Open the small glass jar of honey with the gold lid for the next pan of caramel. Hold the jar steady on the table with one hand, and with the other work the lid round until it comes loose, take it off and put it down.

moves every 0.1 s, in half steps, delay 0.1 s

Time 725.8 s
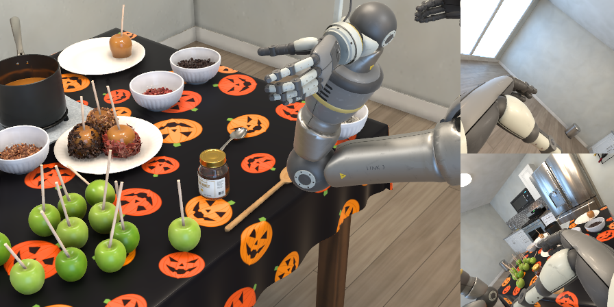C533 R603653610440518422420491560081t513490603i518589604m503590605r489590602l476588586e692713621 L506618484401514492492500600081t513510603i518411604m503411605r489410602l476412586e528689524

hold
R497508501 L497506503e505506519
R497522503499500497500e499518502 L493522506499500497500e509516551
R490546509495500496500e500534506 L490540509497500497500e506526574
R479576520493500491500e499550502 L493550508e500530578
R470604526488500487500e501558492 L494558504498500499500e501534572
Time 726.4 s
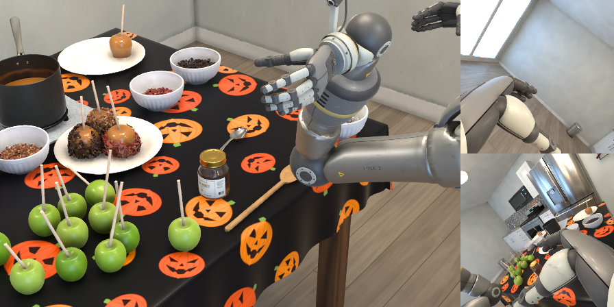C533 R600663613441518422420496560081t513490603i518589604m503590605r489590602l476588586e692720621 L504626486402516492492502600081t513510603i518411604m503411605r489410602l476412586e530695537

R474598522488500487500e500552494 L490556509497500497500e495542550
R481582516490500487500e500546500 L480560518494498493500e488558525
R481580516490500487500e499542502 L468570526491498490500e489576511
R481578514489500489500e502542501 L464572529491500490500e490580509
R484580513491500490500e503542499 L467574528491500490500e493580506
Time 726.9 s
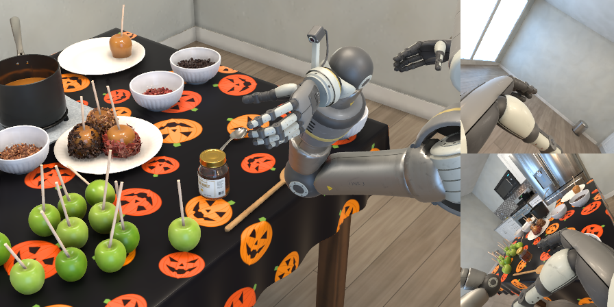C533 R594687618443516420421513559081t513490603i518589604m503590605r489590602l476588586e692733620 L498644491403522491492508599081t513510603i518411604m503411605r489410602l476412586e528712545

R487576512491500490500e502540501 L470572525491500490500e494578504
R487572510491500490500e502538501 L473570524491500490500e492572503
R491556507495500491500e501534509 L480554518493500491500e483554504
R497532503498500495500e501522509 L488530508e483528504
hold
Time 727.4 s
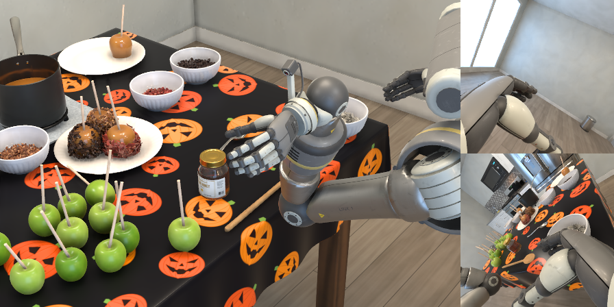C533 R591704620444516419422522558081t513490603i518589604m503590605r489590602l476588586e692743621 L492660496405529489493515599081t513510603i518411604m503411605r489410602l476412586e525728546

hold
hold
hold
hold
R477494499507498499500 L491494518501512507500e492506482
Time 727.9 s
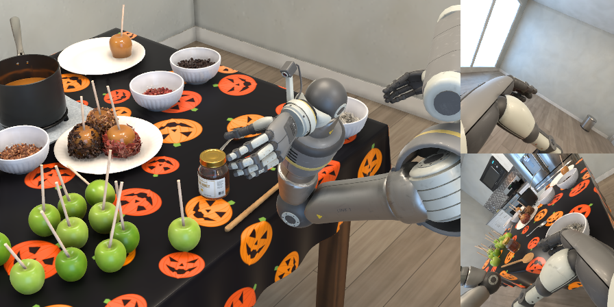C533 R591704620444516419422522558081t513490603i518589604m503590605r489590602l476588586e692743621 L492660496405529489493515599081t513510603i518411604m503411605r489410602l476412586e525728546

R451488497514498497500 L478486538503522514500e491510475
R430484497519498495500 L471482549502528516500e491512470
R420480495524496495500 L472480553501530518500e493512475
R418478495526496494500e430432592 L474484552502530516500e495512476
R420482495526498494500e401472568 L476490553501530513500e496512479
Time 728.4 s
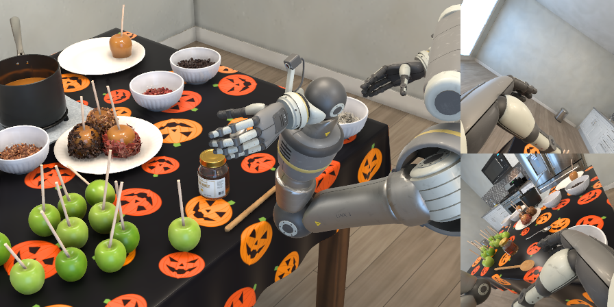C533 R574700619448533421421515559081t513490603i518589604m503590605r489590602l476588586e681728643 L485655509402515513515514598081t513510603i518411604m503411605r489410602l476412586e523730539

R418480490526498494500e372498549 L481490557500530511500e498512480
R407478484528496494500e359490544 L480494565498532510500e493514469
R402476480533496494500e361468538 L481500572495534507500e493516460
R403476478533496492500e364460526 L482508575492536503500e502518473
R407476475533496492500 L488516577491536501500e512520492
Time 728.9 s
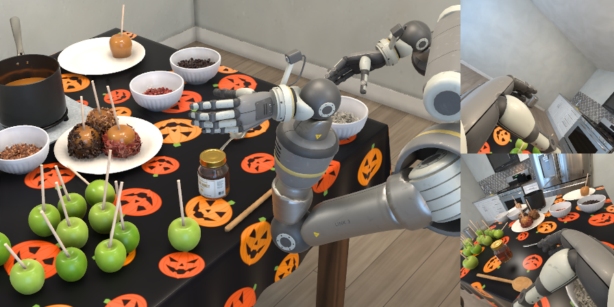C533 R549695615453557432419504559081t513490603i518589604m503590605r489590602l476588586e645722654 L480654528410509542543519589081t513510603i518411604m503410605r489410602l476412586e522734532

R407478473535496493500 L489528580491536496500e512522487
R409480469535496495500 L490538576490536492500e510522480
R411478464533496494500 L495546571489534489500e517524490
R415480461533496492500 L500554569487530484500e523526501
R415482459533496492500 L501564565486528481500e521526491
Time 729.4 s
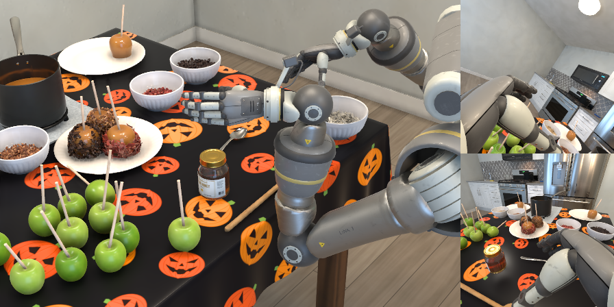C533 R525690607461579452416491554081t513490603i518589604m503590605r489590602l476588586e612708652 L479665549428521566569521569081t513510603i518411604m503410605r489410602l476412586e526741530

R419480454533494492500 L503570557485526479500e514526471
R422480448533494492500 L504578549483524478500e516526472
R422480447535496495500 L509584542482522475500e522528483
R426482444535496495500 L511588537483518473500e528528490
R428482438533496494500 L513588527482516471500
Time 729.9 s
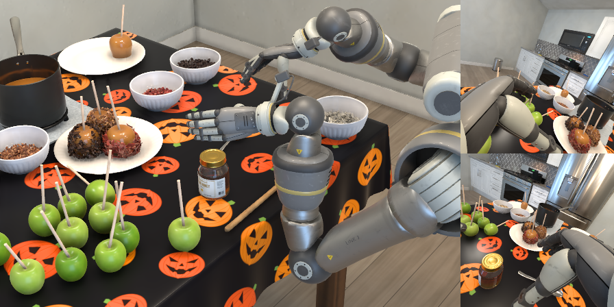C533 R504685594469592478413481546081t513490603i518589604m503590605r489590602l476588586e589691639 L482687563450545574586513550081t513510603i518411604m503410605r489410602l476412586e532748524

R433482436531496493500 L514588519482514471500e526524485
R442484442528496494500 L513580512483510473500e518522473
R453486451523496496500e465442443 L512568507485508479500e514518476
R469490466516498498500e481452462 L510546502491504485500
Re493476484 L504520500496502494500
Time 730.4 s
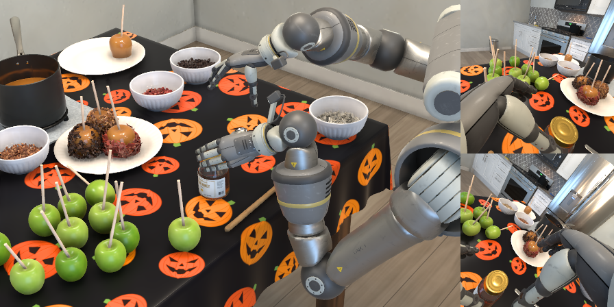C533 R490681581474597500411476538081t513490603i518589604m503590605r489590602l476588586e577676622 L486707566468564570591500541081t513510603i518411604m503410605r489410602l476412586e537754520

hold
hold
R501500498
hold
R498504499 L499504502502500501500
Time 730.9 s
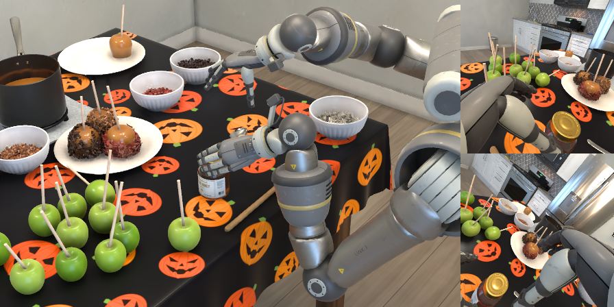C533 R490681581474597500411476538081t513490603i518589604m503590605r489590602l476588586e577675622 L486708566469564570591500541081t513510603i518411604m503410605r489410602l476412586e537754519

R494516500500508496500e499490493 L498522506509500504500
R490530498497516490500e495480485 L497542507519498508500e550540456
R486538498498520488500e491480479 L496554509525498512500e564546433
R483544499496522488500e489484474 L497560512529500514500e579546435
R483546499496522488500e487484469 L496562516530500512500e577536434
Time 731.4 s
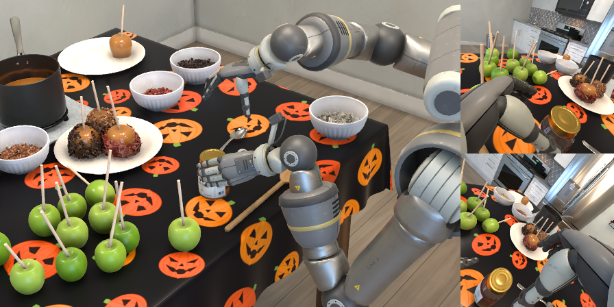C533 R487689580482598501415484550081t513490603i518589604m503590605r489590602l476588586e575671617 L485718568464549579591500541081t513510603i518411604m503410605r489410602l476412586e551763508

R484546498498524488500e486486466 L495562517530500512500e571526443
R484546498498524488500e485488462 L489554526525500512500e554518464
R483548499496522488500e484494459 L487544536520500510500e525508480
R483546499496522488500 L485530537513500505500e506500496
R484544498496522488500 L485518531507500503500e498500510
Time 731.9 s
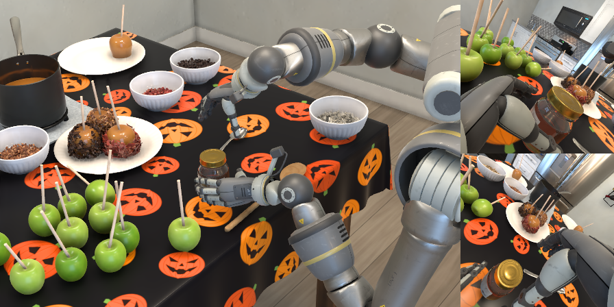C533 R483702580493600501427494568081t513490603i518589604m503590605r489590602l476588586e570669607 L482731576461529587591500541081t513510603i518411604m503410605r489410602l476412586e561767499

R486542498497522490500 L486510529e487498510
R487538501499518491500 L489512526502500501500e480494501
R492522499500510496500 L494506515e487494495
Le494498498
hold
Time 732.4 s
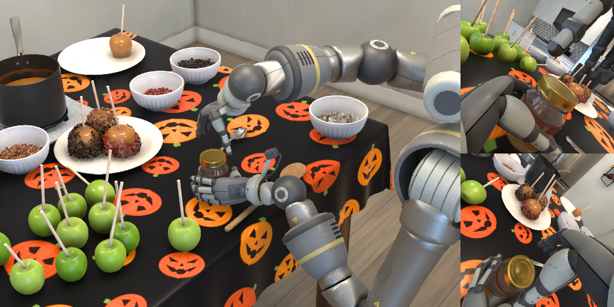C533 R481709580500600500436500577081t513490603i518589604m503590605r489590602l476588586e567673598 L480732581460526588591500541081t513510603i518411604m503410605r489410602l476412586e559766500

L498500499500500500500
R500500500t500502501i500498501m500498500r500498500l500499501 Lt500499501i500502501m500502500r500502500l500501501
R500506500t500505501m500499500r500497500l500498501 L499498497t500496501i500505501m500505500r500505500l500503502
R500516500t500523504i500488503m500493501r500497500 L497500497r500505500
R498522499499498497500t500501500i500498500m500498500 Lt500494501i500505500m500505500r500505500l500503502
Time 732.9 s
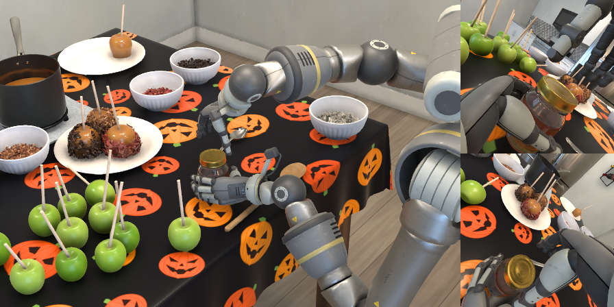C533 R480711580499600500436500576078t513496605i518585606m503587605r490587602l476586587e567674599 L479732581460526588591500541080t513507604i518416605m503414605r490414602l476414587e558766500

R498522499i500501500 Lt500493500i500505500m500505500r500505500l500503502
R499520497500498500500 Lt500494500i500505500m500505500r500505500l500504502
R501518498t500495499 Lt500496500i500505500m500505500r500505500l500504502
R500514500 Lt500495500i500505500m500505500r500505500l500504502
R500512500500498500500 Lt500494500i500505500m500505500r500505500l500504502
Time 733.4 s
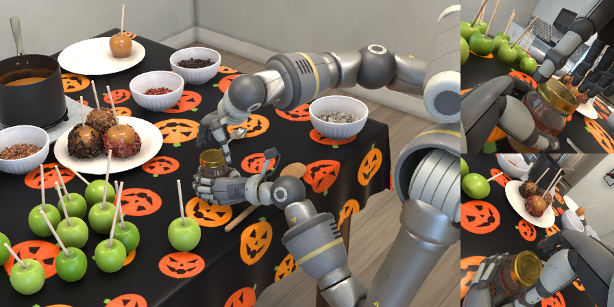C533 R480716580500600500434500576081t513492604i518586605m503586605r490587602l476586587e567677599 L479732581460526588591500541066t513500604i518422605m503422605r490422602l477420590e558766500

R498512499 Lt500499500i500499500m500505500r500505500l500504502
R500510500 Lt500488501i500506501m500503500r500502500l500505501
R499510497 Lt502465496i500517499m500508499r500504500
R500510500 Lt504446485i499528496m500513498r500506500
R500512500500498500500 Lt505443480i499531495m500516497r500508500l500501500
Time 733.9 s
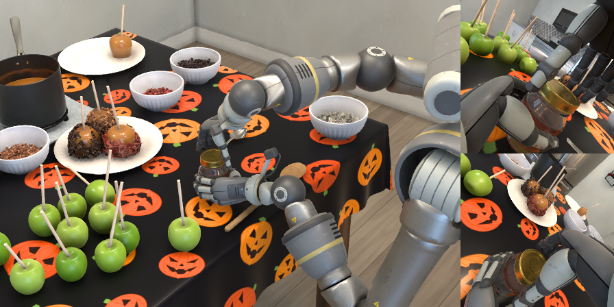C533 R480719579500600500434500575081t512493604i518586605m503586605r490587602l476586587e567678599 L479732581460526588591500541062t513498605i518424605m503424605r489424602l477428592e558766500

R500510500 Lt505443479i499532494m500517497
hold
Lt503444479r501508500l500499500
Li500533494
hold
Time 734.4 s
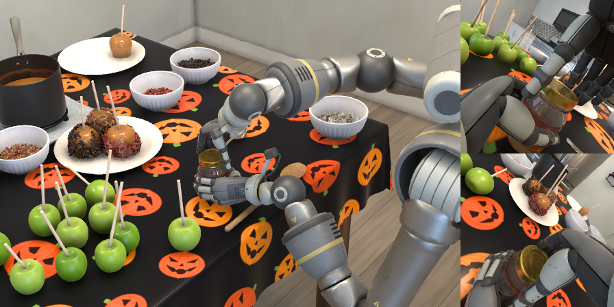C533 R480720579500600500433500574081t512493604i518586605m503586605r490587602l476586587e567679600 L479732581460526588591500541061t515496605i516423605m503424605r489424602l477427592e558766500

Rt500502500i500499500m500498500r500498500l500501500
Rt500506500i500496500m500495500r500495500l500499501 Lt501445479l500501500
Ri500496500
Rt500505500i500495500m500495500r500495500l500497502
Rt500505500i500495500m500495500r500495500l500496502
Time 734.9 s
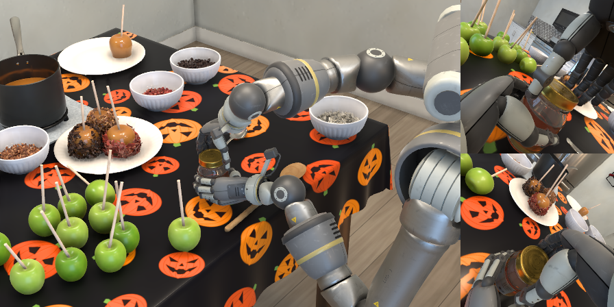C533 R480720579500600500433500574070t513499604i518581605m503581605r490581602l476585588e567679600 L479732581460526588591500541061t514497605i516423605m503424605r489424602l477427592e558766500

Rt500506500i500495500m500495500r500495500
Rt500506500i500501500m500495500r500495500l500497501 Lt501445480l501502500
Rt500506500m500495500r500495500l501497501
Rt500505500m500501500r500495500
Rt500505500m500501500r500495500l500497501
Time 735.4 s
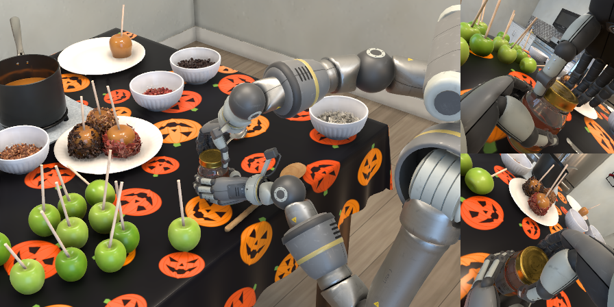C533 R480720579500600500433500574060t513507604i518581605m503577605r490574602l477580590e567679600 L479732581460526588591500541061t513497604i517423605m503423605r489424602l477427592e558766500

Rt500505500r500495500l500494502 Ll500503501
Rt500504500r500495500l500492502
Rt500504500r500495500l500491501
Rt500509499i500495501m500497500r500504500l500501500
Rt502530493i499483501m500491500r500505500l500505500
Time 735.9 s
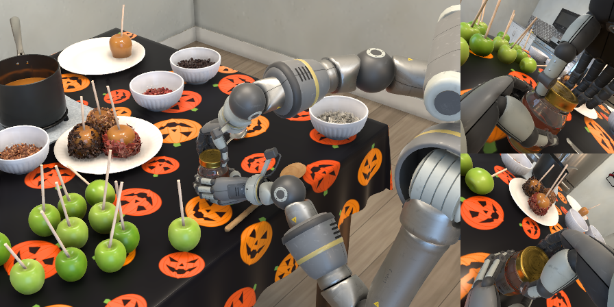C533 R480720579500600500433500574056t513511604i518580606m503579605r489570602l477570592e567679600 L479732581460526588591500541061t513497604i517423605m503423605r489424602l477428592e558766500

Rt505546481i499472499m500485499
Rt506549476i499469497m501482497r500501500
Rt507548475i499467496m501480497r500492499
Ri499466495m501479496l500498500 Lt500445480i501534495m502518498l500502500
Rt508548474r500492499
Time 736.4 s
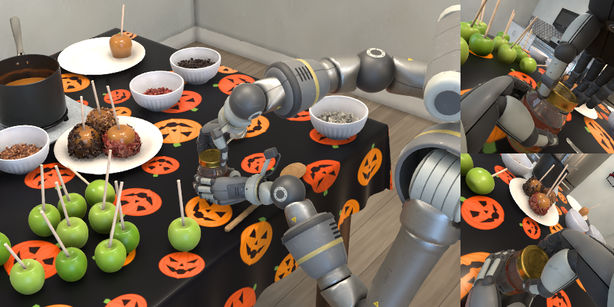C533 R480720579500600500433500574051t511515604i518579606m503578605r489571602l477574592e567679600 L479732581460526588591500541061t513497604i517423605m503423605r489424602l477428592e558766500

Rr500499500 L500500500501500503500
R498498499m501480497r500502500
Lm500519497l500504501
Rr501498500 L502500501500500500500
Rr501494500
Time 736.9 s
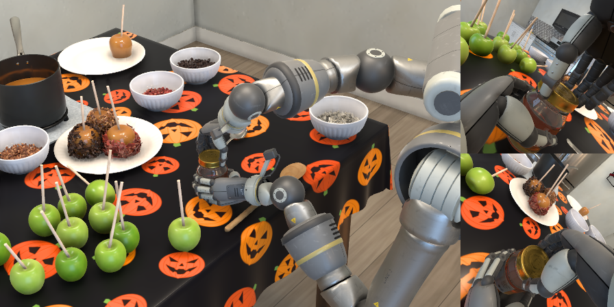C533 R480720579500600500433501574051t512515604i518579605m503578605r489571602l478570593e567679600 L479732581460526588591500541061t512496604i518423605m504423605r490423602l477427592e558766500

hold
Rr500498500
R500498500502500501500r500501500
R500498500502494501500
R498498499500488500500r500498500
R498498499500478500500r500495500
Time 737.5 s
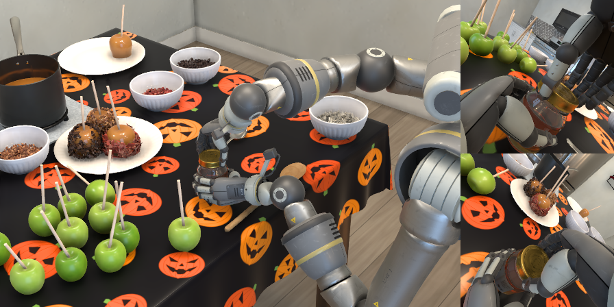C533 R480720579500600500430500571051t513515604i518579605m503578605r489571602l478571593e567679601 L479732581460526588591500541061t512496604i518423605m504423605r490423602l477427592e558766500

R498498499500466500500 Lt502445480i499534494
R500498500500456500500r500503500
R500498500500450500500 L504500502
R499498497499448502500
R499500497499446502500t495548474m503484497r501496500
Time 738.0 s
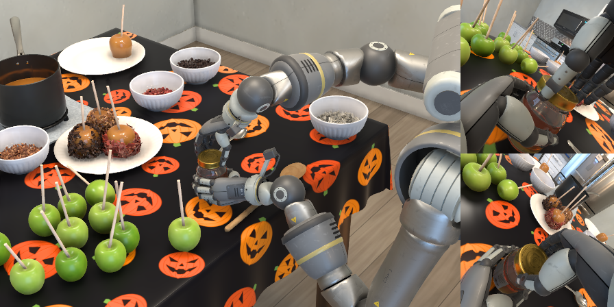C533 R480720580501600501409500542048t525516604i514579605m500574605r489572602l477571593e570679611 L479732580459526587590500543061t514496605i518422605m503423605r489423602l477428592e559766500

R499500497500444500500r501492499
R500500496500444500500t490547475i504466496m504486498r501494500
R500500496497452501500t488547474i505465495m505487498r500504500
R500502496497462501500
R497504490498476499500t493545474m504490498 Lt495447480i500537494r501509500l502501500
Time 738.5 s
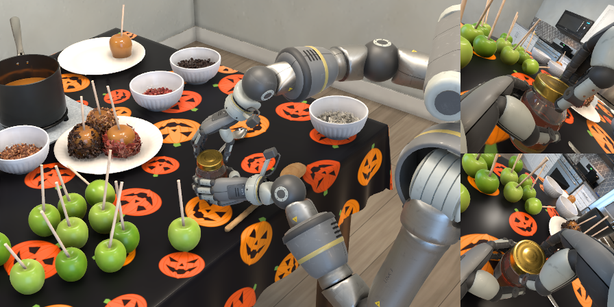C533 R481719582499600501400499504027t505531600i516575605m504565604r490570602l477572593e574682618 L479732579458525587590499543060t518495605i517422605m503423605r489424602l477430592e559766500

Rt509534480i501461489m501486497r500492499l500499499
Rt510512496i500470491m499487498r500492499l500495499 Li499534495r501509500
Rt505499508m499489498r500492499l499492499 Lt506444479i498531495m500517498r500508500l500501500
Rt504500506i500477492m499492498r500494500l499490498
Rt504504501i499475491m500492498r500494500l499490499
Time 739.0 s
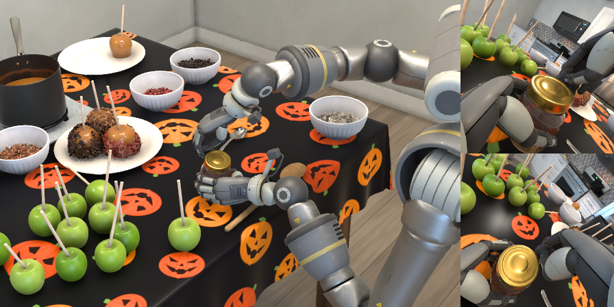C533 R480719581499600501400499500000t514561587i518558604m504550601r489562601l477563592e573682618 L480731579459525588591501542060t512497604i520425605m504423605r490423602l477429592e559766499

R506510490t504506497r500495500
Rt504507496i498474490m500494499r500495499l500495500
Rt504507495i497473490r500495499l500497500
Rt503505497i498474491l500497500
Rt503500501i499478493m501497499r500498500
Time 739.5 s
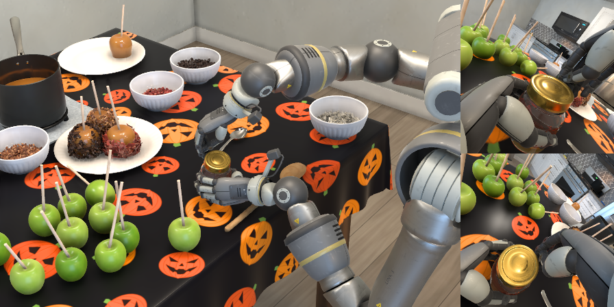C533 R480719581499600501400499500000t514563588i519558605m503546601r490554600l476554592e573682618 L480731579459525588591502542060t513497604i520425605m504423605r490423602l477429592e559766499

Rt501494505i498483495m501500501r500500501
Rt500488509i499487497m500503502
Rt499482511i500492498m500505502r500501501
Rt499475513i500496499m500507502r500501501
Rt499475513i500497499m500507502r500501501
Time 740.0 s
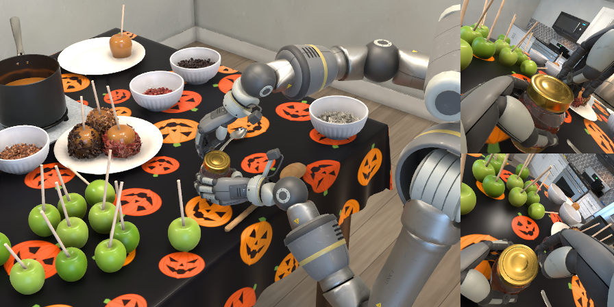C533 R480718581499600501400499500000t513558591i518560605m503549603r489555602l476553592e574682618 L480731579459525588591502542060t513497604i520425605m504423605r490423602l477429592e559766499

R501510492t501493505i500486496m500499499r500498500
R496506500t504508494i499476491m501492496r500495498
R494500504t505515487i499472488m501488495r501493498
R495488502t505515486m501491496
R496474500e499472493
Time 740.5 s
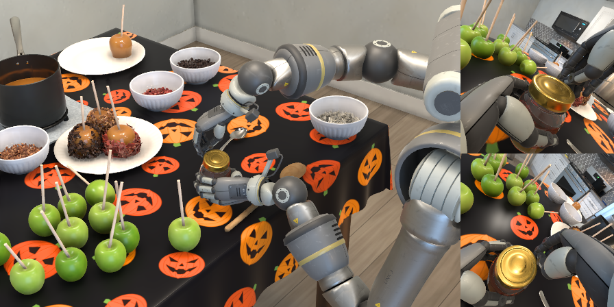C533 R478717583500600500400500499000t512558592i517555604m504547602r490549600l476553592e573681617 L480731580460525588591502541060t514497604i520425605m504423605r490423602l477429592e559766499

R499466497i500475489r500497500l500499500e502464494
R503472497t507515487i500476490
R503488499t501477513i501505503m500505504r499503502
R500498500t500479513i500503503m500502504r499501502l501496500
Ri500500502m500500503r499498502l501495500 Lt502445480i498533495l500502500
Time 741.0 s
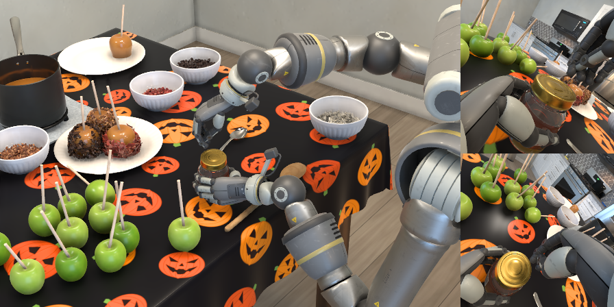C533 R479712582500600500400500499000t512554596i519554605m503548604r490549602l476551592e573676616 L479732580460526588591501541060t515496604i519424605m504423605r489424602l477429592e558766500

Ri499495500m500497501l500495500
Ri499493499m500495500r500494500l500495500
Ri500494500m500495500l500496500
Rt500499500i500495500 L500500500500500500500t501445479i498533494l500501500
Ri500495500
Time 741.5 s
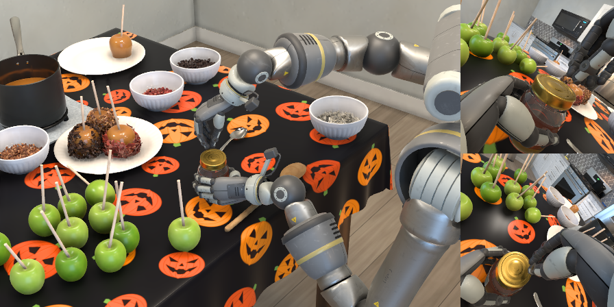C533 R479712582500600500400500499000t512537605i518547606m503543606r489542602l477544592e573676616 L479732580460526588591501541060t515496604i519424605m503423605r489424602l477429592e558766500

Rt501509496i499494498m500497498
R500500500t503526487i499486494m501492496
Rt507539472i498478487m501488493 Lt500445480m501518498r501508500l501500500
R500500500500502500500t507539470r500503501l499502501 Lt498464493i499521499m501511499r501505500
R503498497500508500500t502512494i499498499m499508502r499517504l495515502 Lt500494500i500504500m500502500r500501500l500501500
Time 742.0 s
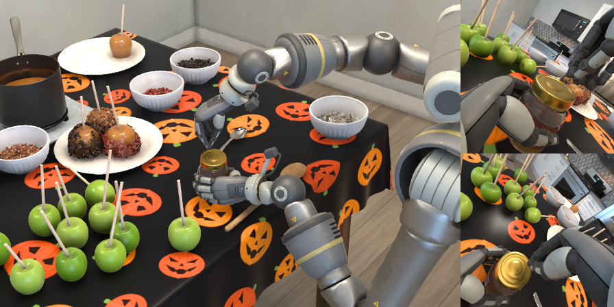C533 R479712582500600500400500499000t512545601i519543605m503542605r489542602l477544592e573676616 L479732580460526588591501541061t514496604i518424605m503423605r489424602l477428592e558766500

R504494495500514500500t499465505i502528504m499535503r499536503l498534499 Lt501500500i500499500m500499500r500499500l499500500
R505494493500522500500t499442502i501544500m498545501r500539500l500537495 Lt501500500l500499500
R505494493500526500500t500445501m500538499r501527498l503526493 Lt499500500i500499500m500499500r500499500l500499500
R505494493500530500500i498523495m501520496r501515497 Lt500499500m500499500r500499500l500498500
R505494493500532500500r501509497l502507496 Lt501502499i500496500m500496500r500496500l500497500
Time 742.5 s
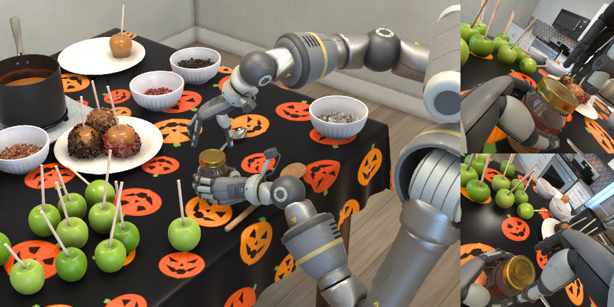C533 R480710581500600500402500520081t512493604i519584606m502587606r489585604l476582589e573673614 L479732580460526588591501541066t514500604i519421605m503421605r489422602l477427591e558766500

R505494493500534500500i499505498m501503499 Lt500503499i500496500m500496500r500495500l500495499
R504494495500534500500t501499500i499503499 Lt499503500i499497500
R502498496500534500500 Lt498500500i499500500m500500501r500499500l500497499
R499500497500532500500 Lt499497501i499502500m500502500r500501500
R499500497500532500500 Li500503500m500503500r500502500
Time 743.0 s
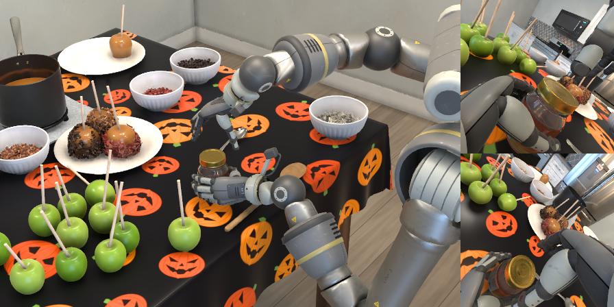C533 R480709580500600500413500549081t513489603i518589604m503590605r490590602l477587586e571670608 L479732580460526588591501541071t513502604i518418605m503418605r489418602l477421590e558766500

R501500498500534500500 Lt500497501i500503500m500503500r500503500
R499500497500534500500 Li500503500m500503500r500503500
R498500499500530500500 Lr500503500
R498502499500524500500 Lr500501500l500499500
R500502500500518500500e494510482 Lt500490501i500505501m500502501r500503500l500502501
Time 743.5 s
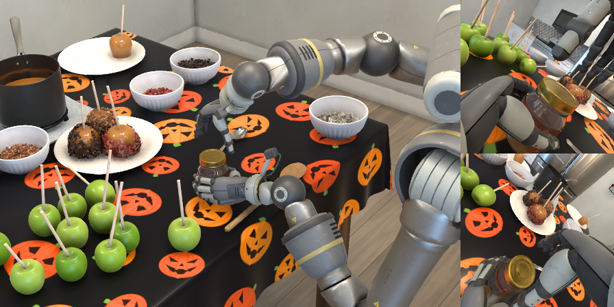C533 R480709579500600500430500572081t513489603i518589604m503590605r490591602l477587586e568669599 L479732580460526588591501541066t513500604i518422605m503422605r489422602l476421590e558766500

Lt500482500i500509501m500504500r500506500l500505502
Lt501479500i500511501m500505500
Lt501478499i500511500m500506499r500503500
Lt501480499m500505500
Lt500488500i500506500m500503500r500502500
Lt500498500i500501500m500500501r500501500l500499500
Lt500501500i500499500m500499500r500499500
Lm500499500l500498499
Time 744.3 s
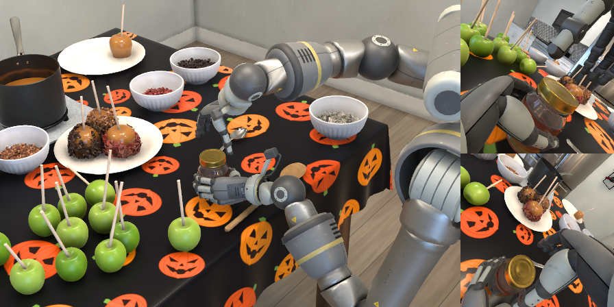C533 R480709579500600500433500574081t513489603i518589604m503590605r490591602l477587586e568671599 L479732580460526588591501541066t513501604i518422605m503422605r489422602l477425592e558766500

Lt500500501i500499500m500499499r500498500
Lt500500501i500498500m500498500l500497499
hold
Lr500499500
hold
Lt500500499
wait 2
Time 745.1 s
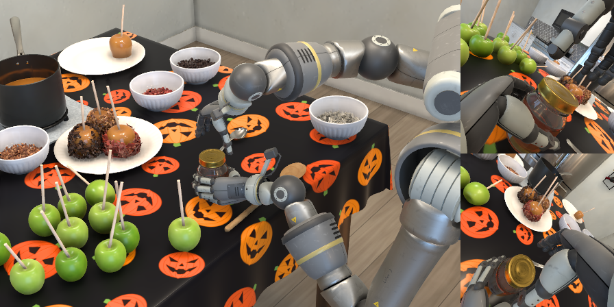C533 R480709579500600500433500574081t513489603i518589604m503590605r490591602l477587586e568671599 L479732580460526588591501541068t513501605i518420605m503420605r489421602l477422591e558766500

Lm500499500r500498500l500498499
Lt500503500i500497500m500497500r500496500l500495498
Lt500506500i500494500m500494500r500493500l500493497
Lt500509499i500492499m500491500r500491500l500491496
Li500494499l500493496
hold
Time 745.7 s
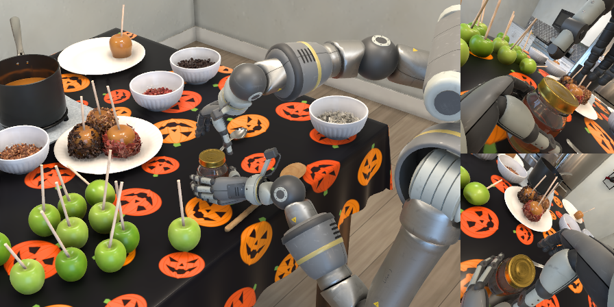C533 R480709579500600500433500574081t513489603i518589604m503590605r490591602l477587586e568671599 L479732580460526588591501541081t513509604i518412605m503411606r489411602l477415587e558766500

hold
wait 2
R498508499t500504501i500497501m500497500r500497500l500498501 L499502502t500498501i500503501m500503500r501503500l499503502
R498516499m500496500r500496500 L499504502503500499500t500496501i500505501m500505500r501505500l499505503
R498520499t500503501 L499504502t500496501r500505500
R497520501 Lt500495501i500505500m500504500r500505500l500504502
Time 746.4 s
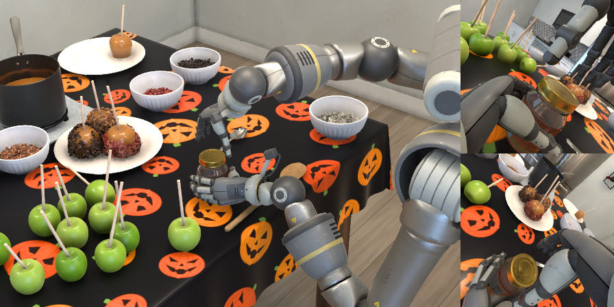C533 R480712579500600500433500574081t513492604i517587605m503587605r490587602l477583588e567672599 L479732581460525588591500541080t513508604i518416605m503414605r490414602l476418589e559766500

R498520499501500498500l499502499 Li500505500m500505500r500505500l501504502
R498520499 Lt500502500i500505500r500505500l501504502
R498516499 L500500500i500505500m500505500r500505500l500504502
R499512502 Li500502500m500505500r500505500l500504501
R500512500 Li499500500m500505500r500505500l500505501
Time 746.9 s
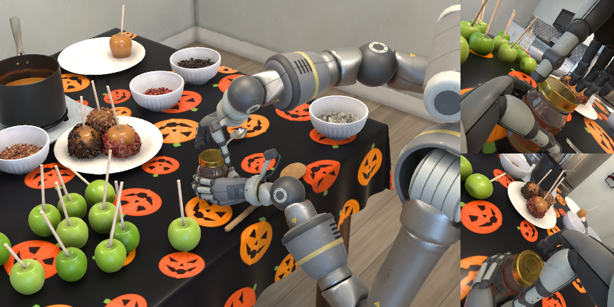C533 R480716579501600500433500574081t513492604i517586605m503586605r490586602l477584588e567674598 L479732581460525588591500541074t513508604i518421605m503421605r490422602l477425592e559766500

R500512500 Li500499500m500505500r500505500l500505500
R498510499 Lt500489503i500506501m500502500r500501500l500499500
R498510499 Lt501465502i500518500m500507499r500504500
R500510500 Lt503445494i499529497m500512498r500507500
R500510500 Lt504442489i499531495m500516497r500510500
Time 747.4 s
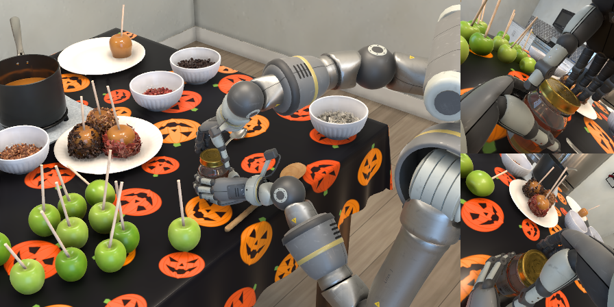C533 R479719579501600500433500574081t513493604i517586605m503586605r490586602l477584588e567676598 L479732581460525588591500541063t513499606i518424606m503423605r489424602l477425592e559766500

R499506502 Lt503447487i499533494m501519497l500501500
hold
hold
Lt501449487r501511499
Rt500502500i500498500m500498500r500498500l499500500
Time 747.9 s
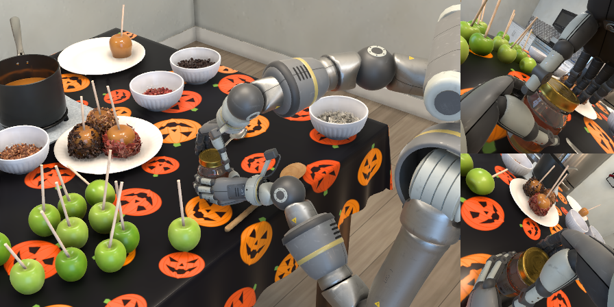C533 R479720579501600500433500574081t513493604i517586605m503586605r490586602l477584588e566676598 L479732581460525588591500541061t514498606i517424606m503424605r489425602l477426592e559766500

R502500501t500506501m500499500l499500500
R502498501t500516503i500493502m500496501l500501500e500506504
R502498501t499500500i500499500m500499500e500508504
Rt500496499l500501499
hold
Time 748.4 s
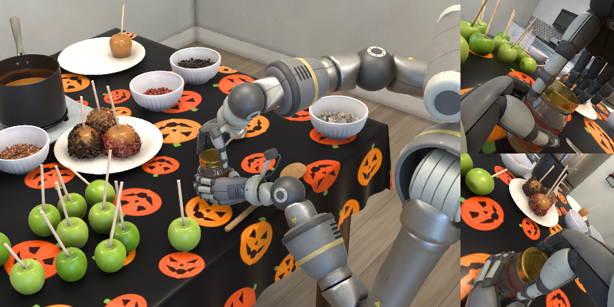C533 R480720579500600500433500574072t512498605i517582606m503584605r490585602l476584588e567677599 L479732581460525588591500541061t514498606i517425606m503425605r489425602l477426592e559766500

Ri500502499
Ri500503498l501499501
Ri500503497 Lt500447488
Rt500502500i500506498m500498500r500498500l501488504
R502502501t500506500m500495500r500495500l500499501
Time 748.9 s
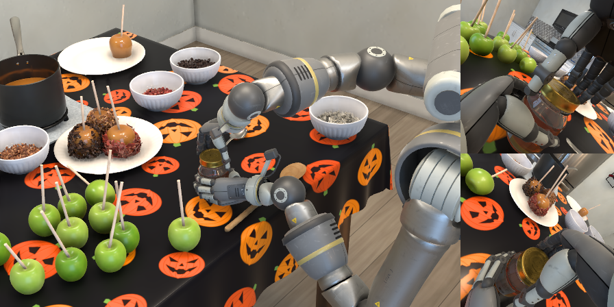C533 R480720579501600500433500574077t513495604i517584605m503584605r490584602l477581589e567677599 L479732581460525588591500541061t513498606i517425606m503425605r489425602l477426592e559766500

R504500502r500495500l500499501
Rt500505500m500495500r500495500l500499500
Rt500506500m500495500r500495500l500497501
Rt500506500m499500500r500495500l500498501
Rt500506500m500501500r500495500l500496501
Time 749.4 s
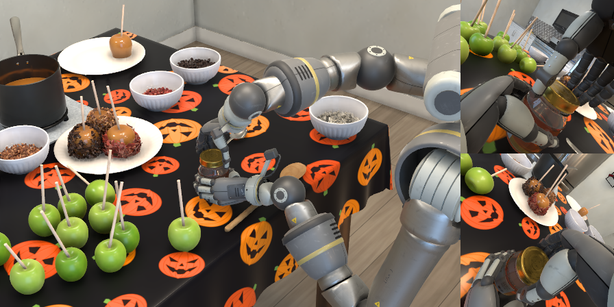C533 R480720579500600500433500574067t513504604i517588604m503579605r490576602l477577591e567677600 L479732581460525588591500541061t512498606i517425606m503425605r489425602l477426592e559766500

Rt500505500r500495500l500493501
Rt500505500r500495500
Rt500504500r500495500l500495500
Rt500504500r499500500l500495500
Rt500504500r500501500l500495500
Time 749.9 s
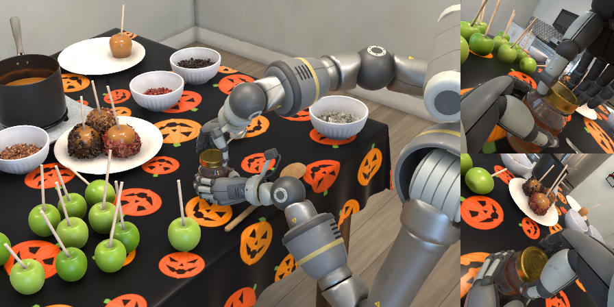C533 R480720579501600500433500574061t513511604i517588604m503580605r489572602l477568592e567677600 L479732581460525588591500541061t512498606i517425605m503425605r489425602l477426592e559766500

Rl500495500
Rt500499500i500496501r500504500l500501501
Rt501519496i500485503m500494500r500504500l500513499
Rt503539487i499474503m500487500
Rt506549475i499468500m500482498r501500500
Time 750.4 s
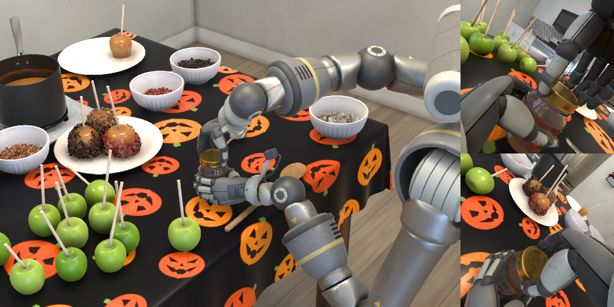C533 R480720579501600500433500574053t513515604i518581606m503580605r489577602l477576591e567677600 L479732581460525588591500541061t512498606i517425605m503425605r489425602l477426592e559766500

Rt505547476r500496500
Rt506547474i499468497m501478497r500492500l500499501
Rt505547474r500492500l500497501
Rl500498501
Rr501496500
Rr501498500
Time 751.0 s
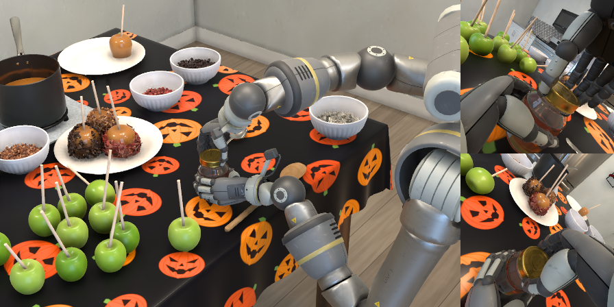C533 R480720579501600500433500574051t514516604i517579606m503579605r489573602l477576592e567677600 L479732581460525588591500541061t512498606i517425606m503425605r489425602l477426592e559766500

hold
Rr500497500 Lt501448488m500517497r501511500
Rr500495500
hold
hold
R499500502500496500500t505548473r501497500
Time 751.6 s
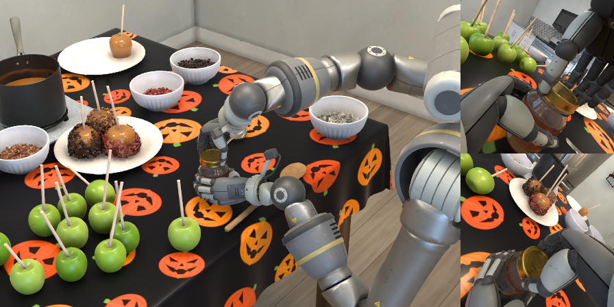C533 R480720579501600500433500574051t514516604i518579606m503579605r489573602l477576592e567677600 L479732581460525588591500541061t512498606i517425606m503425605r490425602l477426592e559766500

R499500502500488500500
R500500500500476500500
R500500500500466500500
R500500500500454500500
R502502501500448500500t498548474m503480497r501502500
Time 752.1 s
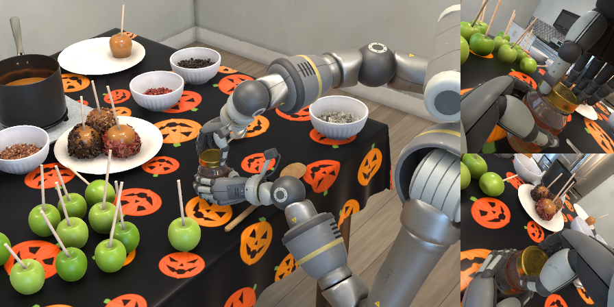C533 R481720579501600500420501560050t520517604i516580606m501578605r489572602l477576592e569677607 L479732581459525588591500542061t513498606i517425605m503425605r489425602l477426592e559766501

R500502500499464502500r501504500
R499500497499484502500t492547474i502467498m505481497
Ri503468498m505482498r500496500 L500502500500504500500
Rt491547474r500493499 Lt497449488i501533494
R499502497500494500500
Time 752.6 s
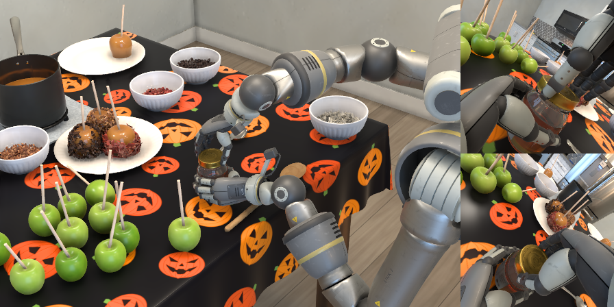C533 R481720580500600500410500544049t522517604i516580605m500577605r490572602l477576592e570678611 L479732581459525587590500543061t516498606i516424605m502425605r489426602l477426592e559766501

R500502496500484500500t491547473m505482497r500504500
R500502496500474500500 Lt495449488
R499502497498470499500
R499502497498470499500t493547474m506482497r500497500
R500502496500478500500r500492499
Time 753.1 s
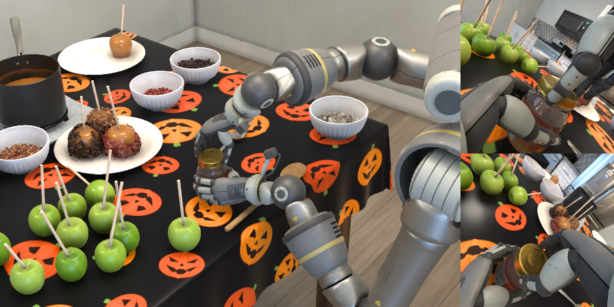C533 R481720580500600501405500532049t519517604i515581605m500576605r489574602l477576592e572678614 L479732580458526587590500544061t516498606i518424605m503425605r489426602l477426592e559766501

R499502493500486500500t493547474r500494500 Lt493449488
Rt505544476i501465496m503483497r500495500
Rt521531482i498468494m498486498r501493499l500496500
R503506488t511508497i498476493m498492499 Lt495449488i499532495r501510499
R502496494t502488514i499489498m499503502r500502501l499501499
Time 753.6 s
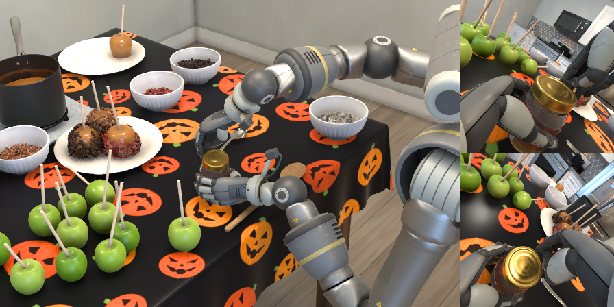C533 R480719581499600501403499526000t513563581i518563605m504557602r490563602l477573592e572678615 L480731580459524588591500542061t510499605i519426605m503425605r490425603l477426592e559766500

R501484503t497457524i500511502m500521504r500515502l500510497 L494508508t499448489i498529496
R500468506t495438520i501523500m500527502r499525501l500513496
R500458504t497434509i501526498m499527501r500522499l500512495
R500460500500506500500t503455497i501519496r500514499
R501470492500516500500t504480497i500508498r500506499 Lt501448489i499530495m501516498
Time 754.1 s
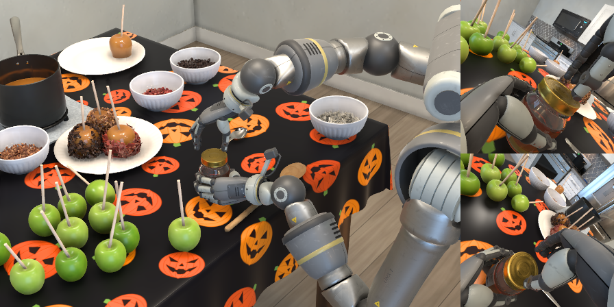C533 R480712583500600501403500525073t509500605i517586605m503585606r490586603l476586587e573674614 L479732581460525588591499541061t509500605i519426606m503425605r490425602l477426592e559766500

R500484485500524500500t503495499i500501500
R501496483500530500500 Lt503448489
R500502489500534500500t500502501
R499502497500536500500
R498500499500538500500
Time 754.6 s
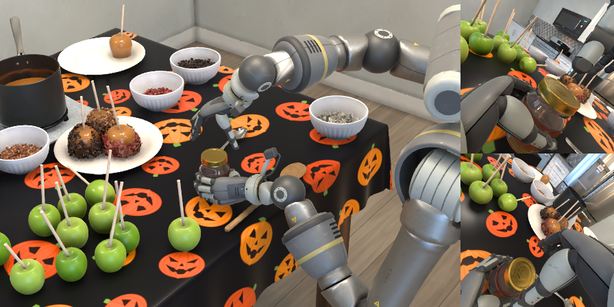C533 R480709580500600500413500549081t513489603i518589604m503589606r490590602l476587586e570671607 L479732581461526588591499541061t510500605i519426606m504425605r490425602l477426592e558766500

R498500499500538500500 Lt504448489r500510500
R499500497500534500500
R500502500500528500500
R500500500500522500500
R498500499500516500500 Lt504448489m499516498
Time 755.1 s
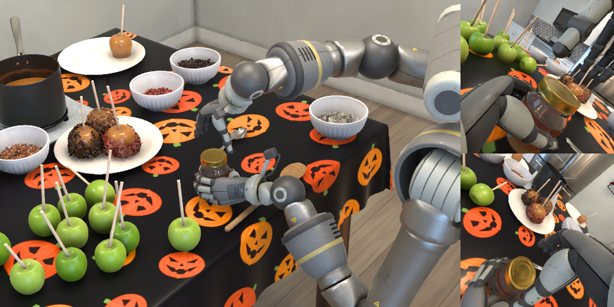C533 R480709579500600500432500573081t513490603i518589604m503589606r490590602l476587586e567671598 L479732581460526588591499541061t511500605i519426606m504425605r490425602l477426592e558766500

hold
hold
Lt505448489i498530494
hold
Lt503460495i498523497m500512498r500508500
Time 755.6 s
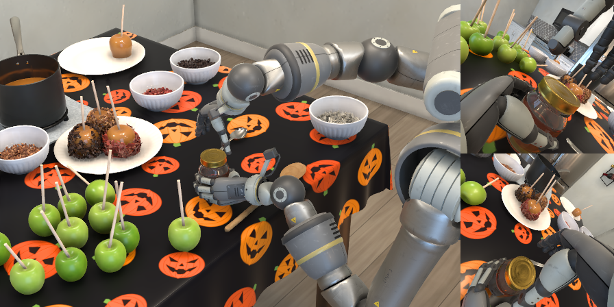C533 R480709579500600500436500577081t513490603i518589604m503589606r490590602l476587586e567671597 L479732581460526588591500541061t512500605i519426606m503425605r490426602l477426592e558766500

Lt500486501i500508500m500504500r500502500
Lt499500500i501500500m500499500r500499500
L501500498500498500500t498500500i501499500l500499500
L503500499500494500500t499500500m500499500r500499500l500498500
L504498500500486500500i500499500m500499500r500498500e507502514
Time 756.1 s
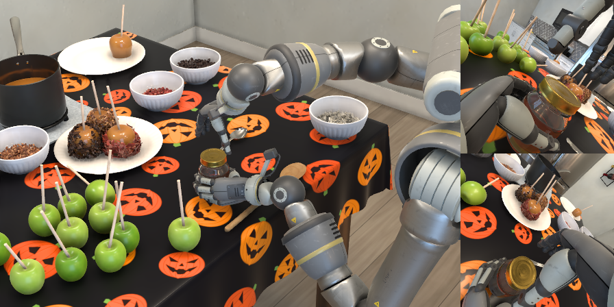C533 R480709579500600500436500576081t513490603i518589604m503589606r490590602l476587586e567671597 L479732581459526588591500542066t512503605i519424606m503424605r490424602l477425592e559766501

L506498502500480500500t499501500i500497500m500497500r500496500l500497499e502500516
L506498502500472500500t500506499i500490500m500491500r500491500l500493497e502502527
L506500502500466500500t501507499i499489499m500487500r500490500l500492497e506502539
L505500504500464500500i499491498r500492500l500490495e502500542
L505498504500464500500t501503499r500494500e496496542
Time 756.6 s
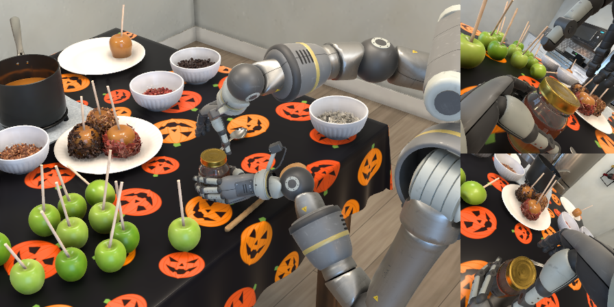C533 R480709579500600500436500576081t513490603i518589604m503589606r490590602l476587586e567671597 L480732581440526575578500562081t512508604i519413605m503413606r490414602l477418589e560766509

L503500503500462500500e490492541
L503500503500462500500e484490539
L503500503500470500500e477488530
L501500503500478500500e475488518
L500500500500486500500i499498499
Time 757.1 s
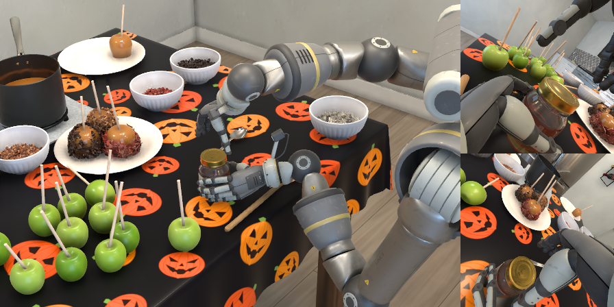C533 R480709579500600500436500576081t513490603i518589604m503589606r490590602l476587586e567671597 L480732581419526553555500583081t513510603i518412605m503410606r490410602l477412586e556764517

hold
hold
hold
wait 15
R500502500t500503501r500499500 Lt500498501i501500500m500501500
R500508500i500497501m500497500r500497500l500498501 L499500502t500492501i500503500m500504499r500504500l500502501e487498495
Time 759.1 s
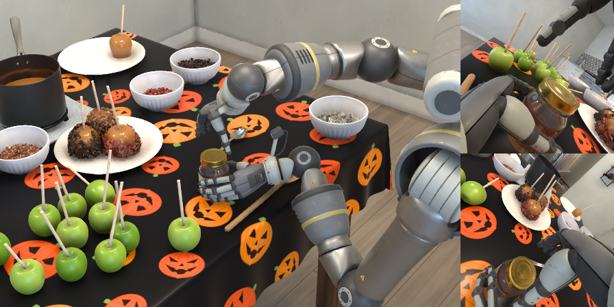C533 R480709579500600500436500576081t513490603i518589604m503589606r490590602l476587586e567671597 L480732581417526550552500586081t513510603i517413605m503410606r490410602l477412586e555764518

R502516501t500509502m500498500r500497500 L498502504t500491501i500504500m500505499r500505500l500503502e481494492
R502520501t500501500i500499500m500500499r500499500l500499500 L497502503i500501500m500505500
R502522501t500502501i500498501m501500500r500499500l501500500 Lt500495500i500496499m500506500r500504500
R500522500t500496499i500499500m500499500 Lt500499500m500506500r500504500l500503502
R500520500l500499501 Lm500505500l500504502
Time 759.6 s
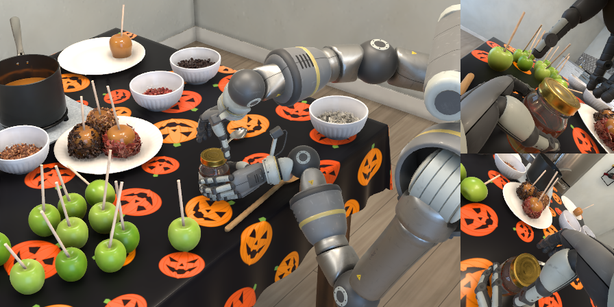C533 R480714579500600500436500576080t513494605i517586605m503588605r490587602l477586587e567673598 L480732581417526550552500586072t513502604i517416606m503418605r490416603l477415587e553763517

R500516500l500499500 Lt500501500m500506500r500504500
R502512501i500501500 Lm500505500r500504500l500503501
R500512500 Lm500505500r500504500l500503501
R500510500 Lt500497500m500501500r500503500l500503501
R500510500 Lt501475500i500511503m500505500
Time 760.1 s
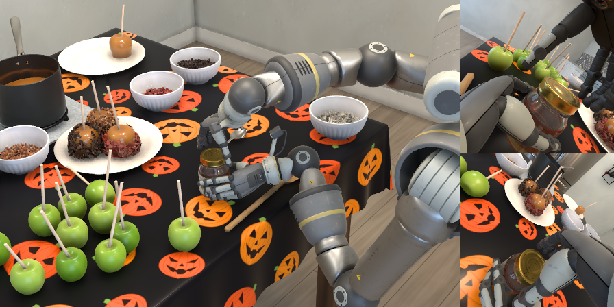C533 R480718579500600500436500576081t513492604i517587605m503587605r490586602l477583588e567675599 L480732581417526550551500586072t513503604i517413605m503424605r490422602l477421590e553763517

R502510501 Lt502454493i499523503m500511499
R502512501 Lt504443483i499531502m500517498
R500510500 Lm501520497r500509500
R500506500 Lt504446481i500525500m501521496r500510500l500501501
hold
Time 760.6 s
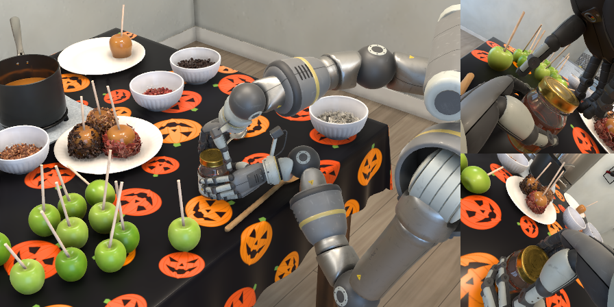C533 R481720579500600500436500577081t513492604i517586605m503587605r490586602l477583589e567676599 L480732581417526550552500586062t513496605i517421607m503423605r490422602l477422590e553763517

Lr500510500
hold
Rt500504501i500501500m500498500r500498500l499497501
R497500501500498500500t500507501m500495500r500495500l499495502
R496500505r500495500l499495502
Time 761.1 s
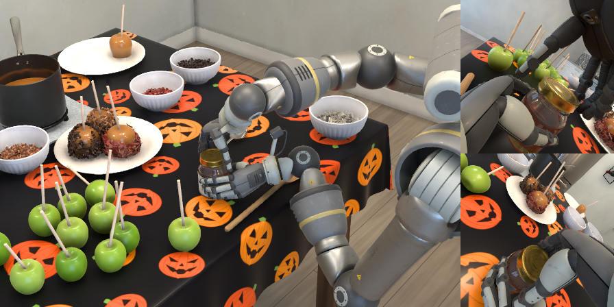C533 R481720579500600500435500576080t513494604i517587605m503586605r490585602l477580590e567676599 L480732581417526550552500586061t513497605i517422607m503423605r490423602l477423591e553763517

Rm500495500r500495500l500495501
Rt499503500m500495500r500495500l500495500
Rm500495500r500495500l500497500
Rm500495500r500495500l499500499
Rt500502500m501500500r500495500l499502498
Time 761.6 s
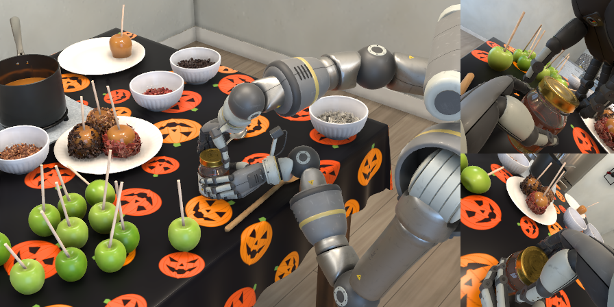C533 R480720580500600500435500576069t512501605i517586605m503578605r490577602l478568593e567676599 L480732581417526550552500586061t513497605i517422607m503423605r490423602l477423591e553763517

Rm500501500r500495500
Rr500495500
Rt500502500r500495500l500498499
Rr500495500l500495500
Rr500499500l500494500
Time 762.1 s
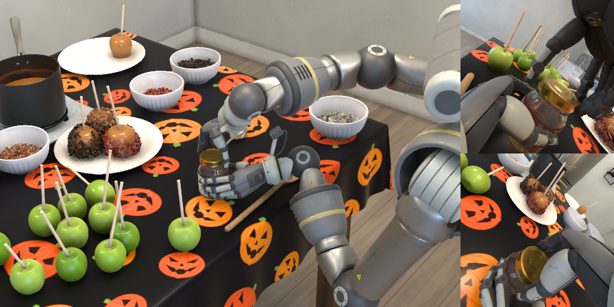C533 R480720580500600500435500576067t513503605i517586605m503579605r490571602l477569591e567676599 L480732581417526550552500586061t513497605i517422607m503423605r490423602l477423591e553763517

Rt500502500r500501500l500494500
Rr500501500l500495500
Rl500495500
Rt500502500l500495500
Rl500495500
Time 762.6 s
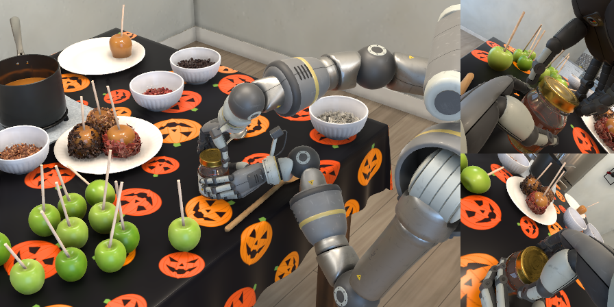C533 R480720580500600500435500576065t513505605i517586605m503579605r490571602l477560592e567676599 L480732581417526550552500586061t514497605i517422607m503423605r490423602l477423591e553763517

Rl500495500
Rt500502500l500495500 Lt503446481i500522500r501510500
Rl500495500
Rl500495500
Rt500502500l500495500
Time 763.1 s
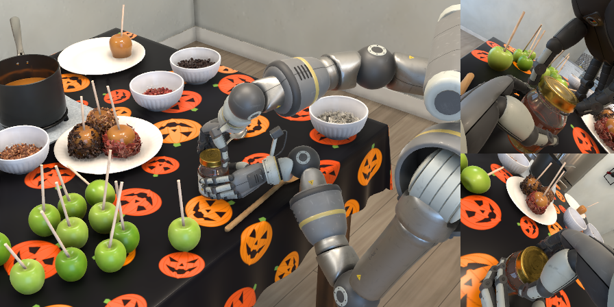C533 R480720580500600500435500576063t513507605i517586605m503579605r490571602l477552592e567676599 L480732581417526550552500586061t513497605i517422607m503423605r490423602l477423591e553763517

Rl500495500
Rl500495500
Rt500502500l500495500
hold
Rt500502500
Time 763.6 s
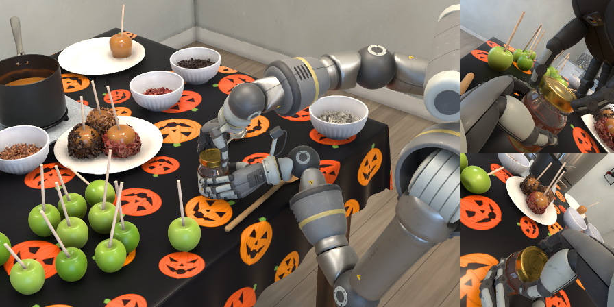C533 R480720580500600500435500576061t513509605i517586605m503579605r490571602l476545592e567676599 L480732581417526550552500586061t513497605i517422607m503423605r490423602l477423591e553763517

R500500500500498500500t500503500
R500500500500494500500
R500500500500488500500t500499499r500507500l499505501
R500500500500476500500t501519496i500490502m500494499l499530501
R500500500500466500500t503539487i499478503m500488499l500535498
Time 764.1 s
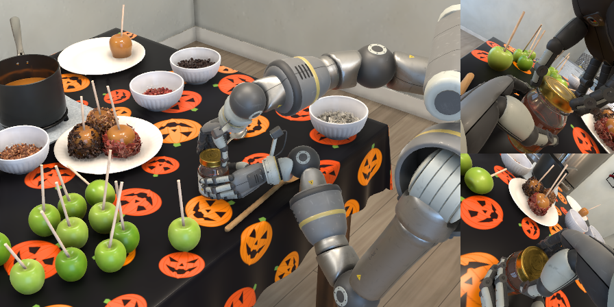C533 R480720580500600500430500571060t513511605i517586605m503579605r490574602l476546592e568676602 L480732581417526550552500586061t513497605i517422607m503423605r490423602l477423591e553763517

R502500501500458500500t506550476i499470502m501483498r500499500
R502502501500452500500t504548476i500472501r500493500 Lt502446482m500521497
R502504501500450500500t502550473i501469498m502482497r500492500l501502499 L500500500500502500500
R502504501498448499500r500492500l500499500
R500504500498448499500t495548474i501469498m504482497r500502500 Lt500447481
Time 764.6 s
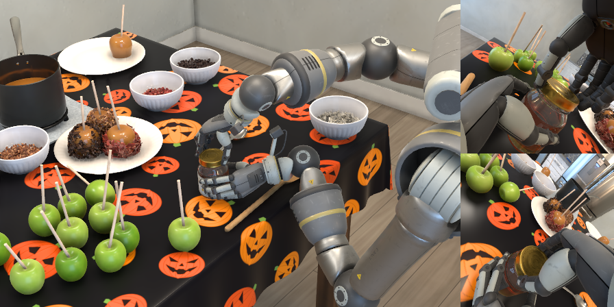C533 R481720580500600500408499538049t523516604i516580607m500575605r489571602l477575592e572677613 L480732581417526549551500586061t515496605i516422607m502423605r490423602l477423591e553763518

R500502500500448500500t492547474l499502500
R499502497500454500500t489546475i503470499
R499502497500464500500t486545476i504469499 Lt497448481i502524501m502522497r501510500
R500502496500476500500
Rt485546475i505468499m506484498r501500500 Lt495448482
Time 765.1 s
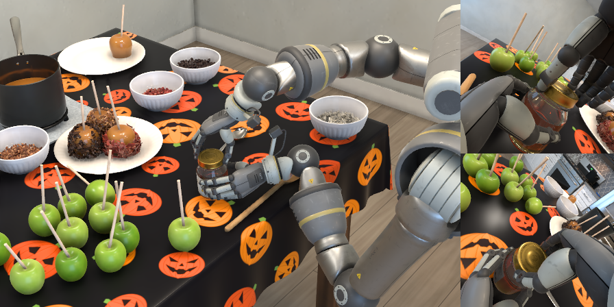C533 R481720581500600501400500505047t528518603i513581605m499574604r489572602l476576591e574680618 L480732581416526547549500587061t517495605i516420606m502423605r489424602l477423591e553763518

hold
hold
R500502494498484499500 Lt494448482
R500502496498476499500
R500502496500470500500t486546474i506468499m506483498r500501500 Lt493448481
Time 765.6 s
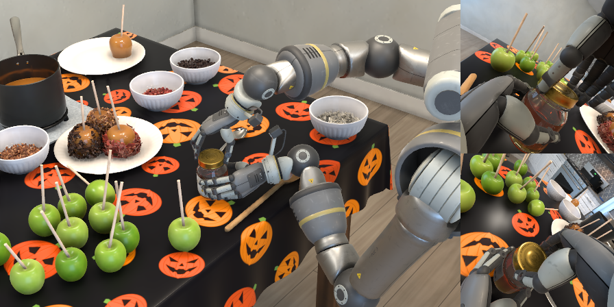C533 R481720582500600500400500500047t528518604i514581605m500574604r489572602l476576591e574680619 L480732580416526547549500587061t517495605i517420606m503423605r490423602l477423591e553763519

R500502494500464500500
R500502494498466499500
R500502494498472499500t488547473i503470499m506482497r500499500
Rt500546475i498473500r500497500
Rt509544477i496476499m500476496r500495500
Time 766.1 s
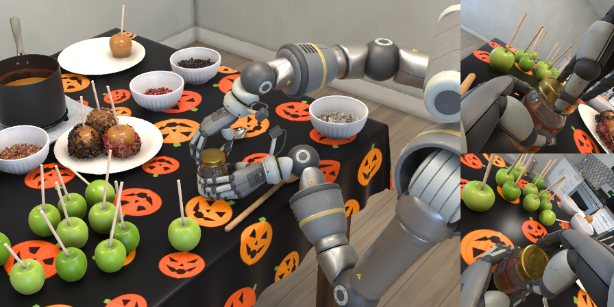C533 R481720581499600500403499478048t499519602i525578606m508580605r489574602l476576591e575683620 L480732581417525549551499586062t510496605i518421607m503422605r490422602l477423591e553763518

Rt516543479i494478500r500492499
R500500500501498498500t520543479m497476496
Rt522543478i493479499m496476496
Rt523544477i493478499r500495500
Rt522545476i493477499r500499500 Lt501448482i500523500
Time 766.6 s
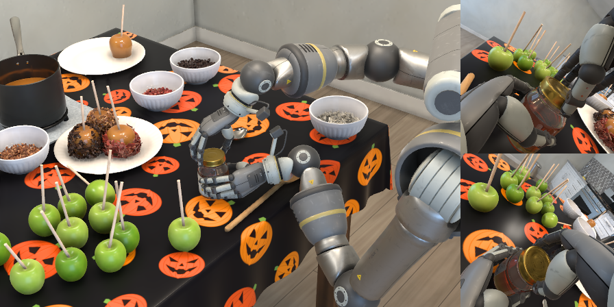C533 R481720581499600499403499476048t499518602i524577606m508580605r489573602l476576591e575683620 L480732581417526550552499586062t510496605i518421607m503422605r490422602l477423591e553763517

Rt521546475i494475499r500503500e497490497
R499502497e501480498
Rt514543481i496477500m499480498r500502500e500474496
Rt504520495i498490501m500492500r500499500
Rt495500499i501499500m501501500r500498500 Lt503448482
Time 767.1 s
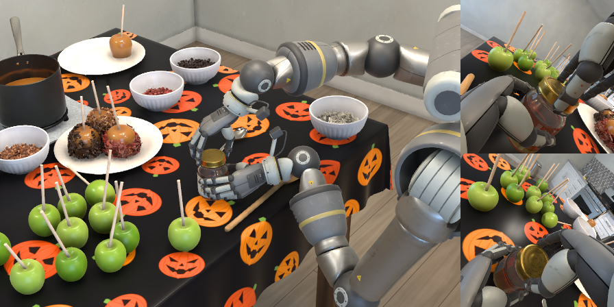C533 R481720582500600500403500476051t510516604i521580606m505579605r489575602l476576591e575679620 L480732580417525550552499586061t510495605i518421607m503422605r490422602l477423591e553763517

R500502496500502500500i501500500l500501500
Rt497501499i501500500m501501500r500501500
R499500497t499501499i501501500m501501500l500502499
R496498498500502500500t501500500i501502500m501502500r500503500l500502499
R496496498t502496500i499506499m500506500r500505500l500505498
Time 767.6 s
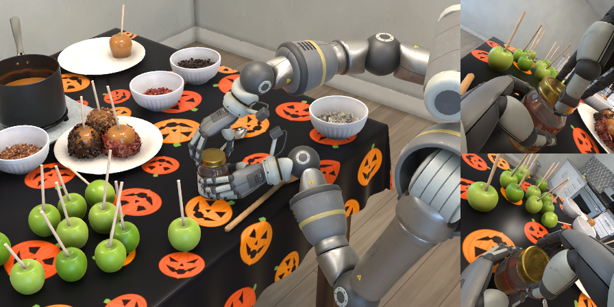C533 R481720581500600500403500477056t505513603i523581606m506581605r489574602l477577591e575679620 L480732581417526550552499586061t511496605i518422607m504422605r490422602l477423591e553763517

R496496498500502500500t506491501i497506499m499509500r500508500l500507497 Lt504448482i499522501
R496498498500502500500t508488501i496505499m498506501r501506500
R498500499501504498500t508487500m498502500r501502500l500503499
R497500501501508498500t503493500i498501499m499498500r501499500l500501500
R497498501500512500500t500498500m499497500r500498500l500499500
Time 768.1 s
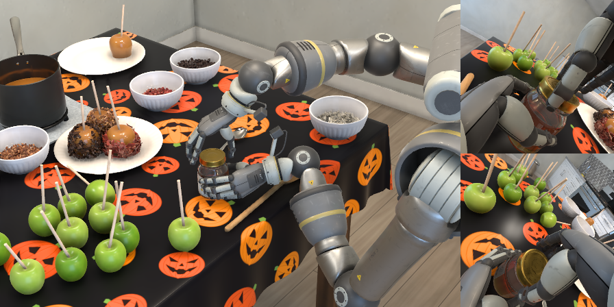C533 R480720580500600500402500480077t513499604i519588605m504589605r489581602l477582589e574678618 L480732581417526550552500585062t512496605i518421607m504422605r490422602l477423591e553763517

R498498499499528502500i499500500m500497500l500498501
R498500499500548500500m500497500e493494486
R496500498500568500500t500501500i500501500m500497500e485500472
R496502498500582500500i500499500m500497500
R497500501500588500500
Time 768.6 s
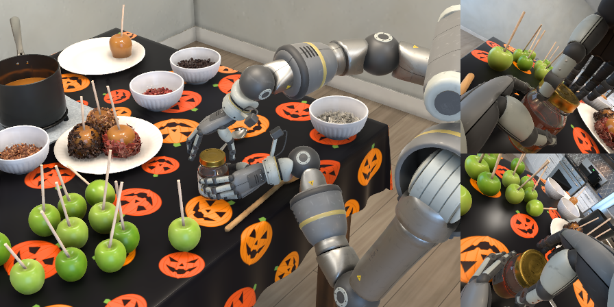C533 R479719580500600500402500522075t512499604i518587605m504584605r489580602l477580590e571676612 L480732581417526550552500585062t512496605i518421607m504422605r490422602l477423591e553763517

R497500501500588500500i500498500m500497500 Lt504448482
R499500502500576500500i500498500m500497500
R500500500500558500500i500497500m500497500
R499500502500534500500i500497500
R500500500500514500500
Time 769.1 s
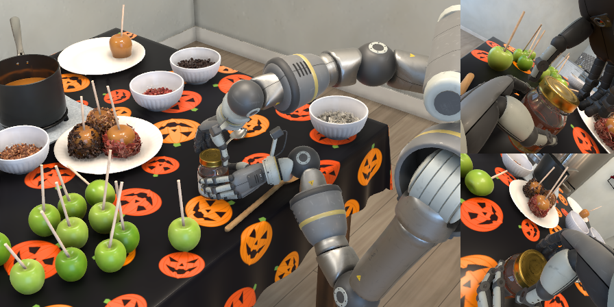C533 R479719581500600500437500578070t512499604i518583605m504580605r489580602l477580590e566675596 L480732581417526550552500585062t512496605i518421607m503422605r490422602l477423591e553763517

Ri500498500
Ri500498500
Rt500502500m500499500r500499500l500499500
Rt500506500i500496500m500496500r500495500l500496502
Rt500506500i500494500m500495500r500495500l500497501
Rt500506500m500495500r500495500l500496501
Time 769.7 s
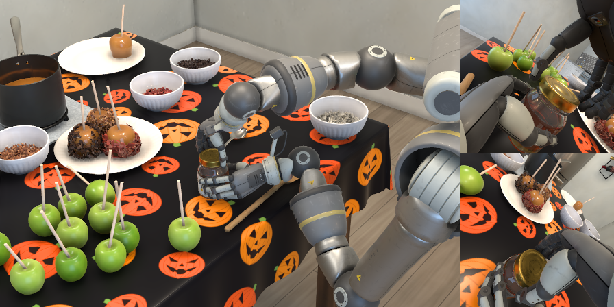C533 R479719581500600500440500580063t513503604i518578605m504577605r489577602l477578591e566675596 L480732581417526550552500585062t512496605i518421607m503422605r490422602l477423591e553763517

Rt500506500i500494500m500495500r500495500l500494501 Lt505447482
Rt500505500i500494500m500495500r500495500l500493501
Rt500503500i500498500m500499500r500495500l500496500
Rt501515499i499492500m500497499
Rt502527496i499487499m500494499
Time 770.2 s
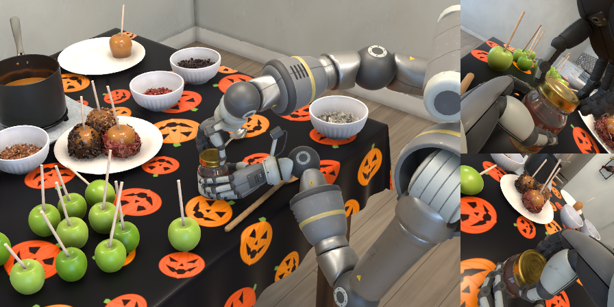C533 R479719581500600500440500580055t513506604i518574605m504574605r489570602l477570592e566675596 L480732581417526550552500585062t513496605i518421607m503423605r490423602l477423591e553763517

Rt502532494i499483499m500491499
Rt502530494
R500500500500490500500t502530493i499481498m500489498r500498500l500498500
R500500500500478500500m500488498e506506528
R499500502500460500500i500480498
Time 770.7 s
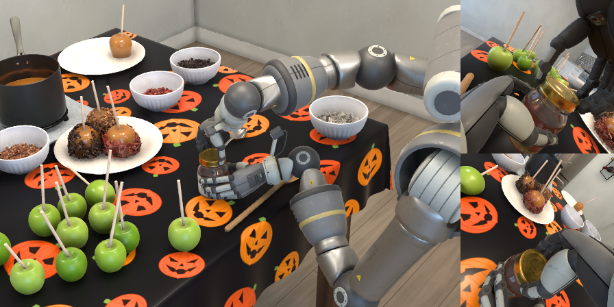C533 R479719580500600500436500577052t513510604i517574605m503574605r489568602l477569591e567675599 L480732581417526550552500585062t513496605i518421607m503423605r490423602l477423591e553763517

R500500500500440500500r500496500 L500500500
R503500499500422500500
R503500499500410500500
R503500499500406500500
R503500499500406500500
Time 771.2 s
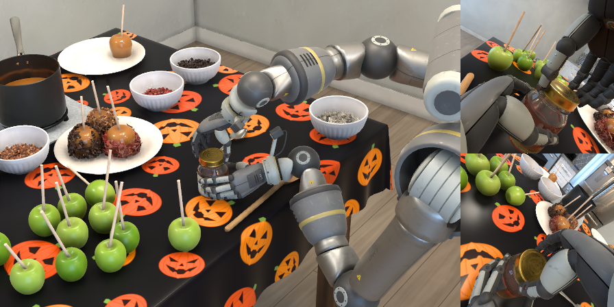C533 R479719580501600500402500522052t514509604i518574605m503574605r489567602l477568591e572678615 L480732581417526550552500586062t514496605i518421607m503423605r490423602l477423591e553763517

R503500499499418502500t499530493m501489499
R503502499499438502500e503500510
R500502500500464500500e504482502
hold
hold
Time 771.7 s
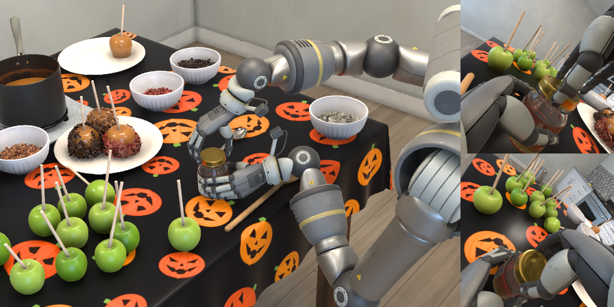C533 R480719580500600500406500467052t512509604i518573605m503574605r489567602l477568591e574679618 L480732581417526550552500586062t514496605i518421607m503423605r490423602l477423591e553763517

hold
Rt501526495i499484499m501490499
Rt500511499i500493500m500496500r500499500
R500502500500502500500t500499500i500501500m500501500r500501500
Rl500501500 Lt502447482i499521501
R501500498500502500500i500501500m500501500r500501500l500502500
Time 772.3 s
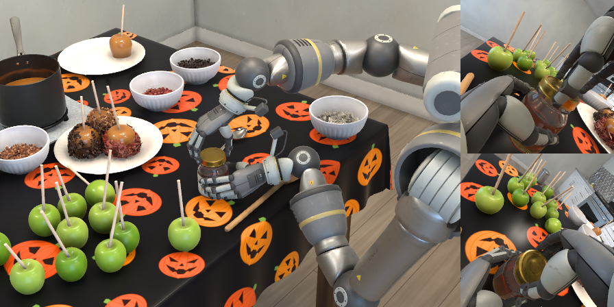C533 R480719581500600500405500468055t512507604i518575605m503575605r489568602l477568591e574679618 L480732581417526550552500586062t514496605i518421607m503423605r490423602l477423591e553763517

R501500498500504500500t501500500i500501500m500501500r500501500
R500500500500508500500t500499500i500502500m500502500r500503500l500503500
R499500502500516500500t501494500i500505500m500506500r500508500l500506500
R499500502500534500500t500490500i500507500m500508500r501512499l501508499
R498498499500552500500t500493500i500504500m500505500r501508500
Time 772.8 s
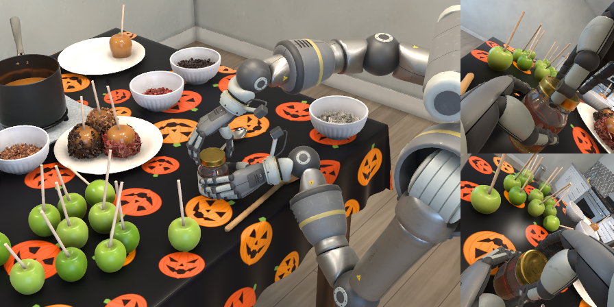C533 R480719581500600500403500477063t512504604i518579605m503579605r489574602l476575592e574676618 L480732581417526550552500585062t514496605i517421607m503423605r490423602l477423591e553763517

R498500499500572500500t500497500i500501500m500501500l500504498e490472472
R498500499500590500500i500498500m500498500 Lt501447482i500521501
R498500499500598500500i500497500
R496498500500600500500m500497500
R497500501500586500500
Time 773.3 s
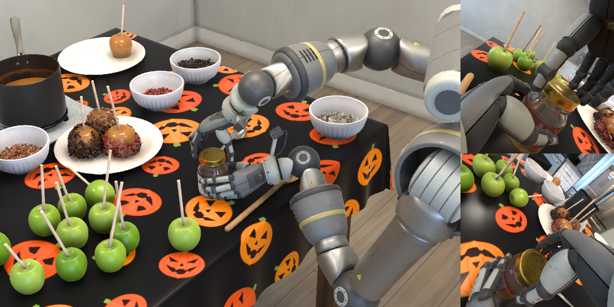C533 R479719581501600500413501550069t512499604i518579605m503581605r490580602l477577591e569670604 L480732581417526550552500585062t513496605i517421607m503423605r490423602l477423591e553763517

R498500499502564501500e480516433
R500500500502536501500t500501500
R500502500500514500500
hold
hold
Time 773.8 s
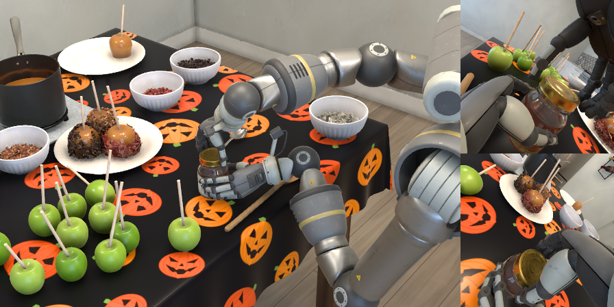C533 R479719581500600500441500581067t512500605i518579605m503579605r490580602l477577591e566673595 L480732581417526550552500585062t513496605i518421607m503423605r490423602l477423591e553763517

hold
hold
Rt500503500i500496500m500497500r500498500l500497501
Rt500505500i500494500m500495500r500496500l500495501
Rr500496500l500495501
Rt500505500i500494500m500495500r500496500l499497500
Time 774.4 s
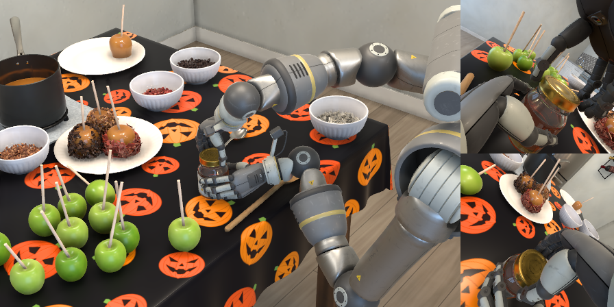C533 R479719581500600500440500580059t512504605i518574605m503575605r490577602l478571593e566673595 L480732581417526550552500585062t513496605i518421607m503423605r490423602l477423591e553763517

Rt500505500i500499500m500495500r500496500l499500499
Rm500495500r500496500l499502498
Ri499497500m500499500r500495500l499501498
Rt501515499i499490500m501496499r500494500
Rt502527496i499484499m501493499
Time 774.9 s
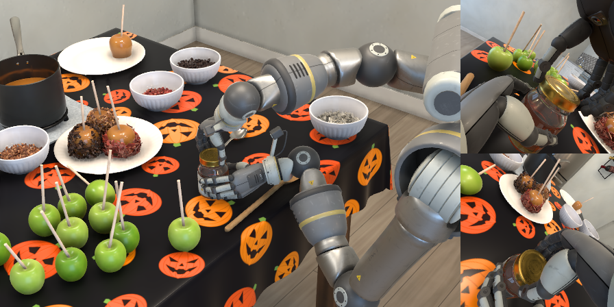C533 R479719581500600500440500580054t513506604i518573605m503573605r490570602l477569592e566673595 L480732581417526550552500585062t513496605i518421607m503423605r490423602l477423591e553763517

Rt502531494i499482498m500491498
R500500500500494500500t502531494i499481498m500490499
R500500500500484500500i499480498m500489499r500498500l500498500e504508523
R500500500500468500500e508520544
R500500500500448500500t501530493m501489498e514524562
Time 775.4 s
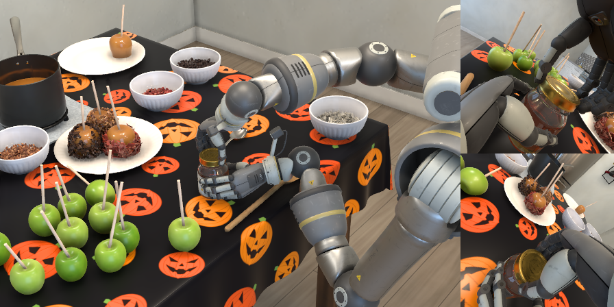C533 R479719581500600500431500572052t514508605i517573605m502572606r490567602l477568591e567675600 L480732581417526550552500586062t513496605i517421607m503423605r490423602l477423591e553763517

R501500498500430500500r500496499
R503500499500416500500
R503500499498408499500
R503500499498404499500
R503500499500412500500t499530493
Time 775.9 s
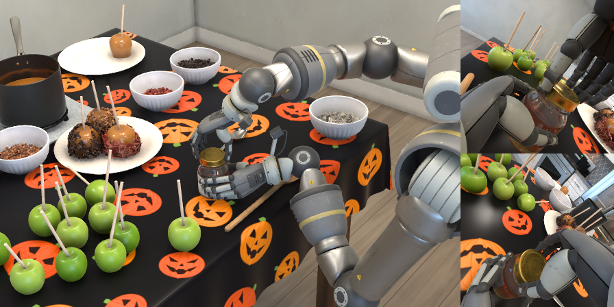C533 R480719581500600500400500504052t514508604i517573605m503572605r489566602l477567592e573680616 L480732581417526550552500586062t513496605i517421607m503423605r490423602l477423591e553763517

R503500499500428500500e505518513
R501500498500450500500
R500500500500476500500
hold
hold
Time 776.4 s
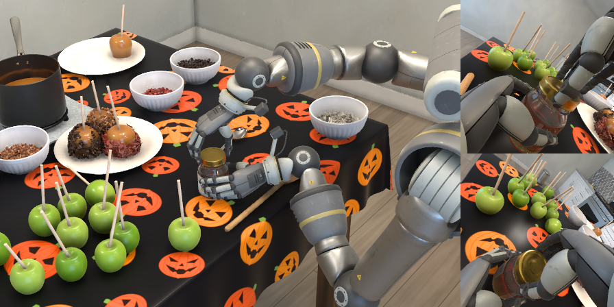C533 R480719581500600500406500466052t512508604i517572605m503572605r489566602l477567592e574683618 L480732581417526550552500586062t513496605i517421607m503423605r490423602l477423591e553763517

hold
Re500490500
R503500499
Rt501528495i500483498m501490499e503478503
R500500500t500513499i500492500m500496500r500499500
R500500500500502500500t500499500i499500500m500500501r500501500
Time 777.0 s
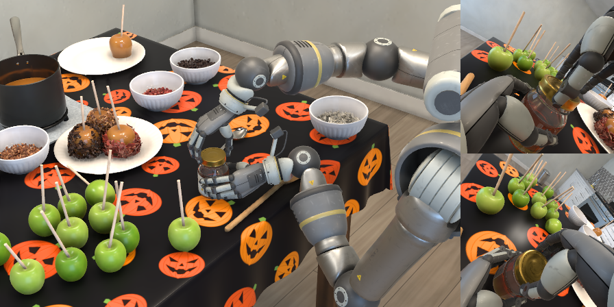C533 R480719581500600500406500467052t512508604i518572605m503573605r489566602l477567592e574679618 L480732581417526550552500586062t513496605i517421607m503423605r490423602l477423591e553763517

Ri500501500m500501500l500501500
R500500500500502500500r500501500
Rt501500500i500501500m500501499r500501500l500502500
R501500498500502500500t501499500i500501500m500502500r500502500l500503500
R500500500500506500500t501494500i500505500m500506500r500507500l500507500
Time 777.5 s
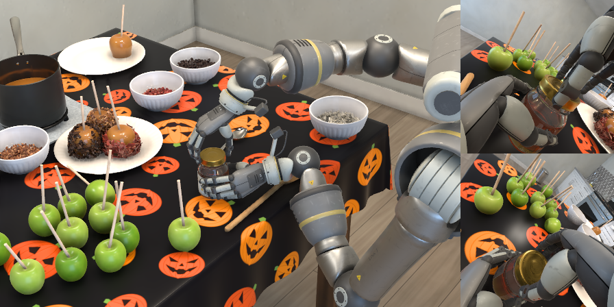C533 R480719580500600500405500468057t512506604i517575605m502575605r489568602l476568592e574679618 L480732581417526550552500585062t513496605i517421607m503423605r490423602l477423591e553763517

R500500500500512500500t501491500i500507500m501507500r501513500l501509499
R500500500500528500500t500494500m501505500l501507499
R499500502500548500500i500502500m501501500r500505500l501504499
R498500499501568498500t500501500i500499500m500499500l500503499
R498500499501584498500i500498500m500498500r500499500
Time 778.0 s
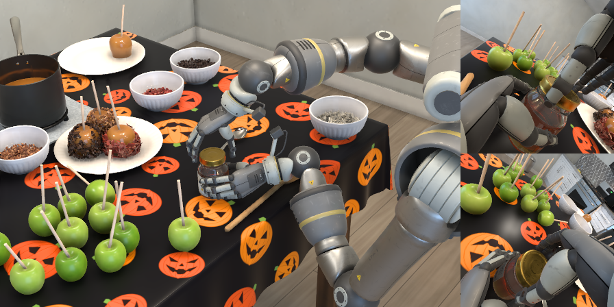C533 R480719581500600500400500495070t512498604i517581605m503581606r489580602l477579590e573674616 L480732581417526550552500585062t513496605i517421607m503423605r490423602l477423591e553763517

R496500498502596501500i500498500
R496500500501602503500
R497500501499590502500
R497498501500572500500e478514426
R499498502500546500500
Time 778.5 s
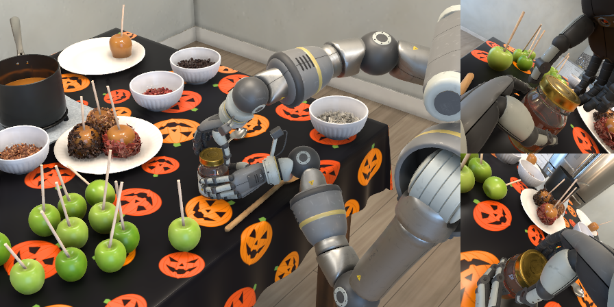C533 R479719581500600500430500571068t512499604i517579605m503580605r490580602l477580590e567671598 L480732581417526550552500585062t513496605i517421607m503423605r490423602l477423591e553763517

hold
R502502501500504500500
R500502500
hold
Rt500501500
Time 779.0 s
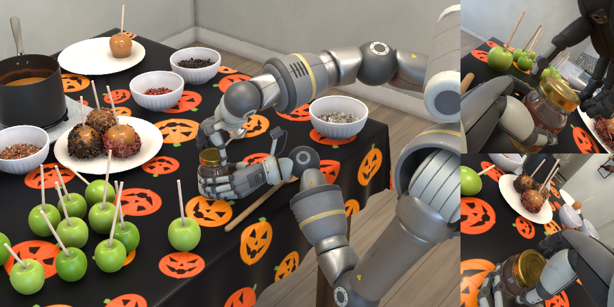C533 R479719581500600500441500580068t512499604i517579605m503580605r490580602l477580590e566672595 L480732581417526550552500585062t513496605i517421607m503423605r490423602l477423591e553763517

Rt500504500i500496500m500497500r500496500l500497501
Rt500505500i500495500m500495500r500495500l500496502
Rt500505500r500495500
Rt500505500i500495500m500495500r500495500l500496501
Rt500505500i500495500m500495500r500495500l500494501
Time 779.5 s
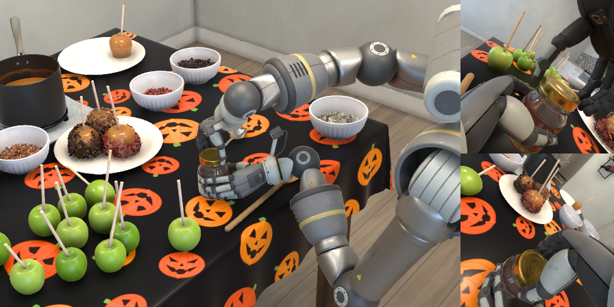C533 R479719581500600500440500580057t513505604i517574605m503574605r490574602l477576591e566672595 L480732581417526550552500585062t513496605i517421607m503423605r490423602l477423591e553763517

Rt500505500i501500500m500495500r500495500l500494500
Rt500506500i500497500m500499499r500496500
Rt501518499i500491500m500496499
Rt502529496i499484499m500493499
Rt502531494i499483499m500491499
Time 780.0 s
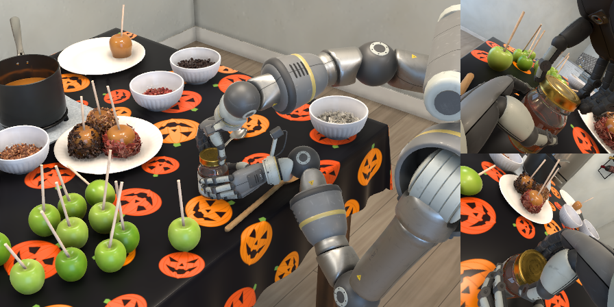C533 R479719581500600500440500580053t513508605i518573605m503573605r490569602l477570591e566672595 L480732581417526550552500585062t513496605i517421607m503423605r490423602l477423591e553763517

R500500500500492500500t502531493i499482498m501490498r500499500e501508513
R500500500500482500500i500481498m501489498r500498500l500499500e504514528
R499500502500464500500e510524549
R500500500500444500500t500529494
R500498500500426500500r500496499
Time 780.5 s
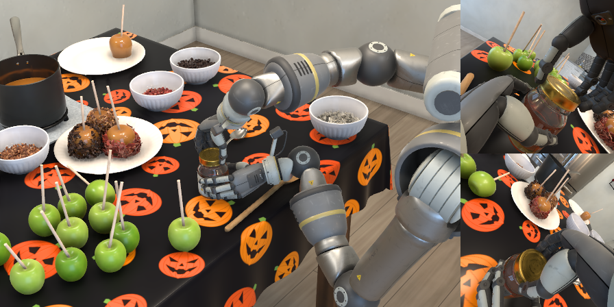C533 R479719581500600500422500562052t514509605i518573605m503573605r490568602l477569591e568676604 L480732581417526550552500586062t513496605i517421607m503423605r490423602l477423591e553763517

R501498498500412500500
R503496499500406500500
R503496499500404500500
R503494499499416502500 Lt504447482m500522497r500511501
R503494499499432502500e505508513
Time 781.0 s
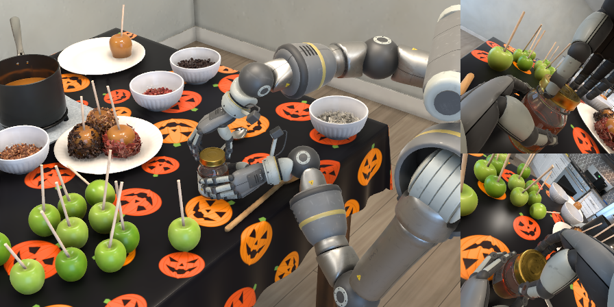C533 R480718580500600500401500486052t514509605i518573605m503573605r489567602l477569591e574681618 L480732581417526550552500586062t513496605i517421607m503423605r490423603l477423591e553763517

R502494501500456500500e502486501
Lr500509500
Rt499530493i499481498r501497500
hold
Rt499529494i499482498m501490499
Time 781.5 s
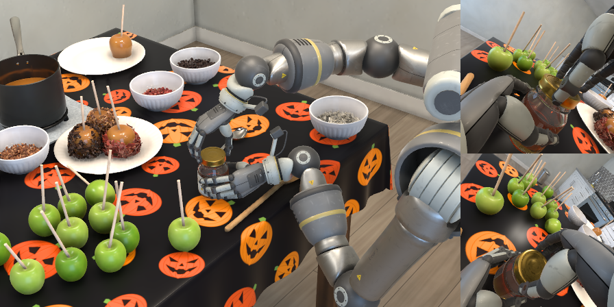C533 R480718581500600500406500467052t513509605i518573605m503573605r490567602l477569591e574679618 L480732581417526550552500586062t514496605i517421607m503423606r490423603l477423591e553763517

Rt500514499i500491500m500495500r500498500 Lt501447482
Rt501500500i501500500m500499500r499500500
Rt501499500i500501500m500501500l500501500
R501498498500502500500r500501500
R501502498t499500500i500501500m500501500r500501500l500502500
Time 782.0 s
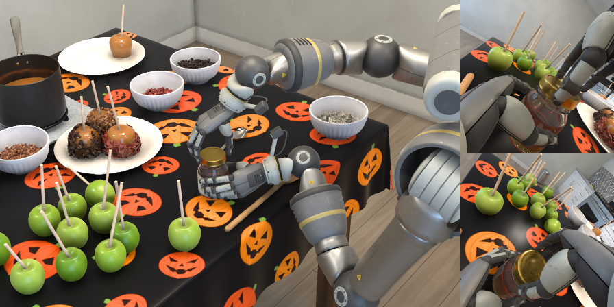C533 R480718581500600500405500468056t514506605i518575605m503575605r489567602l477570591e574679618 L480732581417526550552500585062t514496605i517421607m503423606r490423603l477423591e553763517

R500504500500502500500t500499500i500501500m500501500r501502500l500503500
R500504500500506500500t500495500i500505500m500505500r501507500l500506500
R500504500500512500500t500491500i499507500m500509500r501514499l500510498
R500504500500526500500t499493500m500506500r500510500l500507498
R500502500500544500500t499497500i500502500m500502500
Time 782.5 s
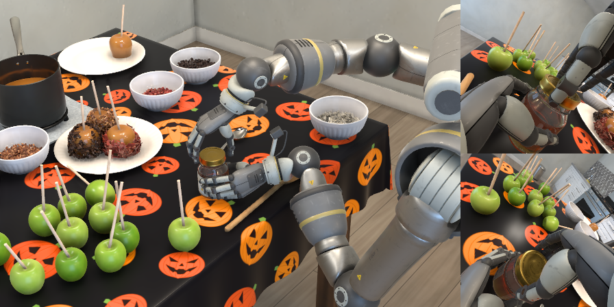C533 R480719581500600500402500478071t513499605i518582605m503583606r490579602l477579590e574678618 L480732581417526550552500585062t514496605i517421607m503423606r490423603l477423591e553763517

R498502499500560500500i500498500m500498500e495488487
R496500498500572500500t500501500i500497500m500497500r500499500
R496502498500578500500m500497500e480502459 Lt501447482
R497496501502578501500
R498500499500570500500
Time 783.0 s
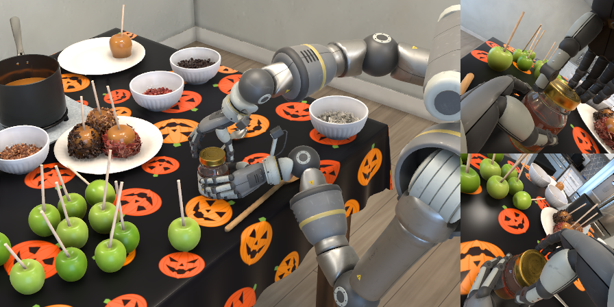C533 R479719581500600500409500541068t513499605i518579605m503579605r490579602l476580590e570676610 L480732581417526550552500585062t512496605i517421607m503423606r490423603l477423591e553763517

R497500501500556500500
R500500500500534500500
R500500500500514500500
hold
hold
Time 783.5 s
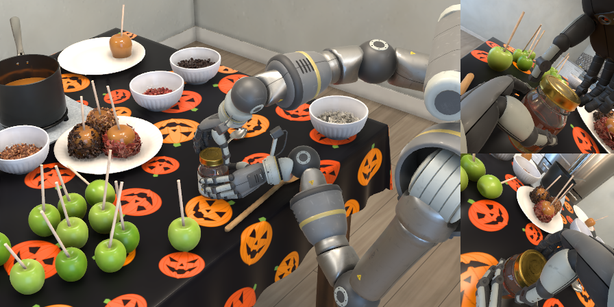C533 R479719581500600500424500565068t513499605i518579605m503579605r490579602l476580590e568675603 L480732581417526550552500585062t512496605i517421607m503423606r490423603l477423591e553763517

Rt500499500r500499500l500498501
Rt500503500i500496500m500496500r500496500l500490502
Rt500504500i500495500m500495500r500494500l500489502
Ri500495500
Rt500503500i500495500m500495500r500495500l500494500
Rt500503500i500499500m500495500r500495500l500495500
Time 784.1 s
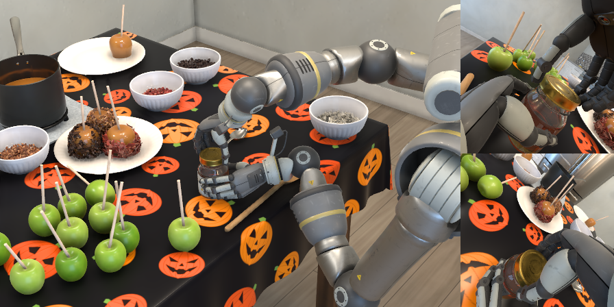C533 R479719581500600500424500565059t513503605i518574605m503574606r490573602l476568592e568675603 L480732581417526550552500585062t512496605i517421607m503423606r490423603l477423591e553763517

Rt500503500m500500499r500495500l500495500
Rt500503500i500501500m500501500r500495500l500495500
Rt500504500r500495500l500495500
Rr500495500l500495500
Rt499500500i500499500r500502500l500506500
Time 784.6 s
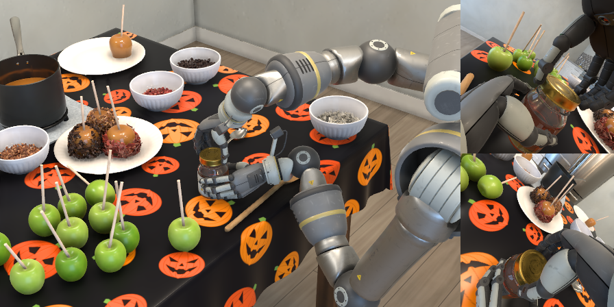C533 R479719581500600500424500565056t513506605i518575605m503575606r489567602l476560592e568675603 L480732581417526550552500585062t512496605i517421607m503423606r490423603l477423591e553763517

Rt500512499i500493500m500496499l501511500
Rt501524497i500487500m500493499
Rt502530494i499483499m500491499r500498500
Rr500496500l500501500
R499500502500492500500t502530493i499481498m501488498l500497500
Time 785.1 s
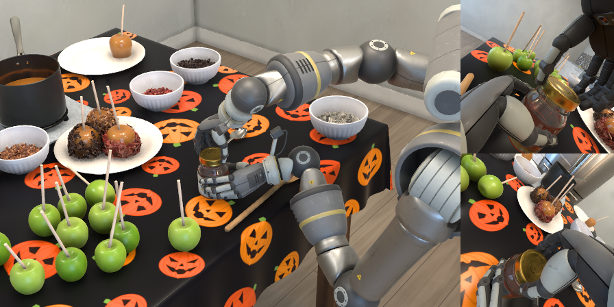C533 R479719580500600500424500565052t513509605i518573605m503574605r489568602l477571592e568675603 L480732581417526550552500585062t512496605i517421607m503423606r490422603l477423591e553763517

R499500502500482500500r500496500
R501500503500464500500
R500498500500444500500
R502498501500432500500
R501496498500430500500
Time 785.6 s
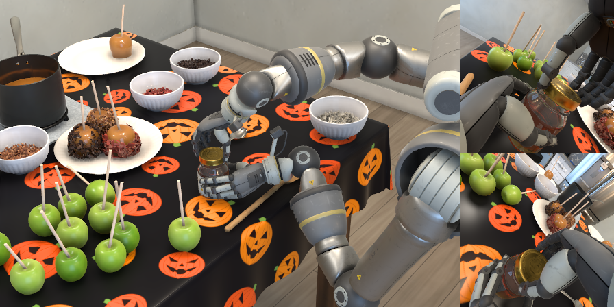C533 R479718581500600500405500530052t513509605i518573605m503573605r489567602l477568592e571676612 L480732581417526550552500585062t512496605i517421607m503423606r490422603l477423591e553763517

R501498498500430500500
R503498499500428500500
R502498501500436500500
R500498500500450500500e502510505
R500500500500468500500e502496501
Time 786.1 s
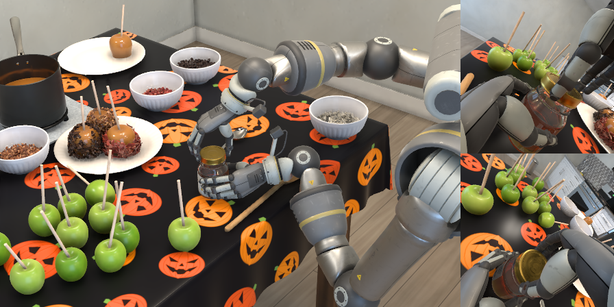C533 R480718580500600500404500472052t513509605i518573605m503573605r489567602l477568592e574681618 L480732581417526550552500585062t512496605i517421607m503423606r490422603l477423591e553763517

R500500500500486500500
R500500500
hold
hold
R500496500
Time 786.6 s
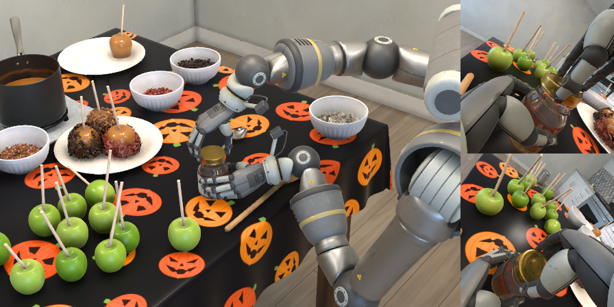C533 R480718581500600500406500466052t513509605i518573605m503573605r489567602l477568592e574680618 L480732581417526550552500585062t512496605i517421607m503423606r490422603l477423591e553763517

R501486503 Lt504447482m501522496
R501476503
R503466503500502500500
R514468519500508500500t500530493m500489499r501496499
R532480543500518500500
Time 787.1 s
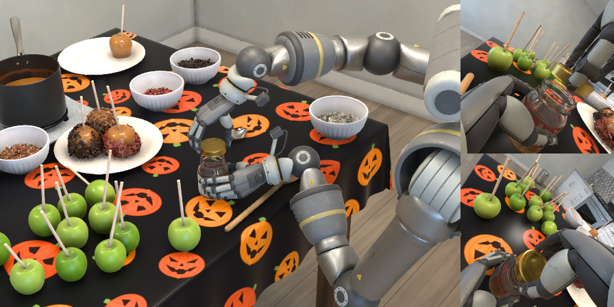C533 R481711582500600500405500469052t513509605i518573605m503573605r489567602l477568592e575676620 L480732581417526550552500585062t512496605i517421607m503423606r490422603l477423591e553763517

R548494567500526500500e547476569
R556500579500530500500 L500500500
R559504583498532499500
R560506585498534499500
R558520580501532498500
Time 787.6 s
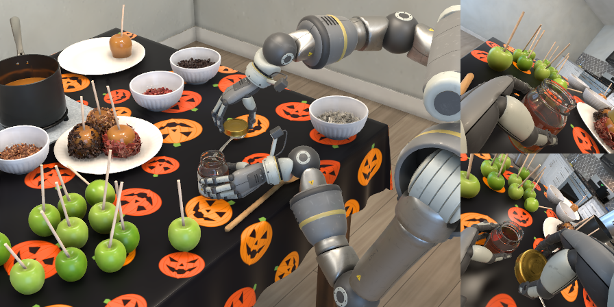C533 R496711603500600500400500496052t513509605i518573605m503573605r489567602l477568592e591672638 L480732581417526550552500585062t513496605i517421607m503423606r490422603l477423591e553763517

R551538571501526498500
R539564553500516500500
R526584537500506500500
R517590522
R511580515e509534510
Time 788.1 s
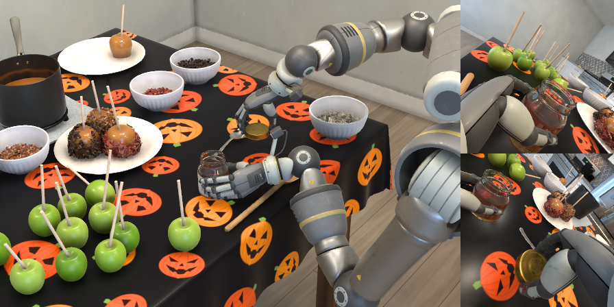C533 R506728616500600500400500509052t513509605i518573605m503573605r489567602l477568592e601680648 L480732581417526550552500585062t513496605i517421607m503423606r490422603l477423591e553763517

R506562511
R502544505
R502532501
R500524500
R500516500
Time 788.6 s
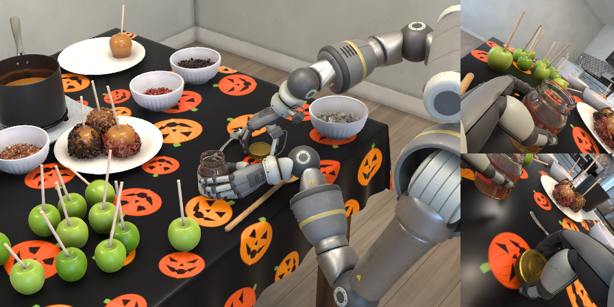C533 R507740617500600500400500509052t513509605i518573605m503573605r489567602l477568592e601685649 L480732581417526550552500585062t513496605i517421607m503423606r490422603l477423591e553763517

hold
R500502500
hold
Rt499529494i499482499m501489499r501497500 Lt504448483i499520501m500520497
Rt499514499i499492500m501495500r500498500 Lt501474497i500509501m500510499r500504500
Rt501500500i500501500m499500500r499500500 Lt499500500i501500500m501500500r500499500
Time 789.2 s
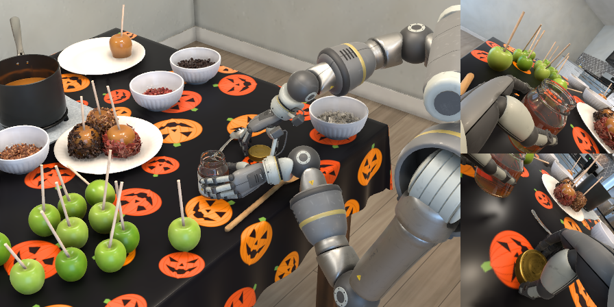C533 R507741617500600500400500509052t513509605i518573605m503574605r490567602l477568592e601686648 L480732581417526550552500585062t513496605i517421607m503423606r490423603l477423591e553763517

Rt501500500m500501500r500501500l500501500 Lt500501500i501500500m500499500l500499500
Rt501500500i500501500 Li500499500m500499500r500499500
Rt500500499m500501500r501501500l500502500 Lt500499500i500499500m500499500r500499500l500498499
Rt500499500i500501500m500502500r500502500l500503500 L500500500t500499500i500499500m500498500r500498500
Rt500495500i500505500m500506500r500506500l500506500 Lt500502499i500497499m500495500r500494500l500495498
Rt499489500i500508500m501511500r500511500l500508499 Lt500504499i500495498m500492500r500492500l500493497
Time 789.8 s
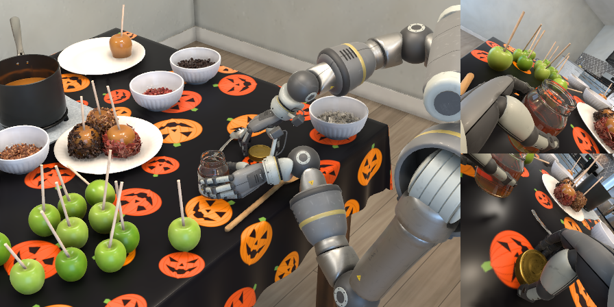C533 R507741617500600500400500509059t513505604i518576605m503576605r489570602l477572592e601686648 L480732581417526550552500585069t513500604i518417606m503419606r490419603l477423591e553763517

Rt499491500i500507500m501512500r500511500l500507498 Lt500508499i500493498m500491500r500492499l500493497
Rt499495500i500503500m501510499l500506497 Lt500510499i500495499r500494499l499493496
Ri500499500m501506499 Lt500507500l499495497
Rt500501500i500498500 Lt500503500l499497498
Rm500497500 Lt500499501
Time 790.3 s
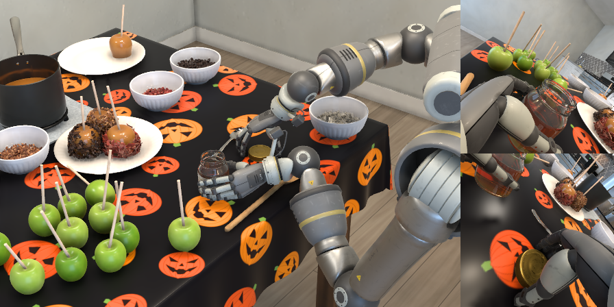C533 R507741617500600500400500509076t512497605i518582605m504589604r489581602l477578590e601686648 L480732581417526550552500585081t512511603i518411604m503411606r490410602l477415587e553763517

Rm499495501
Rm499493501
Rt500504500i500498500m500498500
R500486500t501516501i499492501m500496501 L509498493m500501500e494496489
R500466500t501527499i499486501m500493500 L526492485e486496475
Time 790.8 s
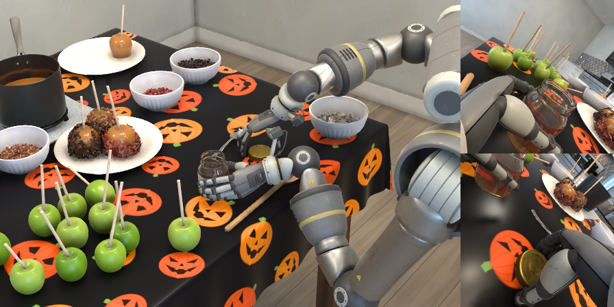C533 R507740617500600500400500509067t513502605i518579606m503584605r489581602l477579590e601685648 L480732581417526550552500586081t513509604i518411604m503411606r490410602l477416588e553763516

R504442500501500503500t500496500i500502500m500497500 L542482476498500499500r500501500e492500473
R511428500500500506500t500488499i500506499 L551476471497500497500e506504481
R522418500499500513500i500508499 L552462469497500492500r500501500e507502499
R531412498501500520500t500493499 L549444470493500486500r500501500e498496521
R537416500500500522500 L545434475491500485500e500494548
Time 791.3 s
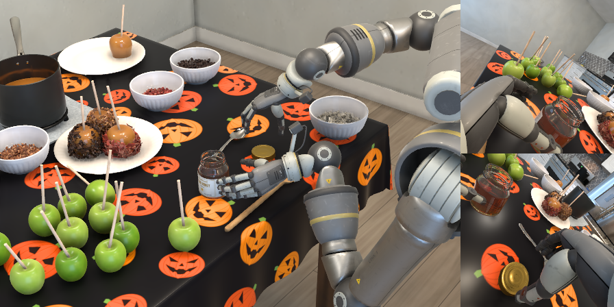C533 R511721617491600500401491509070t513498605i517581605m503581605r489581602l477579590e608676652 L493723573419532549552500585081t513509604i518411604m503411606r490411602l477415587e552763514

R537420500499500523500 L537434478490500483500
R532432500500500522500 L531444482492500484500
R526444500500500515500 L524452484492500488500i500501500
R517464501501500509500 L515470489494500493500
L506488496
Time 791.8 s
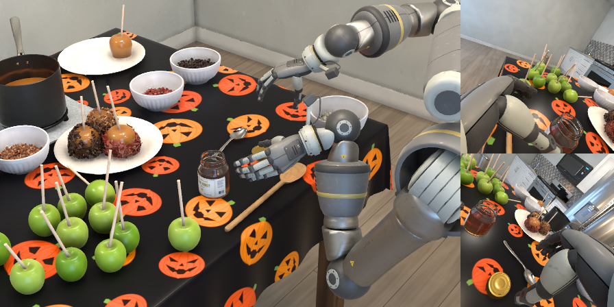C533 R518704617475597501404475509070t513498605i517581605m503581605r489581602l477579590e619672656 L501710568424545547552500585081t513509604i518412605m503411606r490412602l477415587e549759527

R500498500
R500500500 L499500502
hold
hold
hold
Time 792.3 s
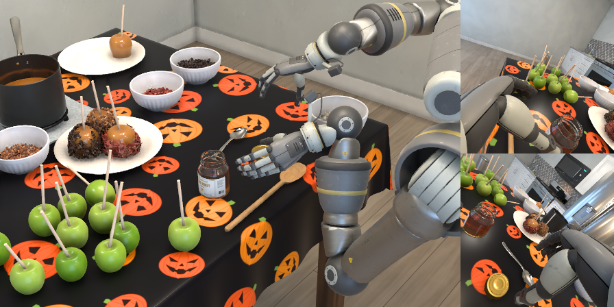C533 R518704617474597501404474509070t513498605i517581605m503581605r489581602l477579590e620672656 L501710568424545547552500585081t513509604i518412604m503411606r490412602l477415587e549759528

hold
hold
hold
hold
hold
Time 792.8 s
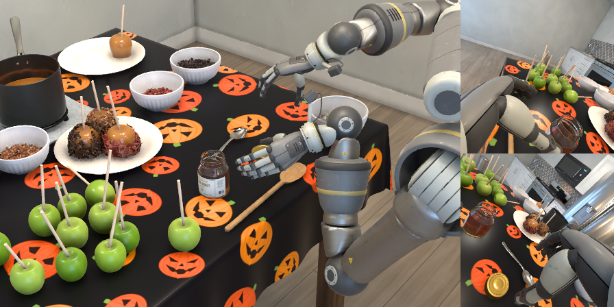C533 R518704617474597501404475509070t513498605i517581605m503581605r489581602l477579590e620672656 L501710568424545547552500585081t513509604i518412604m503411606r490412602l477415587e549759528

done
